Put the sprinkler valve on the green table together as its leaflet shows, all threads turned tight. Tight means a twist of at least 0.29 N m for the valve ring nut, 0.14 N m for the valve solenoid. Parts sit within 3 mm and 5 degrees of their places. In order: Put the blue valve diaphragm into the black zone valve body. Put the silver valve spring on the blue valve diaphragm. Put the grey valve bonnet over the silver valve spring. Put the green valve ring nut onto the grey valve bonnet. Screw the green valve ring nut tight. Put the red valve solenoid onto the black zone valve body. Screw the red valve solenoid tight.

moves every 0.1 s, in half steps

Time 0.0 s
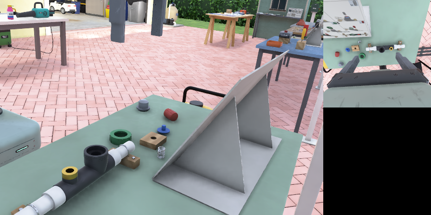C522 R492519381500600500451500413110e409480412

R500500500500500500460
R504508514500500500460
R510520537500500500460
R516534564500500500468
R522546586
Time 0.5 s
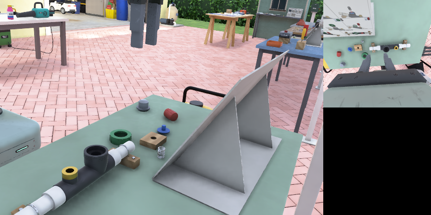C522 R495525391500600500451500413038e409479415

R527552597
R528554603
R528556603
R526556603
R528558601
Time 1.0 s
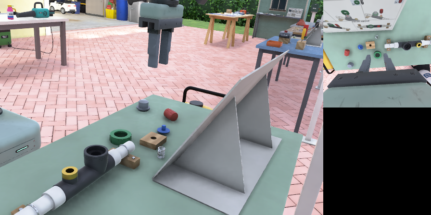C522 R503541420500600500451500413038e412479422

R527558597
R525568593
R521578584
R519590570
R515600556
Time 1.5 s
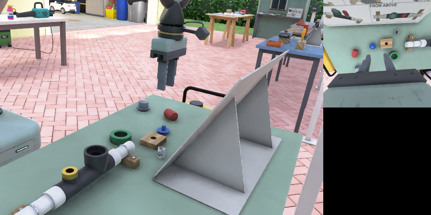C522 R509563442500600500451500413038e421483428

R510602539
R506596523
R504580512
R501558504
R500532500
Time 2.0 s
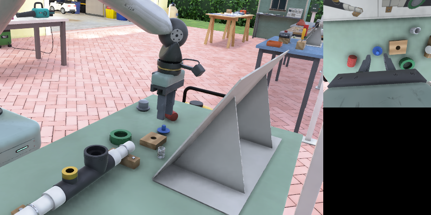C522 R510584447500600500451500413038e429489430

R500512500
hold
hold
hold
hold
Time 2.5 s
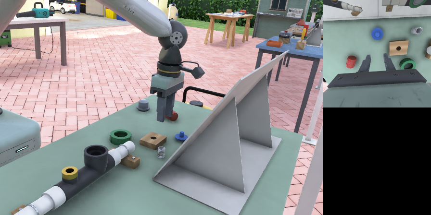C522 R510585447500600500451500413038e429489430

R518496487
R538494474
R553500463
R555508463
R536524474
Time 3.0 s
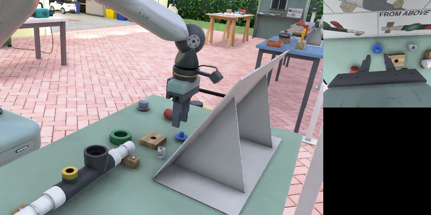C522 R521586439500600500451500413038e436495427

R515536490
R504526499
R500514500
hold
R500500500
hold
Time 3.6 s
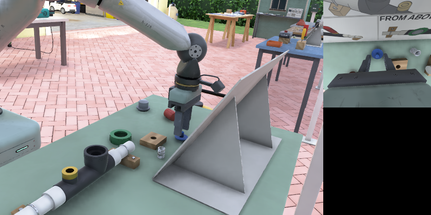C522 R522591439500600500451500413038e439498427

hold
R500500500500500500470
hold
hold
hold
R500498500
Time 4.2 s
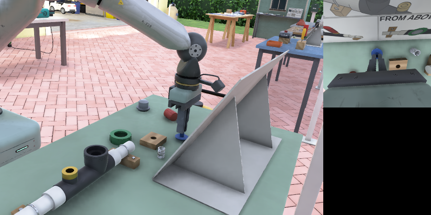C522 R522590439500600500451500413006e439498427

R498478498
R495452493
R478432475
R458426454
R441436434
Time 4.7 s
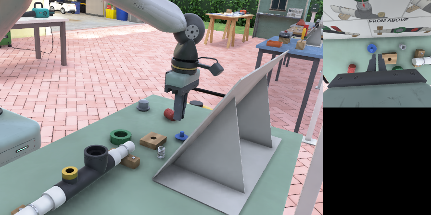C522 R517577433500600500451500413006e431491425

R431456424
R428470418
R426478415
R426482415
R424482415
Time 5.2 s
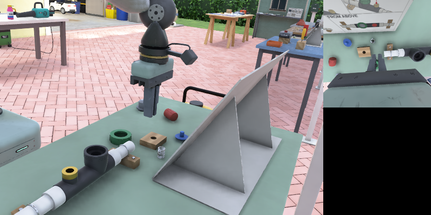C522 R497568411501600500451501413006e412480419

R424484415
R426488417
R431494420
R436500429
R453514449
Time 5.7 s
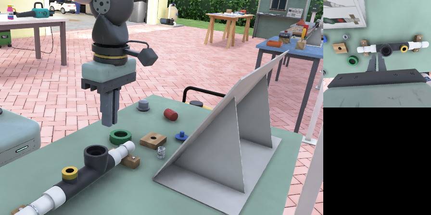C522 R478566388500600500451501413006e398475417

R471524468
R487520484
R495510495
R500504500
hold
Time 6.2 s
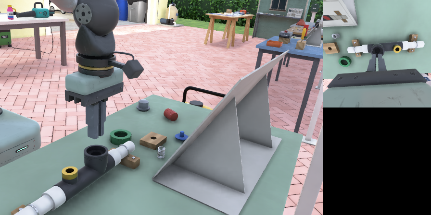C522 R474570384500600500451500413006e397474417

hold
R520502521500500500532
R539506544
R561512565
R574514581
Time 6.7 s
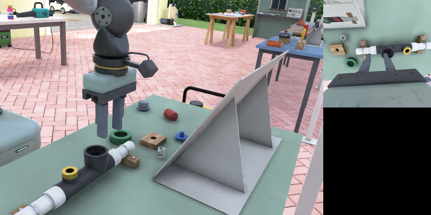C522 R482571393500600500451500413038e402476417

R581516588
R581514590
R583514590
R583516590
R581518590
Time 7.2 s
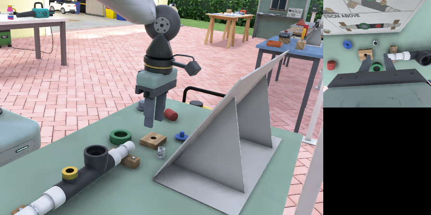C522 R504575418500600500451500413038e420484420

R579522589
R573528580
R561532567
R539536544
R520536521e525522502
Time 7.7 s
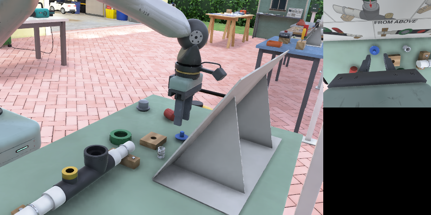C522 R522583437499600500451500413038e437496427

R507522505e512510496
Re502502498
hold
hold
R502520502
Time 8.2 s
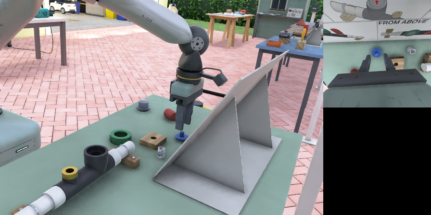C522 R523586438500600500451500413038e438497427

R503536504498500500500
R502530502
R500510500
hold
R500502500
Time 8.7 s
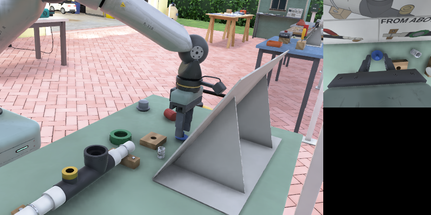C522 R523592439500600499451499413038e440499427

hold
hold
R500500500500500500470
hold
hold
R500500500500500500496
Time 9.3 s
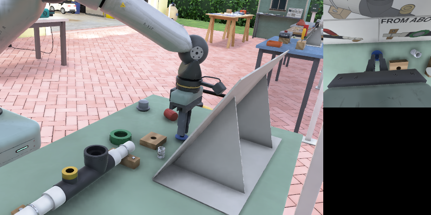C522 R523592439500600499451499413011e440499427

R500496500
R498474498500500500496
R493450493
R478432473
R458426452
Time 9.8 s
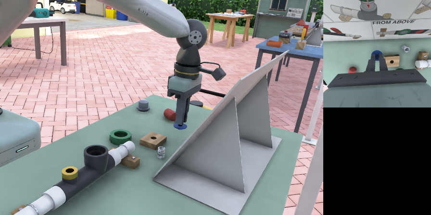C522 R520580434500600499451499413011e435495426

R441438432
R431456424
R426470419
R424478415
R426482415
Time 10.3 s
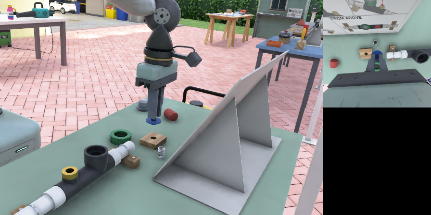C522 R500570412500600499451500413011e416482420

R426482415
R424484415
R424486415
R429492420
R436502427
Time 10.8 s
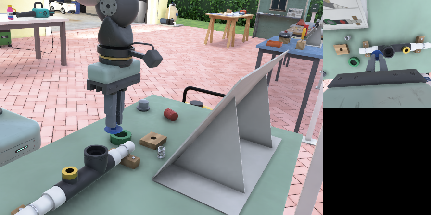C522 R480566389500600500451500413011e401475417

R453516447
R470524466
R488518486500500500500
R495510495
hold
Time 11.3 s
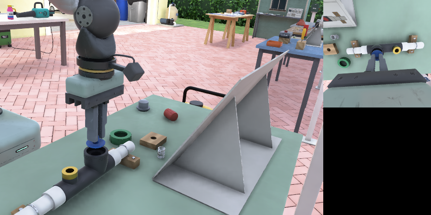C522 R474571383500600500451500413011e398475416

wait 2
R502502502
R502508502
R502510500
R500512500
R500512500
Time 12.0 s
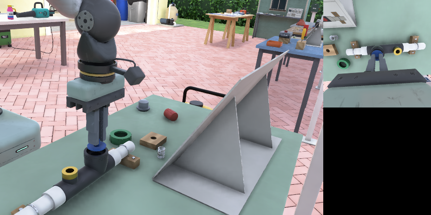C522 R474573383500600500451500413010e399475415

R500510500
R500510500
R500512500
R500512500
R500512500
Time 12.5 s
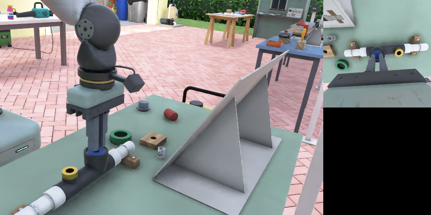C522 R474576383500600500451500413011e400476415

R500508500
hold
hold
R500500500500500500533
hold
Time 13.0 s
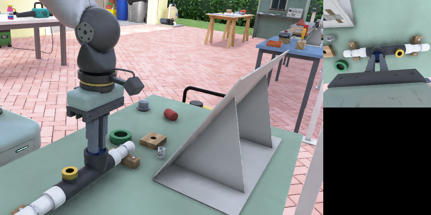C522 R474577383500600500451500413026e401476415

hold
hold
R502486502
R505462503
R517442516500502500500
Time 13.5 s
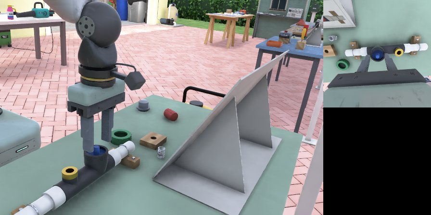C522 R475573383500600500451500413043e399475415

R540432534500506500500
R561442553500508500500
R577466567500510500500
R584490572500510500500
R587508573502510500500
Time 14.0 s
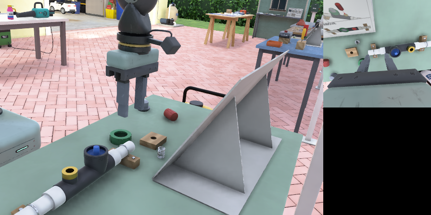C522 R492561398500600499444499417043e407478418

R580532568502510500500
R568562558500510500500
R549578543500508498500
R530584526500506498500
R514574512
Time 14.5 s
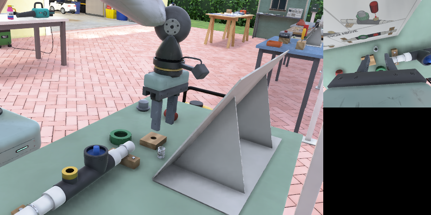C522 R508577412500600500437500422043e424486419

R505558505500502500500
R500534500
hold
hold
hold
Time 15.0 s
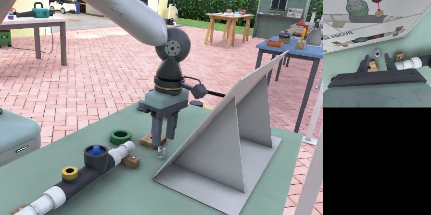C522 R509585413500600500437500423043e427488418

R500500500
R500508500
R498522500
R498532500
R500532500
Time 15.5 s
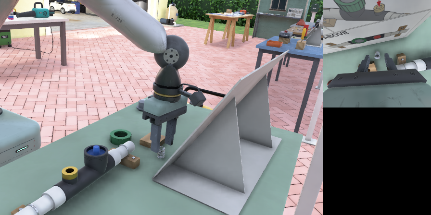C522 R508590413500600500437500423043e428489418

R500526498
R500514498
R500506500
R500502500
hold
hold
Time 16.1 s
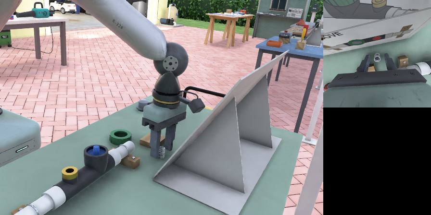C522 R508593413500600500437500423043e430491418

R500500500500502500469
hold
hold
hold
R500486500
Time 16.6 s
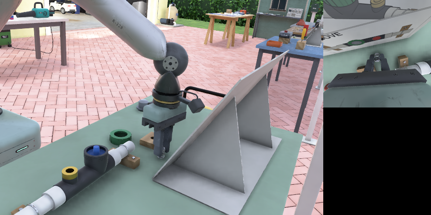C522 R508593413500600500436500423017e430491418

R498462498500500500493
R486438490
R470420474
R451420457
R434434444
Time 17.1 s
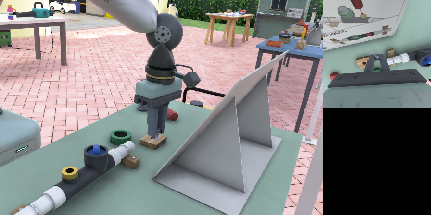C522 R502576407500600500436500423017e419483418

R423452435
R418464430
R418474430
R423484433
R437498445
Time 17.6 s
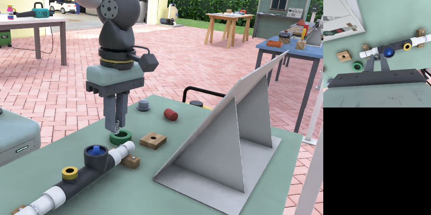C522 R480567388500600500436500423017e401475417

R458516462
R476522479
R491514491500500500500
R498506500
hold
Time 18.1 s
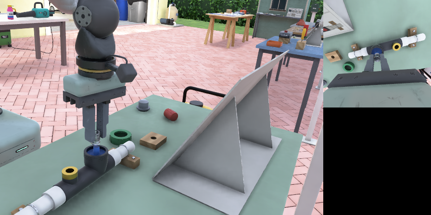C522 R474571383500600500436500423017e398475417

hold
hold
R502502498
R502506498
R502510498
R502512500
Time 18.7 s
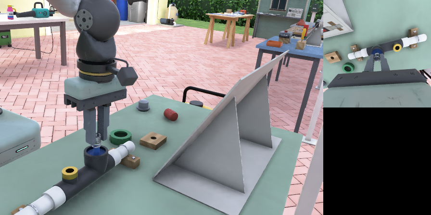C522 R474572383500600500436500423017e399475416

R500512500
R500510500
R500510500
R500510500
R500510500
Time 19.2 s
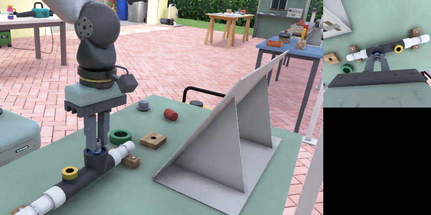C522 R474575383500600500436500423017e400476415

R500510500
R500508500
hold
hold
R500502500500500500540
R500502500500500500540
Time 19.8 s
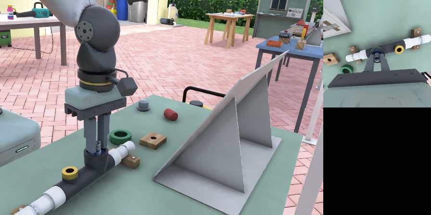C522 R474576383500600500436500423026e401476415

R500502500500500500533
hold
R501484504
R502458512
R506448540
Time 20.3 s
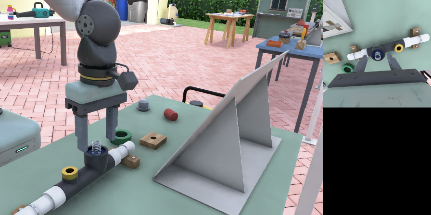C522 R474572384500600500436500423059e399475416

R515458583
R522472612
R523486622
R524494624502500500500
R522500626
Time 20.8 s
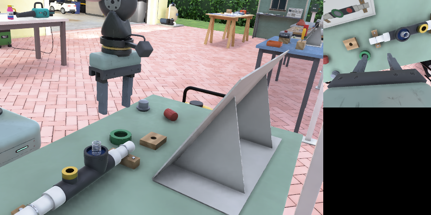C522 R480565413500600500436500423059e396473424

R522500624
R524500624
R524500624
R522500626
R524500626
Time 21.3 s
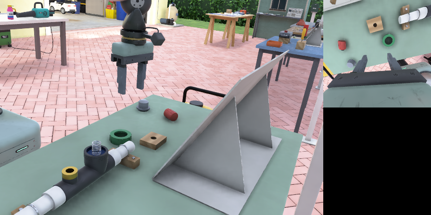C522 R486565448500600500436500423059e403475430

R524502624
R523510622e550522524
R521522620
R519542606
R515562583
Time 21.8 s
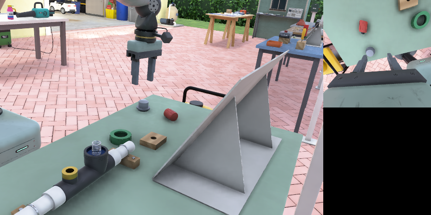C522 R492570481500600500436500423059e417482439

R510568553
R506558523
R501538506
R500516498
hold
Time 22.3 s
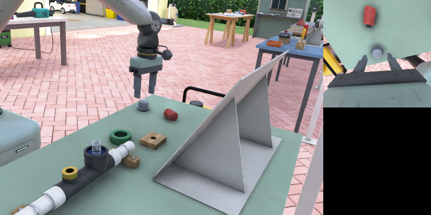C522 R493583488500600500436500423059e424487443

hold
R500500500
R500510500
R500528500498500500500
R500538500
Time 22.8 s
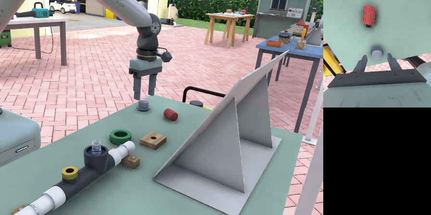C522 R493586488500600500436500423059e425487443

R500540502
R500530502
R500518502
hold
hold
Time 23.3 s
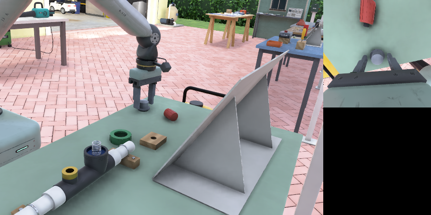C522 R493593488500600500436500423059e428489444

hold
R500500500500500500467
hold
hold
hold
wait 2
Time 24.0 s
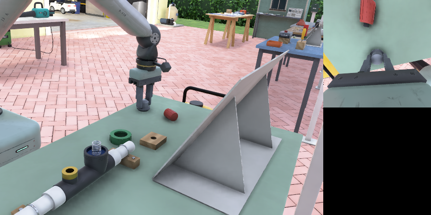C522 R493593488500600500436500423033e428489444

R500484498500500500490
R499458496
R495434479
R490418451
R486422421
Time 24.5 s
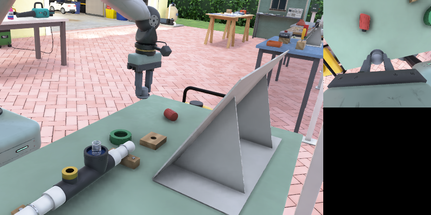C522 R492577481501600500436500423033e421484441

R482442400
R480464386
R477476380
R477482380
R477486380
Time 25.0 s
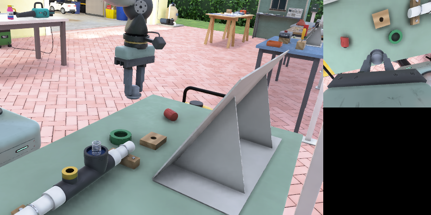C522 R486568448500600500436500423033e405476430

R479486380
R479486380
R479486378
R477486380
R477484380
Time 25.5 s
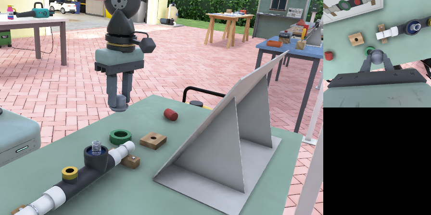C522 R480565415500600500436500423033e396473425

R477486378
R479492382
R481498390
R483510407
R488524435
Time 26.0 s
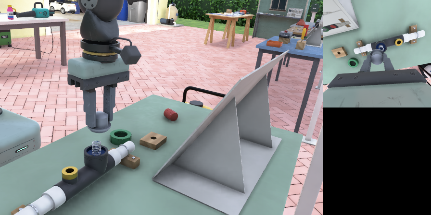C522 R474565386500600500436500423033e396474419

R494524464
R498514488
R500506498
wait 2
R500500502
hold
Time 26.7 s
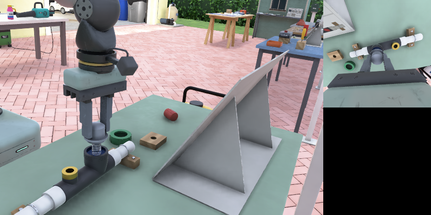C522 R474568383500600500436500423033e397474417

hold
hold
R500504500
R500508500
R500512500
R500510500
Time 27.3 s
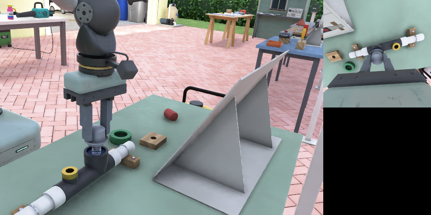C522 R474570383500600500436500423033e398475416

R500510500
R500510500
R500510500
R500510500
R500510500
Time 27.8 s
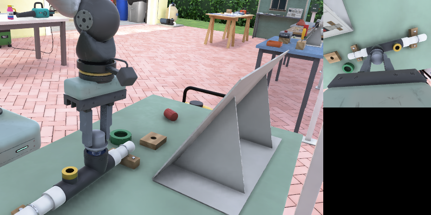C522 R474572383500600500436500423033e399475416

R500510500
R500510500
R500510500
R500510500
R500510500
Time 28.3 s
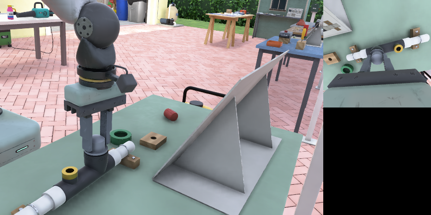C522 R474575383500600500436500423033e400475415

hold
hold
R500502500502500500540
R500502500502500500540
R500502500500500500536
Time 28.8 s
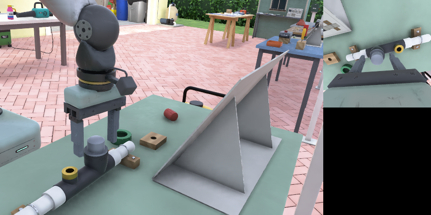C522 R474576383500600501436500423074e400476415

hold
hold
hold
R500494502
R501470504
R502448514500494500500
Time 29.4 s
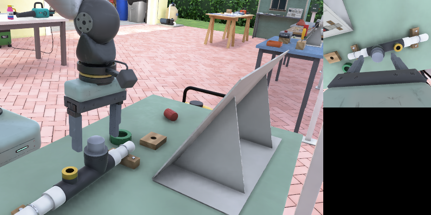C522 R474571384500600500436500423081e399475416

R509460555500464500500
R516484599500428500500
R518508613500406500500
R517522609500398500500
R517532605500396500500
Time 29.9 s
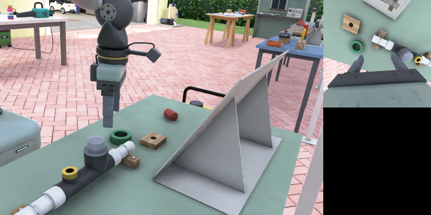C522 R478571410500600500509500400081e396474421

R514538599500396500500
R514548589500404500500
R512558577500418500500
R508556549500444500500
R503546522500470500500
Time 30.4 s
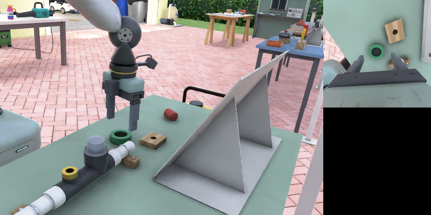C522 R481585430500600499573500432081e405476422

R501526506502488500500
hold
hold
hold
R500516500
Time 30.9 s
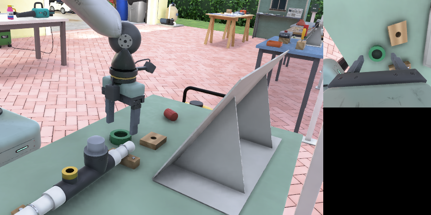C522 R481587430500600500575500434081e407477421

R498530500e517508489
R500536500498500500500e519510489
R500530498
R500520500
R500510498
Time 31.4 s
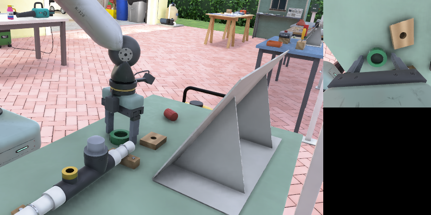C522 R481595430500600499576500434081e411479419

hold
hold
hold
R500500500500500500460
R500500500500500500460
R500500500500500500460
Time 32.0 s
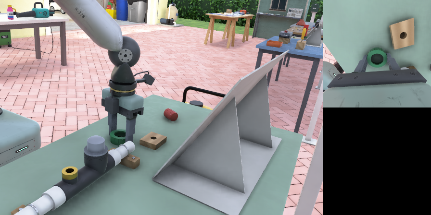C522 R481595430500600499575500434054e411479419

R500500500500500500490
R500484500500500500490
R500458498500498500490
R498430484500478500500
R494410460500444500500
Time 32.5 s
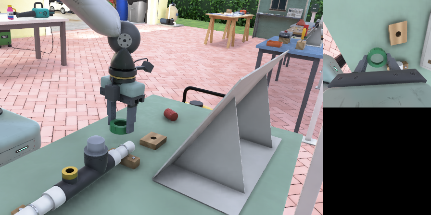C522 R481584427500600499584500445055e406477420

R490410435500418500500
R487426415500406502500
R484444401500400502500
R483458393500398500500
R483470391500402500500
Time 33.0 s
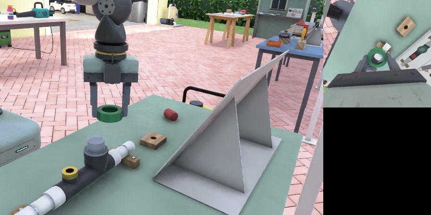C522 R477566402500600500594500533055e394474417

R483478391500410500500
R485494407500428500500
R490514435498452500500
R494522464498474500500
R498514486
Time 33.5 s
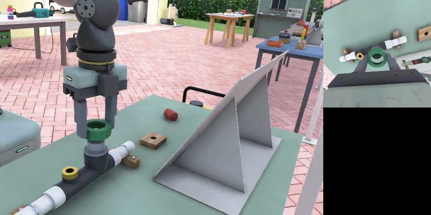C522 R474567383500600500568500574055e394475410

R500506498500498500500
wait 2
R500500500
hold
R500502500
R500506500
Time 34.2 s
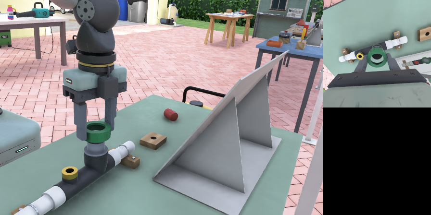C522 R474568383500600500568500574055e394475409

R500510498
R500512498
R500512500
R500510502
R500510500
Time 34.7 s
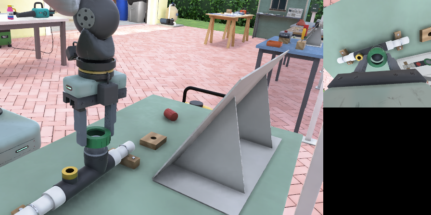C522 R474571383500600500568500574055e395476408

R502510500
R502512500
R500512500
R498510500498500500500
R500510500
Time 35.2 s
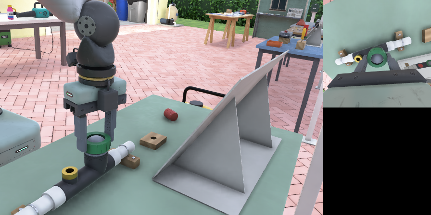C522 R474574383500600499567500574055e396476407

R500512500
R500512500
R500510500
R500510500
R500508500
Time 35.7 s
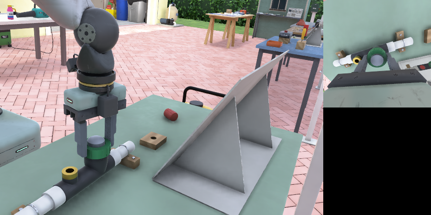C522 R474577383500600500567500574055e397477407

hold
R500500500
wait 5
R500500500500548500500
R500500500500596500500
R500500500500610500500
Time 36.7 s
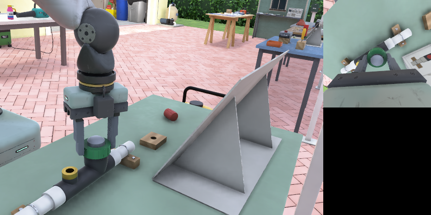C522 R474577383500600500589500545055e397476408

R500500500500610500500
R500500500500610500500
R500500500500612500500
R500500500500612500500
R500500500500612500500
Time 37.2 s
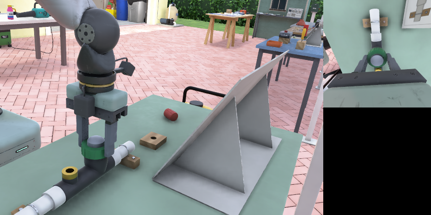C522 R474577383500600500583500444055e399476411

R500500500500612500500
R500500500500610500500
R500500500500610500500
R500500500500612500500
R500500500500612500500
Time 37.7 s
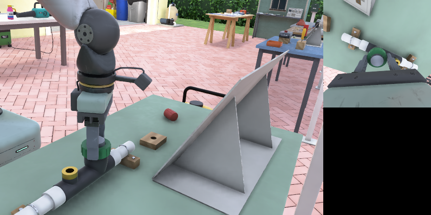C522 R474577383500600500490500400055e400476414

R500500500500612500500
R500500500500612500500
R500500500500612500500
R500500500500610500500
R500500500500610500500
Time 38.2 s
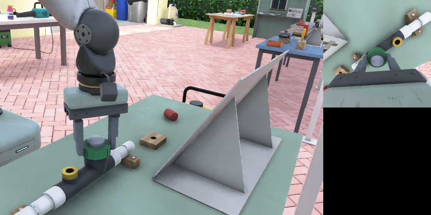C522 R474577383500600501408500460055e402476417

R500500500500612500500
R500500500500612500500
R500500500500612500500
R500500500500612500500
R500500500500610500500
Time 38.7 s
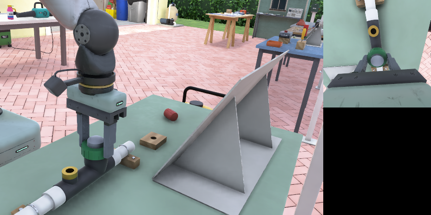C522 R474578383500600500422500562055e403476419

R500500500500610500500
R500500500500612500500
R500500500500606500500
R500500500500578500500
R500500500500548500500
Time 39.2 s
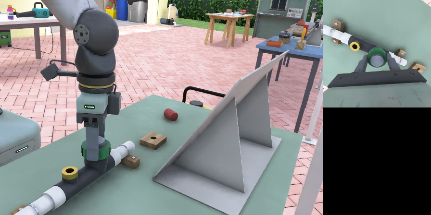C522 R474578383500600500505500600055e404476422

R500500500500534500500
R500500500500532500500
R500500500500530500500
R500500500500530500500
R500502500500532500500e514504522
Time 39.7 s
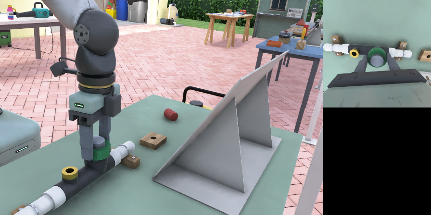C522 R474578383500600500536500593055e405476423

R500502500500532500500e528508548
R500502500500530500500e536514563
R500502500500530500500e541520566
R500502500500530500500e543524566
R500502500500530500500e547530567
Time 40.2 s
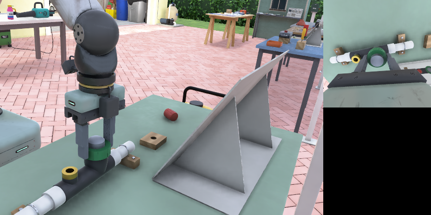C522 R474578383500600500562500579055e414480439

R500502500500530500500e549536567
R500502500500530500500e551544565
R500500500500522500500e537534545
hold
hold
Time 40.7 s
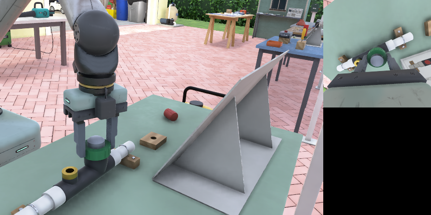C522 R474578383500600499577500563055e424488452

hold
R500500500500500500513
hold
hold
hold
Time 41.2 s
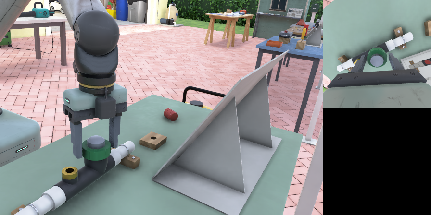C522 R474578383500600499577500563068e424488452

R500500500500486500500e505506505
R500500500500444500500e500500498
R500500500500406500500
R500500498500390500500
R500500500500388500500
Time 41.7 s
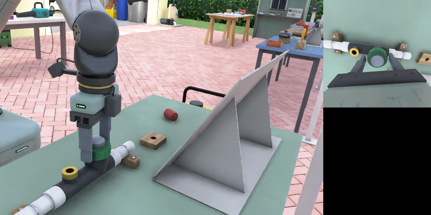C522 R474578383500600500516500599068e420485448

R500500500500388500500
R500500500500388500500
R500500500500390500500
R500498500500390500500
R500498500500390500500
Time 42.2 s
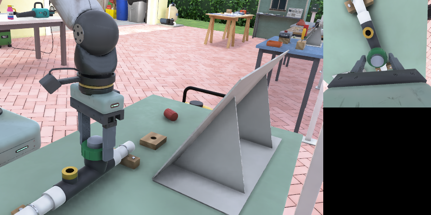C522 R474578383500600500421500561068e413480437

R500500500500390500500
R500500500500390500500
R500500500500388500500
R500500500500388500500
R500500500500388500500
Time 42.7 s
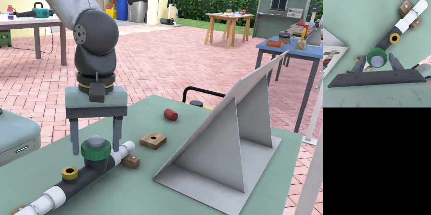C522 R474578383501600500408501460068e408477430

R500500500500390500500
R500500500500390500500
R500500500498388500500e496498490
R500500500498388500500
R500500502500390500500
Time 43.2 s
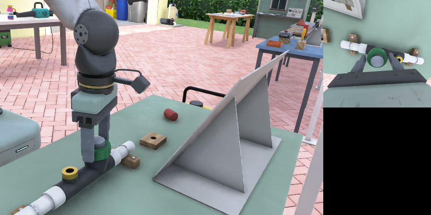C522 R474578383500600500491500400068e406476426

R500500500500390500500
R500500500500388500500
R498500500500388500500
R500500500500388500500
R500500500498390500500
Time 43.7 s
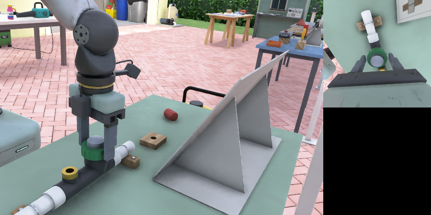C522 R474578383500600500583500445068e404476422

R500500498498390500500
R500500500500388500500
R500500500500388500500e497502496
R500500500500388500500
R500500500500388500500
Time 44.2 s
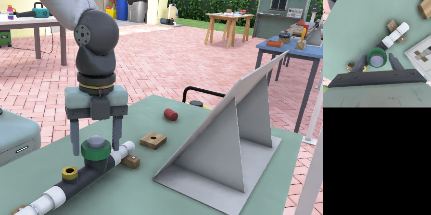C522 R474578383500600500588500547068e403476420

R500500498500404500500
R500500500500446500500
R500500502500484500500
hold
hold
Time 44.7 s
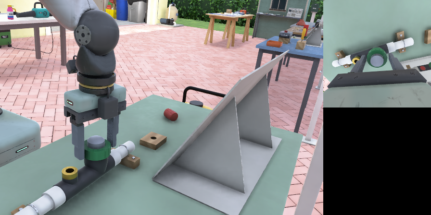C522 R474578383500600500567500574068e402476418

R500500500500500500460
R500500500500500500460
R500500500500500500490
R500500500500500500490
R500500500500514500490
R500500500500556500500
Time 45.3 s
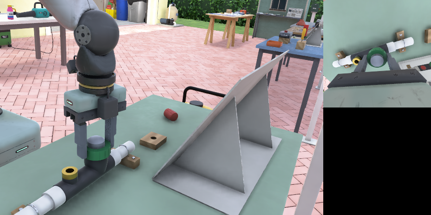C522 R474578383500600500570500571055e403476418

R500500500500596500500
R500500500500610500500
R500500500500610500500
R500500500500610500500
R500500500500612500500
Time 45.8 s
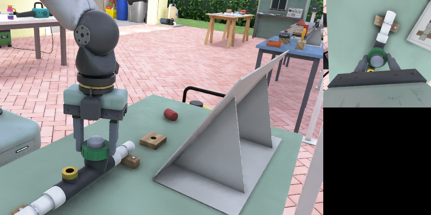C522 R474578383500600500598500480055e404476421

R500500500500612500500e507500517
R500500500500612500500
R500500500500612500500
R500500500500610500500
R500500500500610500500
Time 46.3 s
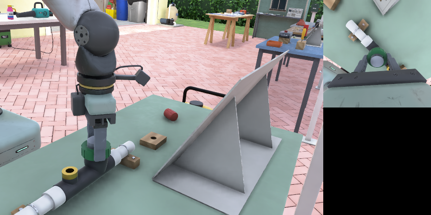C522 R474578383500600500529500404055e406477424

R500500500500612500500
R500500500500612500500
R500500500500612500500e509502519
R500500500500610500500
R500500500500610500500
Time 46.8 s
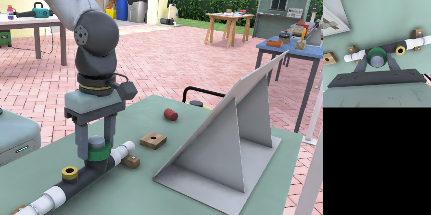C522 R474578383500600500430500428055e408477428

R500500500500612500500
R500500500500612500500
R500500500500612500500e514506524
R500500500500612500500
R500500500500610500500
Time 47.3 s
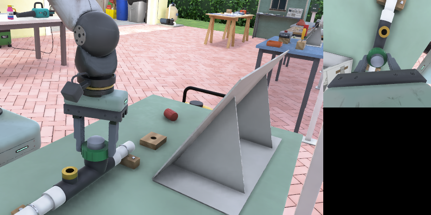C522 R474578383500600500404500527055e411479434

R500500500500610500500
R500500500500612500500
R500500500500612500500e522514535
R500500500500612500500
R500500500500612500500
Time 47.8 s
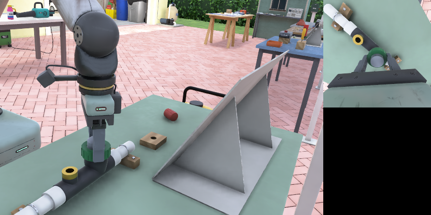C522 R474578383500600500478500597055e416482442

R500500500500610500500
R500500500500610500500
R500502500500612500500e540538550
R500500500500598500500e550548557
R500500500500554500500
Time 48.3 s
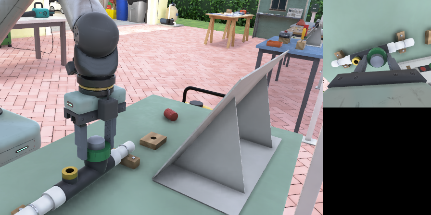C522 R474579383500600500572500569055e426491454

hold
hold
R500500500500500500512
hold
R500500500500498500500
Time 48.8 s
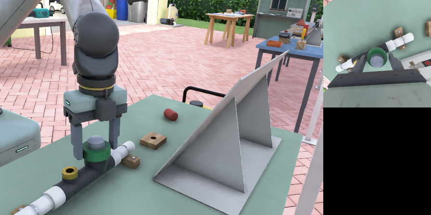C522 R474579383500600500577500564067e427492455

R500500500500466500500e505506505
R500500500500420500500e493494493
R500500500500396500500
R498500498500390500500e460458450
R500500500500388500500
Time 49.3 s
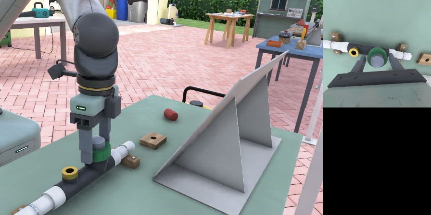C522 R474579383500600500515500599067e422487450

R500498500500388500500
R500498500500390500500
R500500500500390500500
R500500500500390500500
R500500500500390500500
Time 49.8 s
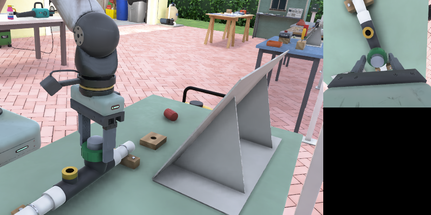C522 R474579383500600500421500561067e414480438

R500500500500388500500e484490474
R500500500500388500500
R500500502500390500500
R498500500500390500500
R500500500500388500500
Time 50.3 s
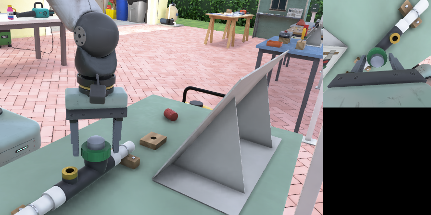C522 R474579383500600500409500460067e409478431

R500500500500388500500
R500500500500390500500
R500498500500390500500e494498489
R500500500500390500500
R500500500500390500500
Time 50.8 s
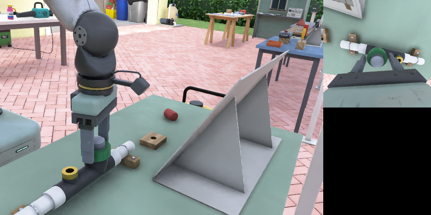C522 R474579383501600500491500400067e407477427

R500500498500388500500
R500500500498388500500
R500500500498388500500
R500500500500390500500
R500500500500390500500
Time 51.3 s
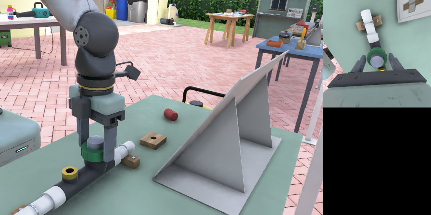C522 R474579383500600500583500445067e405476422

R500500500500388500500
R500500500500388500500e497500494
R500500500500390500500
R500500502500390500500
R500500500500390500500
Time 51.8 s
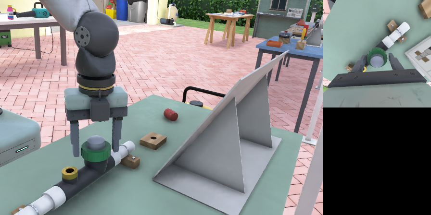C522 R474579383500600500589500546067e404476420

R500500500500422500500
R500500500500470500500
R500500500500494500500
hold
R500500500500500500460
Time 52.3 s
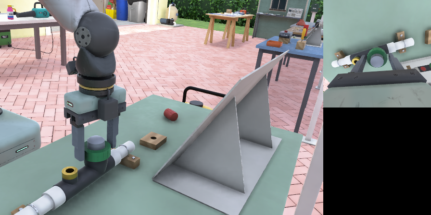C522 R474579383500600500567500574067e403476419

R500500500500502500460
R500500500500502500490
R500500500500500500490
R500500500500502500490
R500500500500536500500
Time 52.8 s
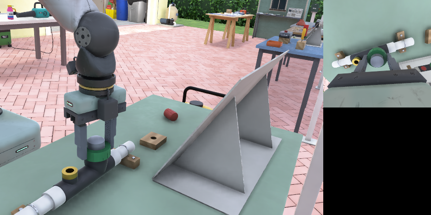C522 R474579383500600500570500571055e403476419

R500500500500582500500
R500500500500608500500
R500500500500614500500
R500500500500614500500e507500517
R500500500500614500500
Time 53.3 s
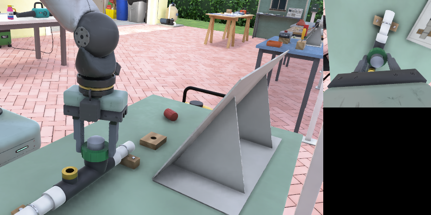C522 R474579383500600500597500477055e404476422

R500500500500616500500
R500500500500616500500
R500500500500616500500
R500500500500616500500
R500500500500614500500
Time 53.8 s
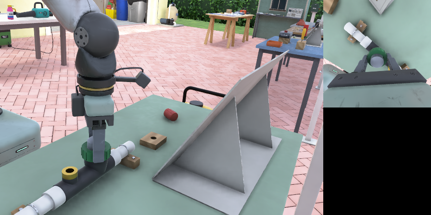C522 R474579383500600500522500402055e406477425

R500500500500614500500e509504521
R500500500500616500500
R500500500500616500500
R500500500500614500500
R500500500500614500500
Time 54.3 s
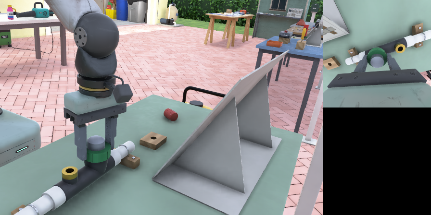C522 R474579383500600500423500437055e409478429

R500500500500616500500e514504524
R500500500500616500500
R500500500500614500500
R500500500500614500500
R500500500500616500500e519512531
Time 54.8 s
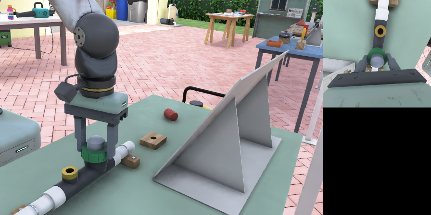C522 R474579383500600500409500541055e413479436

R500500500500616500500
R500500500500614500500
R500500500500614500500
R500500500500616500500e531524542
R500500500500616500500
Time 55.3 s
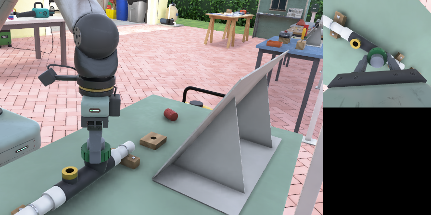C522 R474579383500600500496500600055e419484446

R500500500500598500500
R500500500500574500500
R500500500500554500500
R500500500500540500500
R500500500500530500500
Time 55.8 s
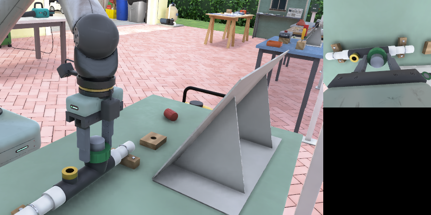C522 R474579383500600500552500586055e425490453

R500500500500526500500
R500500500500518500500
hold
R500500500500506500500
hold
R500500500500506500513
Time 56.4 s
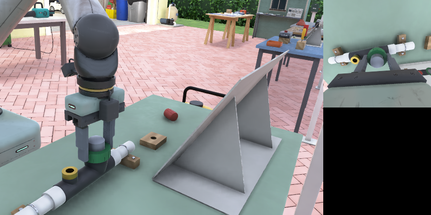C522 R474579383500600500559500581056e426490454

hold
hold
R500480500500500500500
R500452500500496500500
R504426514502486502500
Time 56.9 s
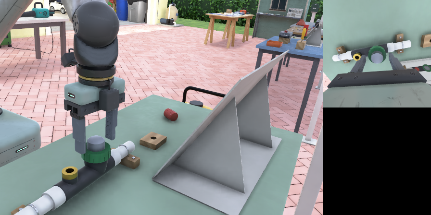C522 R474572383500600500558500582068e424489454

R515408532507472503500
R527416558513454504500
R542442586519436507500
R551470605523422506500
R554488611527416502500e515508494
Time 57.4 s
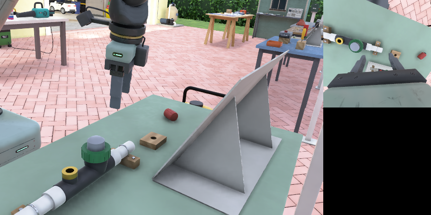C522 R484556405492599514505487599068e417484451

R555496615530414497500
R555502617534412495500
R555500615537410492500
R556500613541408488500
R557502615544410483500
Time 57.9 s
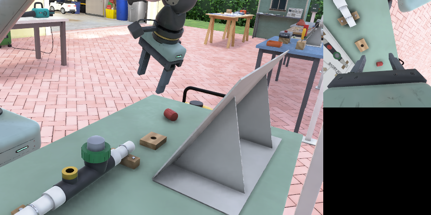C522 R499555436478592533429462559068e427490449

R555504615547414478500e554540496
R554512613549418476500e556548497
R554524611549424474500e558554495
R548548598548430472500e558558495
R539574583548436470500e556562495
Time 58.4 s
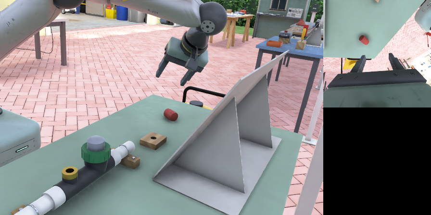C522 R513562466467579551406474479068e442503448

R530590560544446473500e548560494
R518594536537456476500e541554493
R508580515525470482500
R505558505517484489500
R502532502507494495500
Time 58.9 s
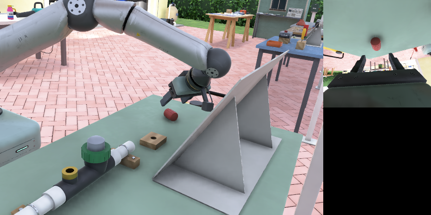C522 R516582472462571560415499447068e452516447

R500514500502498498500
hold
hold
R500520500
R500540500500498500500
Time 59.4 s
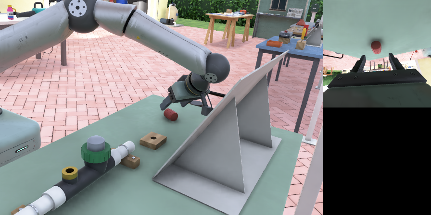C522 R516586473462571559416500446068e452517447

R500548500
R500542500
R500526500
R500512500
hold
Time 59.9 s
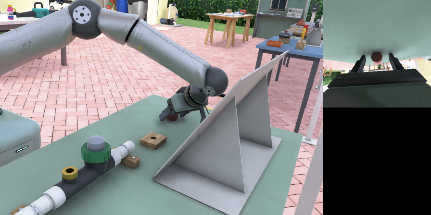C522 R516594473462571559416500446068e454521447

hold
hold
R500500500500500500460
R500500500500500500460
R500500500500500500460
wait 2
R500500500500500500460
R500500500500500500465
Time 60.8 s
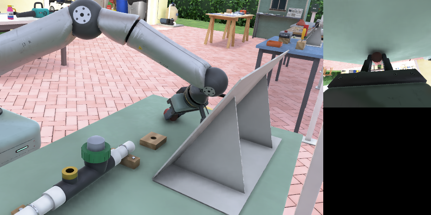C522 R516594473462571559416500446029e454521447

hold
R500486500
R500460500
R499430492505494493500
R495404481511484480500e474454488
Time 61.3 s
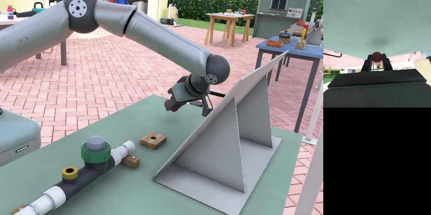C522 R516583471463571560418505443028e452517446

R488402459517474467500e464442479
R476416435522466460500e460436466
R468438412523460454500
R460460401524456448500
R457476395524454446500
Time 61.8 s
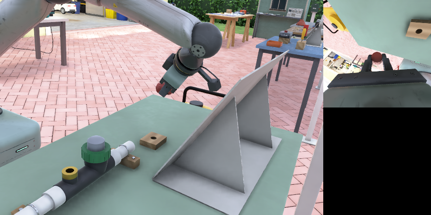C522 R508565450473572564455549425028e441500436

R455486392521452442500
R453488394521450438500
R451486394519448438500e458468452
R449486397517448439500e461474456
R448486399515450439500e458476454
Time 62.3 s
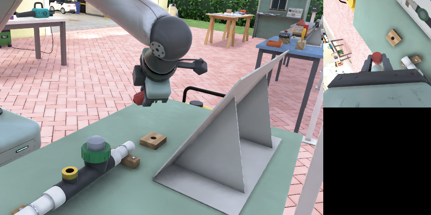C522 R494561421484573567527568432028e429489421

R445486397512452437500e458478454
R445488397511452440500
R443490398509454442500
R443492398507456442500
R442496400505458444500
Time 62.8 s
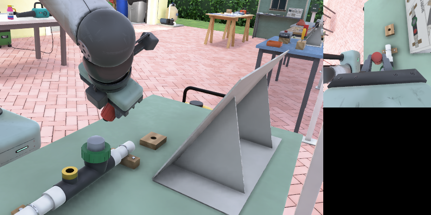C522 R479558392496572569584540463028e418485408

R442502400504460449500
R446516403501464453500
R452534414499468458500e495514456
R462546437501474465500e504516463
R478550465501482478500
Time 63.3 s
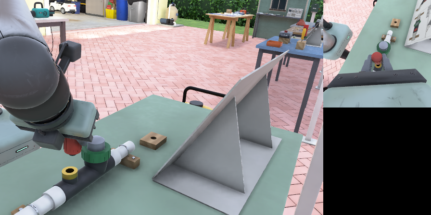C522 R466566370504571571600504491028e414488396

R490540485498490488500
R497520496
R500506498500500498500
hold
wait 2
R500502500
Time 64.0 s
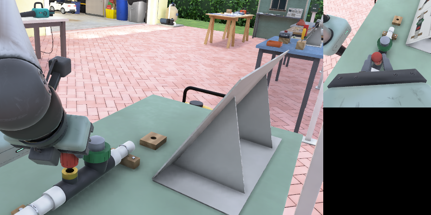C522 R465570369505571570600500494028e415489393

R498506502
R498508502
R500508500
R500510500
R500510500
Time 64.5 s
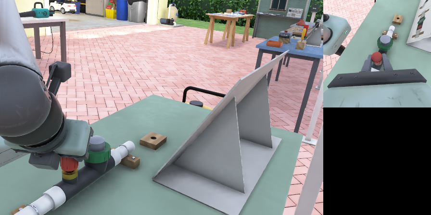C522 R465573369505571571600500494028e416490393

R500506500
R500500500
hold
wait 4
R498500502500500500517
hold
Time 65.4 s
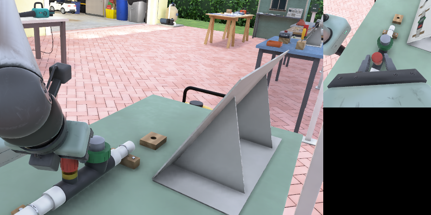C522 R465573369504571571600500493045e416490393

R500500500
hold
R500500498490494500500
R500502498470486501500
R500504500449470498500
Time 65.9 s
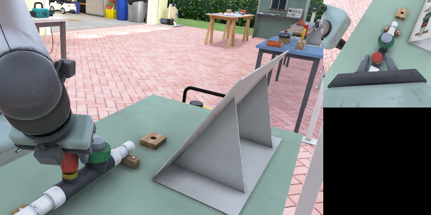C522 R465573369499581559600500502045e415488396

R500506498434448492500
R499504494431434487500
R499500494438432481500
R501500496452440479500
R502500500469454483500
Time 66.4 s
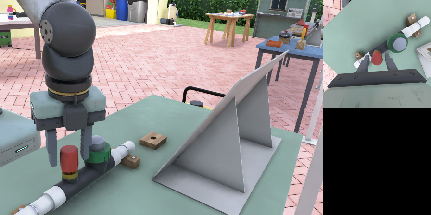C522 R465574368496600506583500556045e404477414

R502500500482470489500
hold
R500500500498498498500
hold
R498498500500500500500
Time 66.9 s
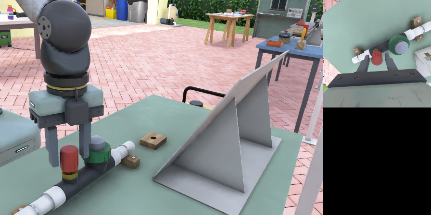C522 R465574367500600500577500563045e400475416

R500500500500500500460
R500500500500500500460
R500500500500500500471
hold
R500500500500522500500
R500502500500566500500
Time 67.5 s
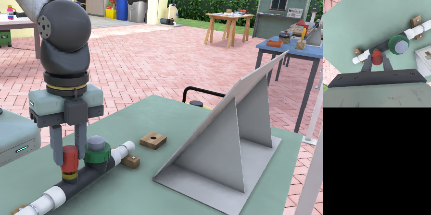C522 R465574367500600500581500558028e400475416

R500502500500600500500
R500502500500610500500
R500502500500612500500
R500502500500612500500e512502514
R500502500500612500500
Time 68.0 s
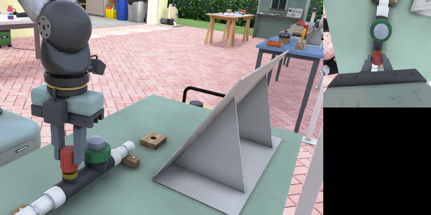C522 R465574367500600500592500461028e402476419

R500502500500610500500
R500502500500612500500
R498500500500612500500
R498500500500610500500
R498500500500612500500
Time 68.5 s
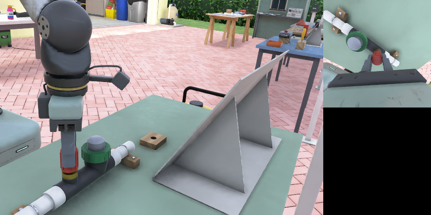C522 R465574367500600500510500401028e404476421

R498500500500612500500e513504516
R498500500500612500500
R498500500500612500500
R498500500500610500500
R498500500500610500500
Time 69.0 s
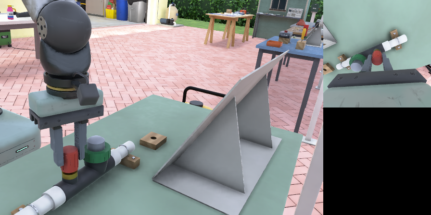C522 R465574367500600500418500443028e407477425

R498500500500612500500
R500500500500612500500e520506523
R500500500500612500500
R500500500500612500500
R500500500500612500500
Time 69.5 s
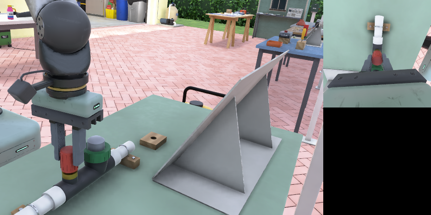C522 R465574367500600500411500545028e412479430

R500500500500610500500
R500500500500610500500e532518533
R500500500500612500500
R500500500500612500500
R500500500500610502500
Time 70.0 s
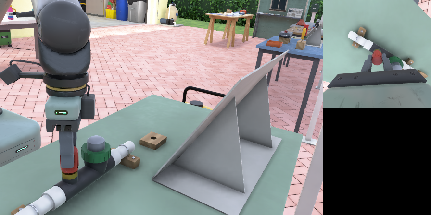C522 R465574367500600500497500600028e420483439

R500500500500610502500
R500500500500612500500
R500500500500612500500
R500500500500590500500
R500500500500544500500
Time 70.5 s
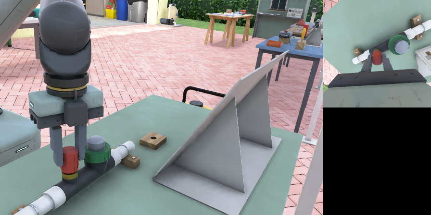C522 R465574367500600500583500556028e431492448

hold
hold
R500500500500500500513
hold
hold
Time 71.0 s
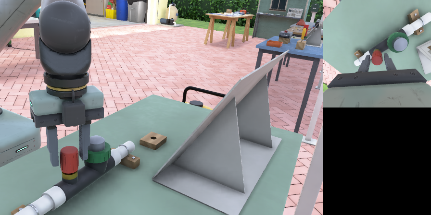C522 R465574367500600500586500552041e431493448

hold
R500500500500494500500
R500500500500458500500
R498498500500414500500
R498498500500392500500
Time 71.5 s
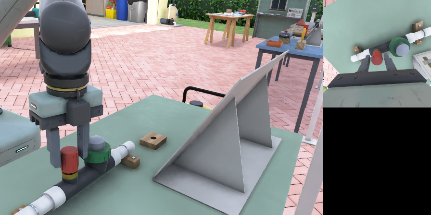C522 R465574367500600500564500577041e427489445

R500500500500388500500e462470467
R500500500500390500500
R500498500500390500500
R500498498500390500500
R502500500500388500500
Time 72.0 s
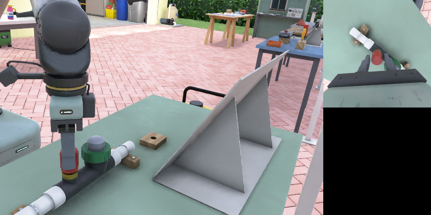C522 R465574367500600500463500593041e417481436

R500500500500388500500
R500500500500390500500
R500500500500390500500
R500500500500388500500
R500500500500388500500e487494484
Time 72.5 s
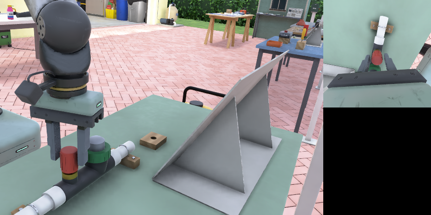C522 R465574367500600500401500512041e409478428

R500500500500390500500
R500500502500390502500
R498500500500388502500
R500500500500388500500
R500500500500390500500
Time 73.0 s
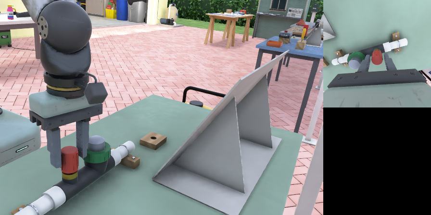C522 R465574367500600500442500418041e406476423

R500500500500390500500
R500500500500388500500
R500500498500388500500
R500500500500390500500e495500495
R500500500500390500500
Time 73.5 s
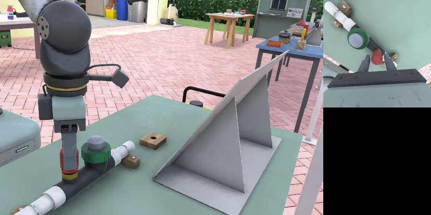C522 R465574367500600500544500410041e403476420

R500500500500388500500
R500500498500388500500
R500500502500390500500
R500500502500390500500
R500500500500388500500
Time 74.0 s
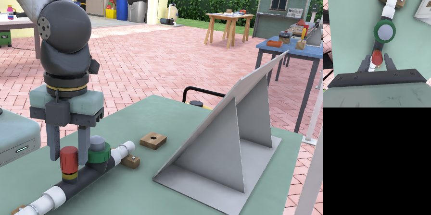C522 R465574368500600500600500495041e401476417

R500500498500388500500
R500500500500394500500
R500500500500432500500
R500500500500476500500
hold
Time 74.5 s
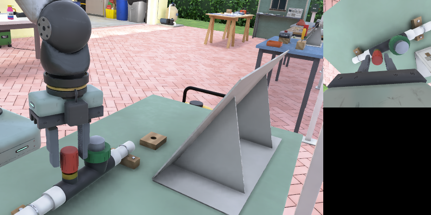C522 R465574367500600500577500563041e400475416

hold
R500500500500500500460
hold
hold
hold
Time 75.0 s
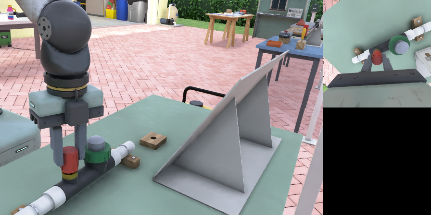C522 R465574367500600500577500564028e400475416

R500500500500522500500
R500500500500566500500
R500500500500600500500e510500513
R500500500500610500500
R500500500500610500500
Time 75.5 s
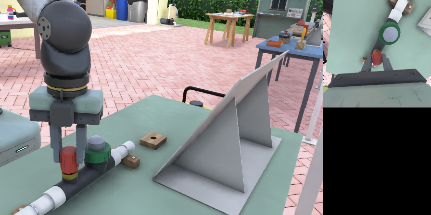C522 R465574367500600500600500493028e401475418

R500500500500612500500
R500500500500612500500
R500500500500612500500
R500500500500612500500
R500500500500610500500
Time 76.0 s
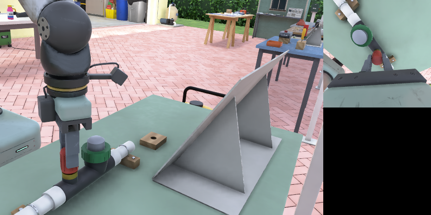C522 R465574367500600500541500409028e403476420

R500498500500610500500e513504516
R500498500500612500500
R500498500500612500500
R500498500500612500500
R500498500500610500500
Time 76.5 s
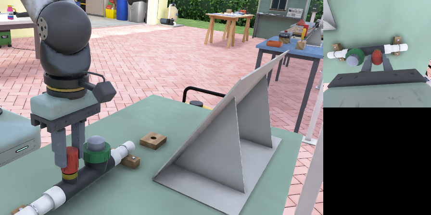C522 R465575367500600500440500420028e406477423

R500498500500610500500
R500498500500612500500
R500498500500612500500e518506522
R500498500500612500500
R500498500500612500500
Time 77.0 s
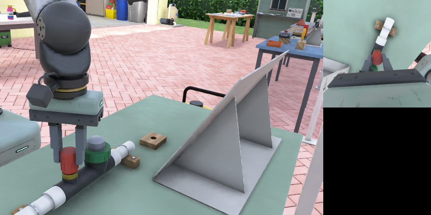C522 R465575367500600500401500515028e410478428

R500498500500610500500
R500498500500610500500
R500498500500612500500e527514530
R500498500500612500500
R500498500500610500500
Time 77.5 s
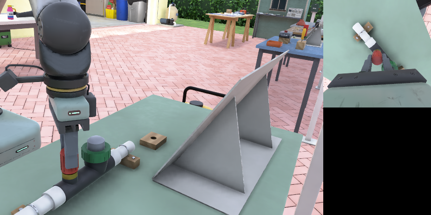C522 R465575367500600500465500594028e416481435

R500498500500612500500
R500498500500612500500
R500498500500610500500e544532538
R500498500500610500500
R500498500500612500500
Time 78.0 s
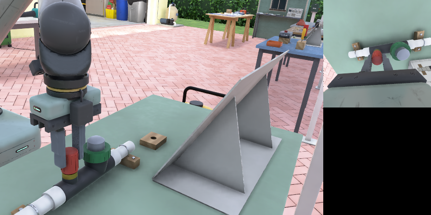C522 R465575367500600500565500576028e427489445

R500498500500590500500
R500498500500544500500
R500498500500512500500
hold
hold
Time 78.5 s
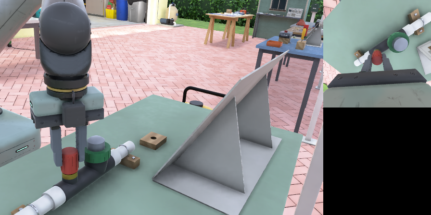C522 R465575367500600500586500552028e432493448

R500498500500498500513
hold
R500500500500500500500
hold
R498500500500480500500
R498500500500434500500
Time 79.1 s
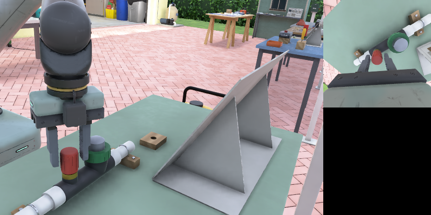C522 R465575367500600500582500557041e431492448

R500500500500402500500
R500500500500392500500
R500500500500388500500
R500498500500388500500
R500498500500390500500
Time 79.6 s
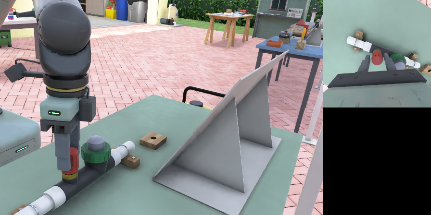C522 R465575367500600500494500600041e419483438

R500500500500390500500
R500500500500388500500
R500500500500388500500e478488475
R500500500500390500500
R502500500500390500500
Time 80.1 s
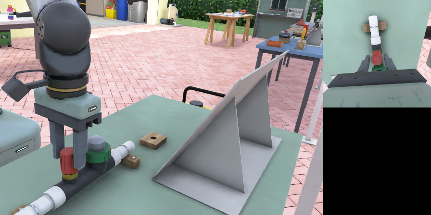C522 R465575367500600500409500542041e411479430

R500498500500390500500
R500500500500388502500
R500500500500388502500
R500500500500390500500
R498500500500390500500
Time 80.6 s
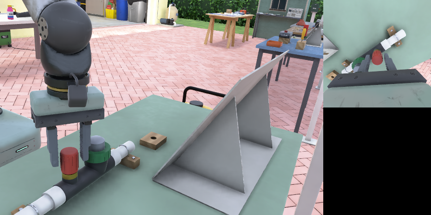C522 R465575367500600500419500441041e407477424

R500500500500388500500
R500500500500388500500e494500491
R500498500500390500500
R500500502500390500500
R500500500500388500500
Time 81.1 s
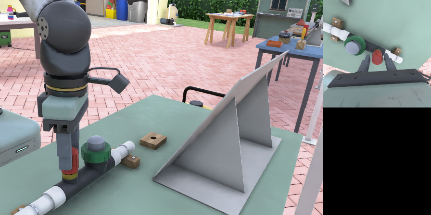C522 R465575367500600500513500401041e404476421

R500500500500388500500
R500500500500390500500
R500500500500390500500
R500500500500388500500
R500500500500388500500
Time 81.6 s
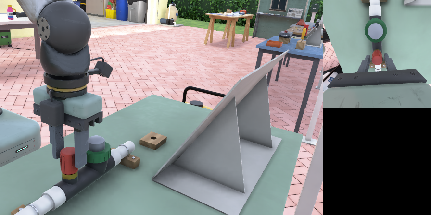C522 R465575367500600500593500464041e401476418

R500500500500390500500
R500500500500390500500
R500500500500388500500e497500496
R500500500500410500500
R500500500500454500500
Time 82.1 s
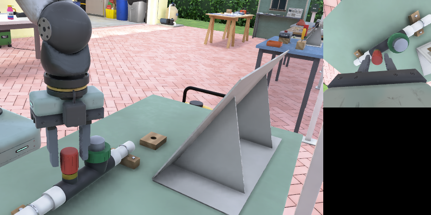C522 R465575368500600500581500559041e400476416

hold
hold
R500500502500502500460
R500500500500500500460
R500500500500500500461
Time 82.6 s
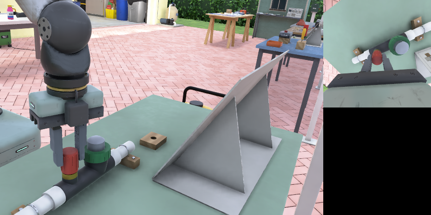C522 R465575367500600500577500564028e400476416

hold
R500500500500506500500
R500500500500544500500
R502500500500588500500
R502500500500608500500
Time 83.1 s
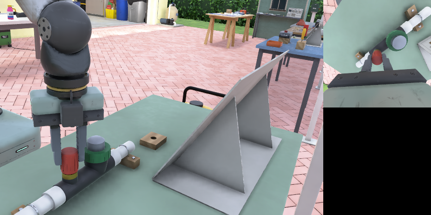C522 R465575367500600500594500534028e401476416

R500500500500612500500
R500500500500614500500
R500500500500614500500
R500500500500614500500e510502515
R500500500500614500500
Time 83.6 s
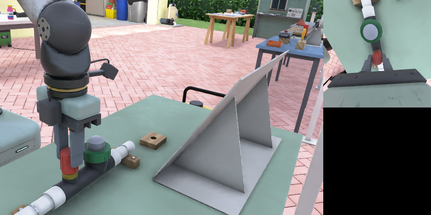C522 R465575367500600500574500432028e403476419

R500500500500614500500
R500500500500614500500
R500500500500612500500
R500500500500612500500
R500500500500614500500
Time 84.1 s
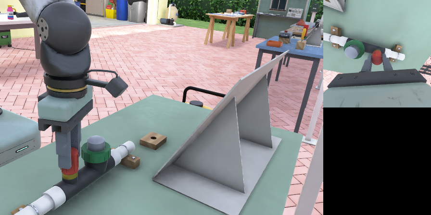C522 R465575367500600500474500403028e405476422

R500500502500614500500e513502518
R500500502500614500500
R500500502500614500500
R500500502500614500500
R500498502500614500500e516506522
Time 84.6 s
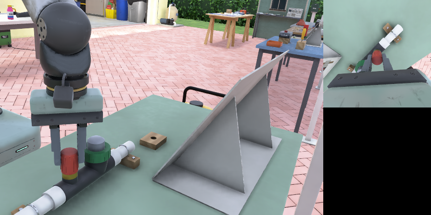C522 R465575367500600500402500479028e408477426

R500498502500614500500
R500498502500612500500
R500498502500612500500
R500498502500614500500e527514530
R500498502500614500500
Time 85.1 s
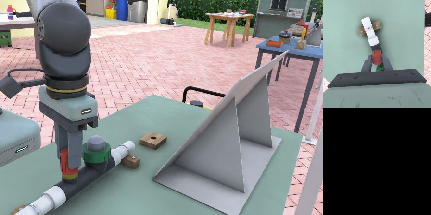C522 R465575367500600500436500577028e414480433

R502498502500614500500
R502498502500614500500
R502498502500610500500
R502498502500590500500e535524531
R502498500500566500500
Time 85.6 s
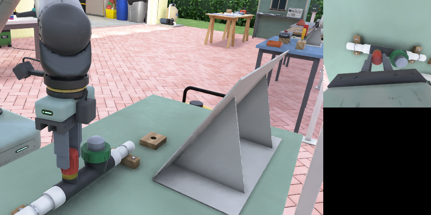C522 R465575367500600500532500595028e423486442

R502498500500546500500
R502498500500534500500
R502498500500528500500
R502498500500524500500
R502498500500514500500
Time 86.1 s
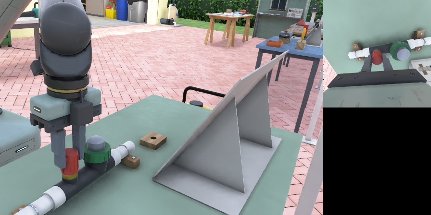C522 R465575367500600500560500580028e427489445

R500498500500508500500
hold
hold
R500498502500504500531
hold
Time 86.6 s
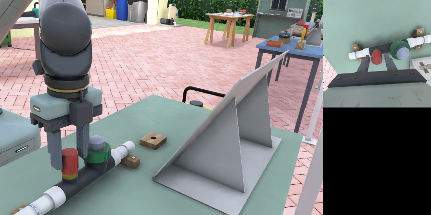C522 R465575368500600500562500579057e427489445

hold
hold
R500490498
R500468498500498500500
R496442503
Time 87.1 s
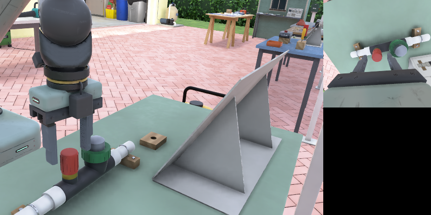C522 R465570367500600500562500579059e426488445

R491418506500498500500
R481410511
R471420519
R467440523
R473460519
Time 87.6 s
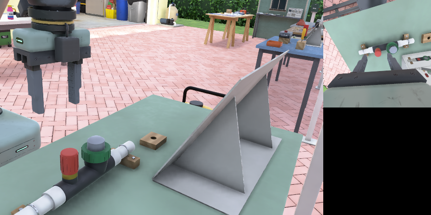C522 R459549372500600500561500579059e413481448

R482478513
R491490506
hold
hold
hold
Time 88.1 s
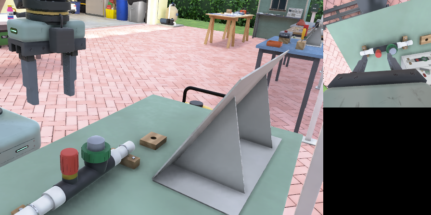C522 R457547373500600500561500579059e410480450

hold
hold
hold
hold
hold
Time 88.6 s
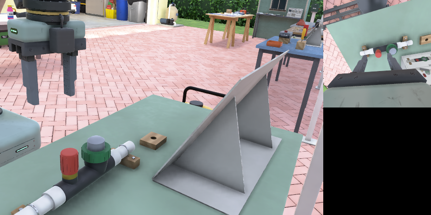C522 R457547373500600500561500579059e410480450

done
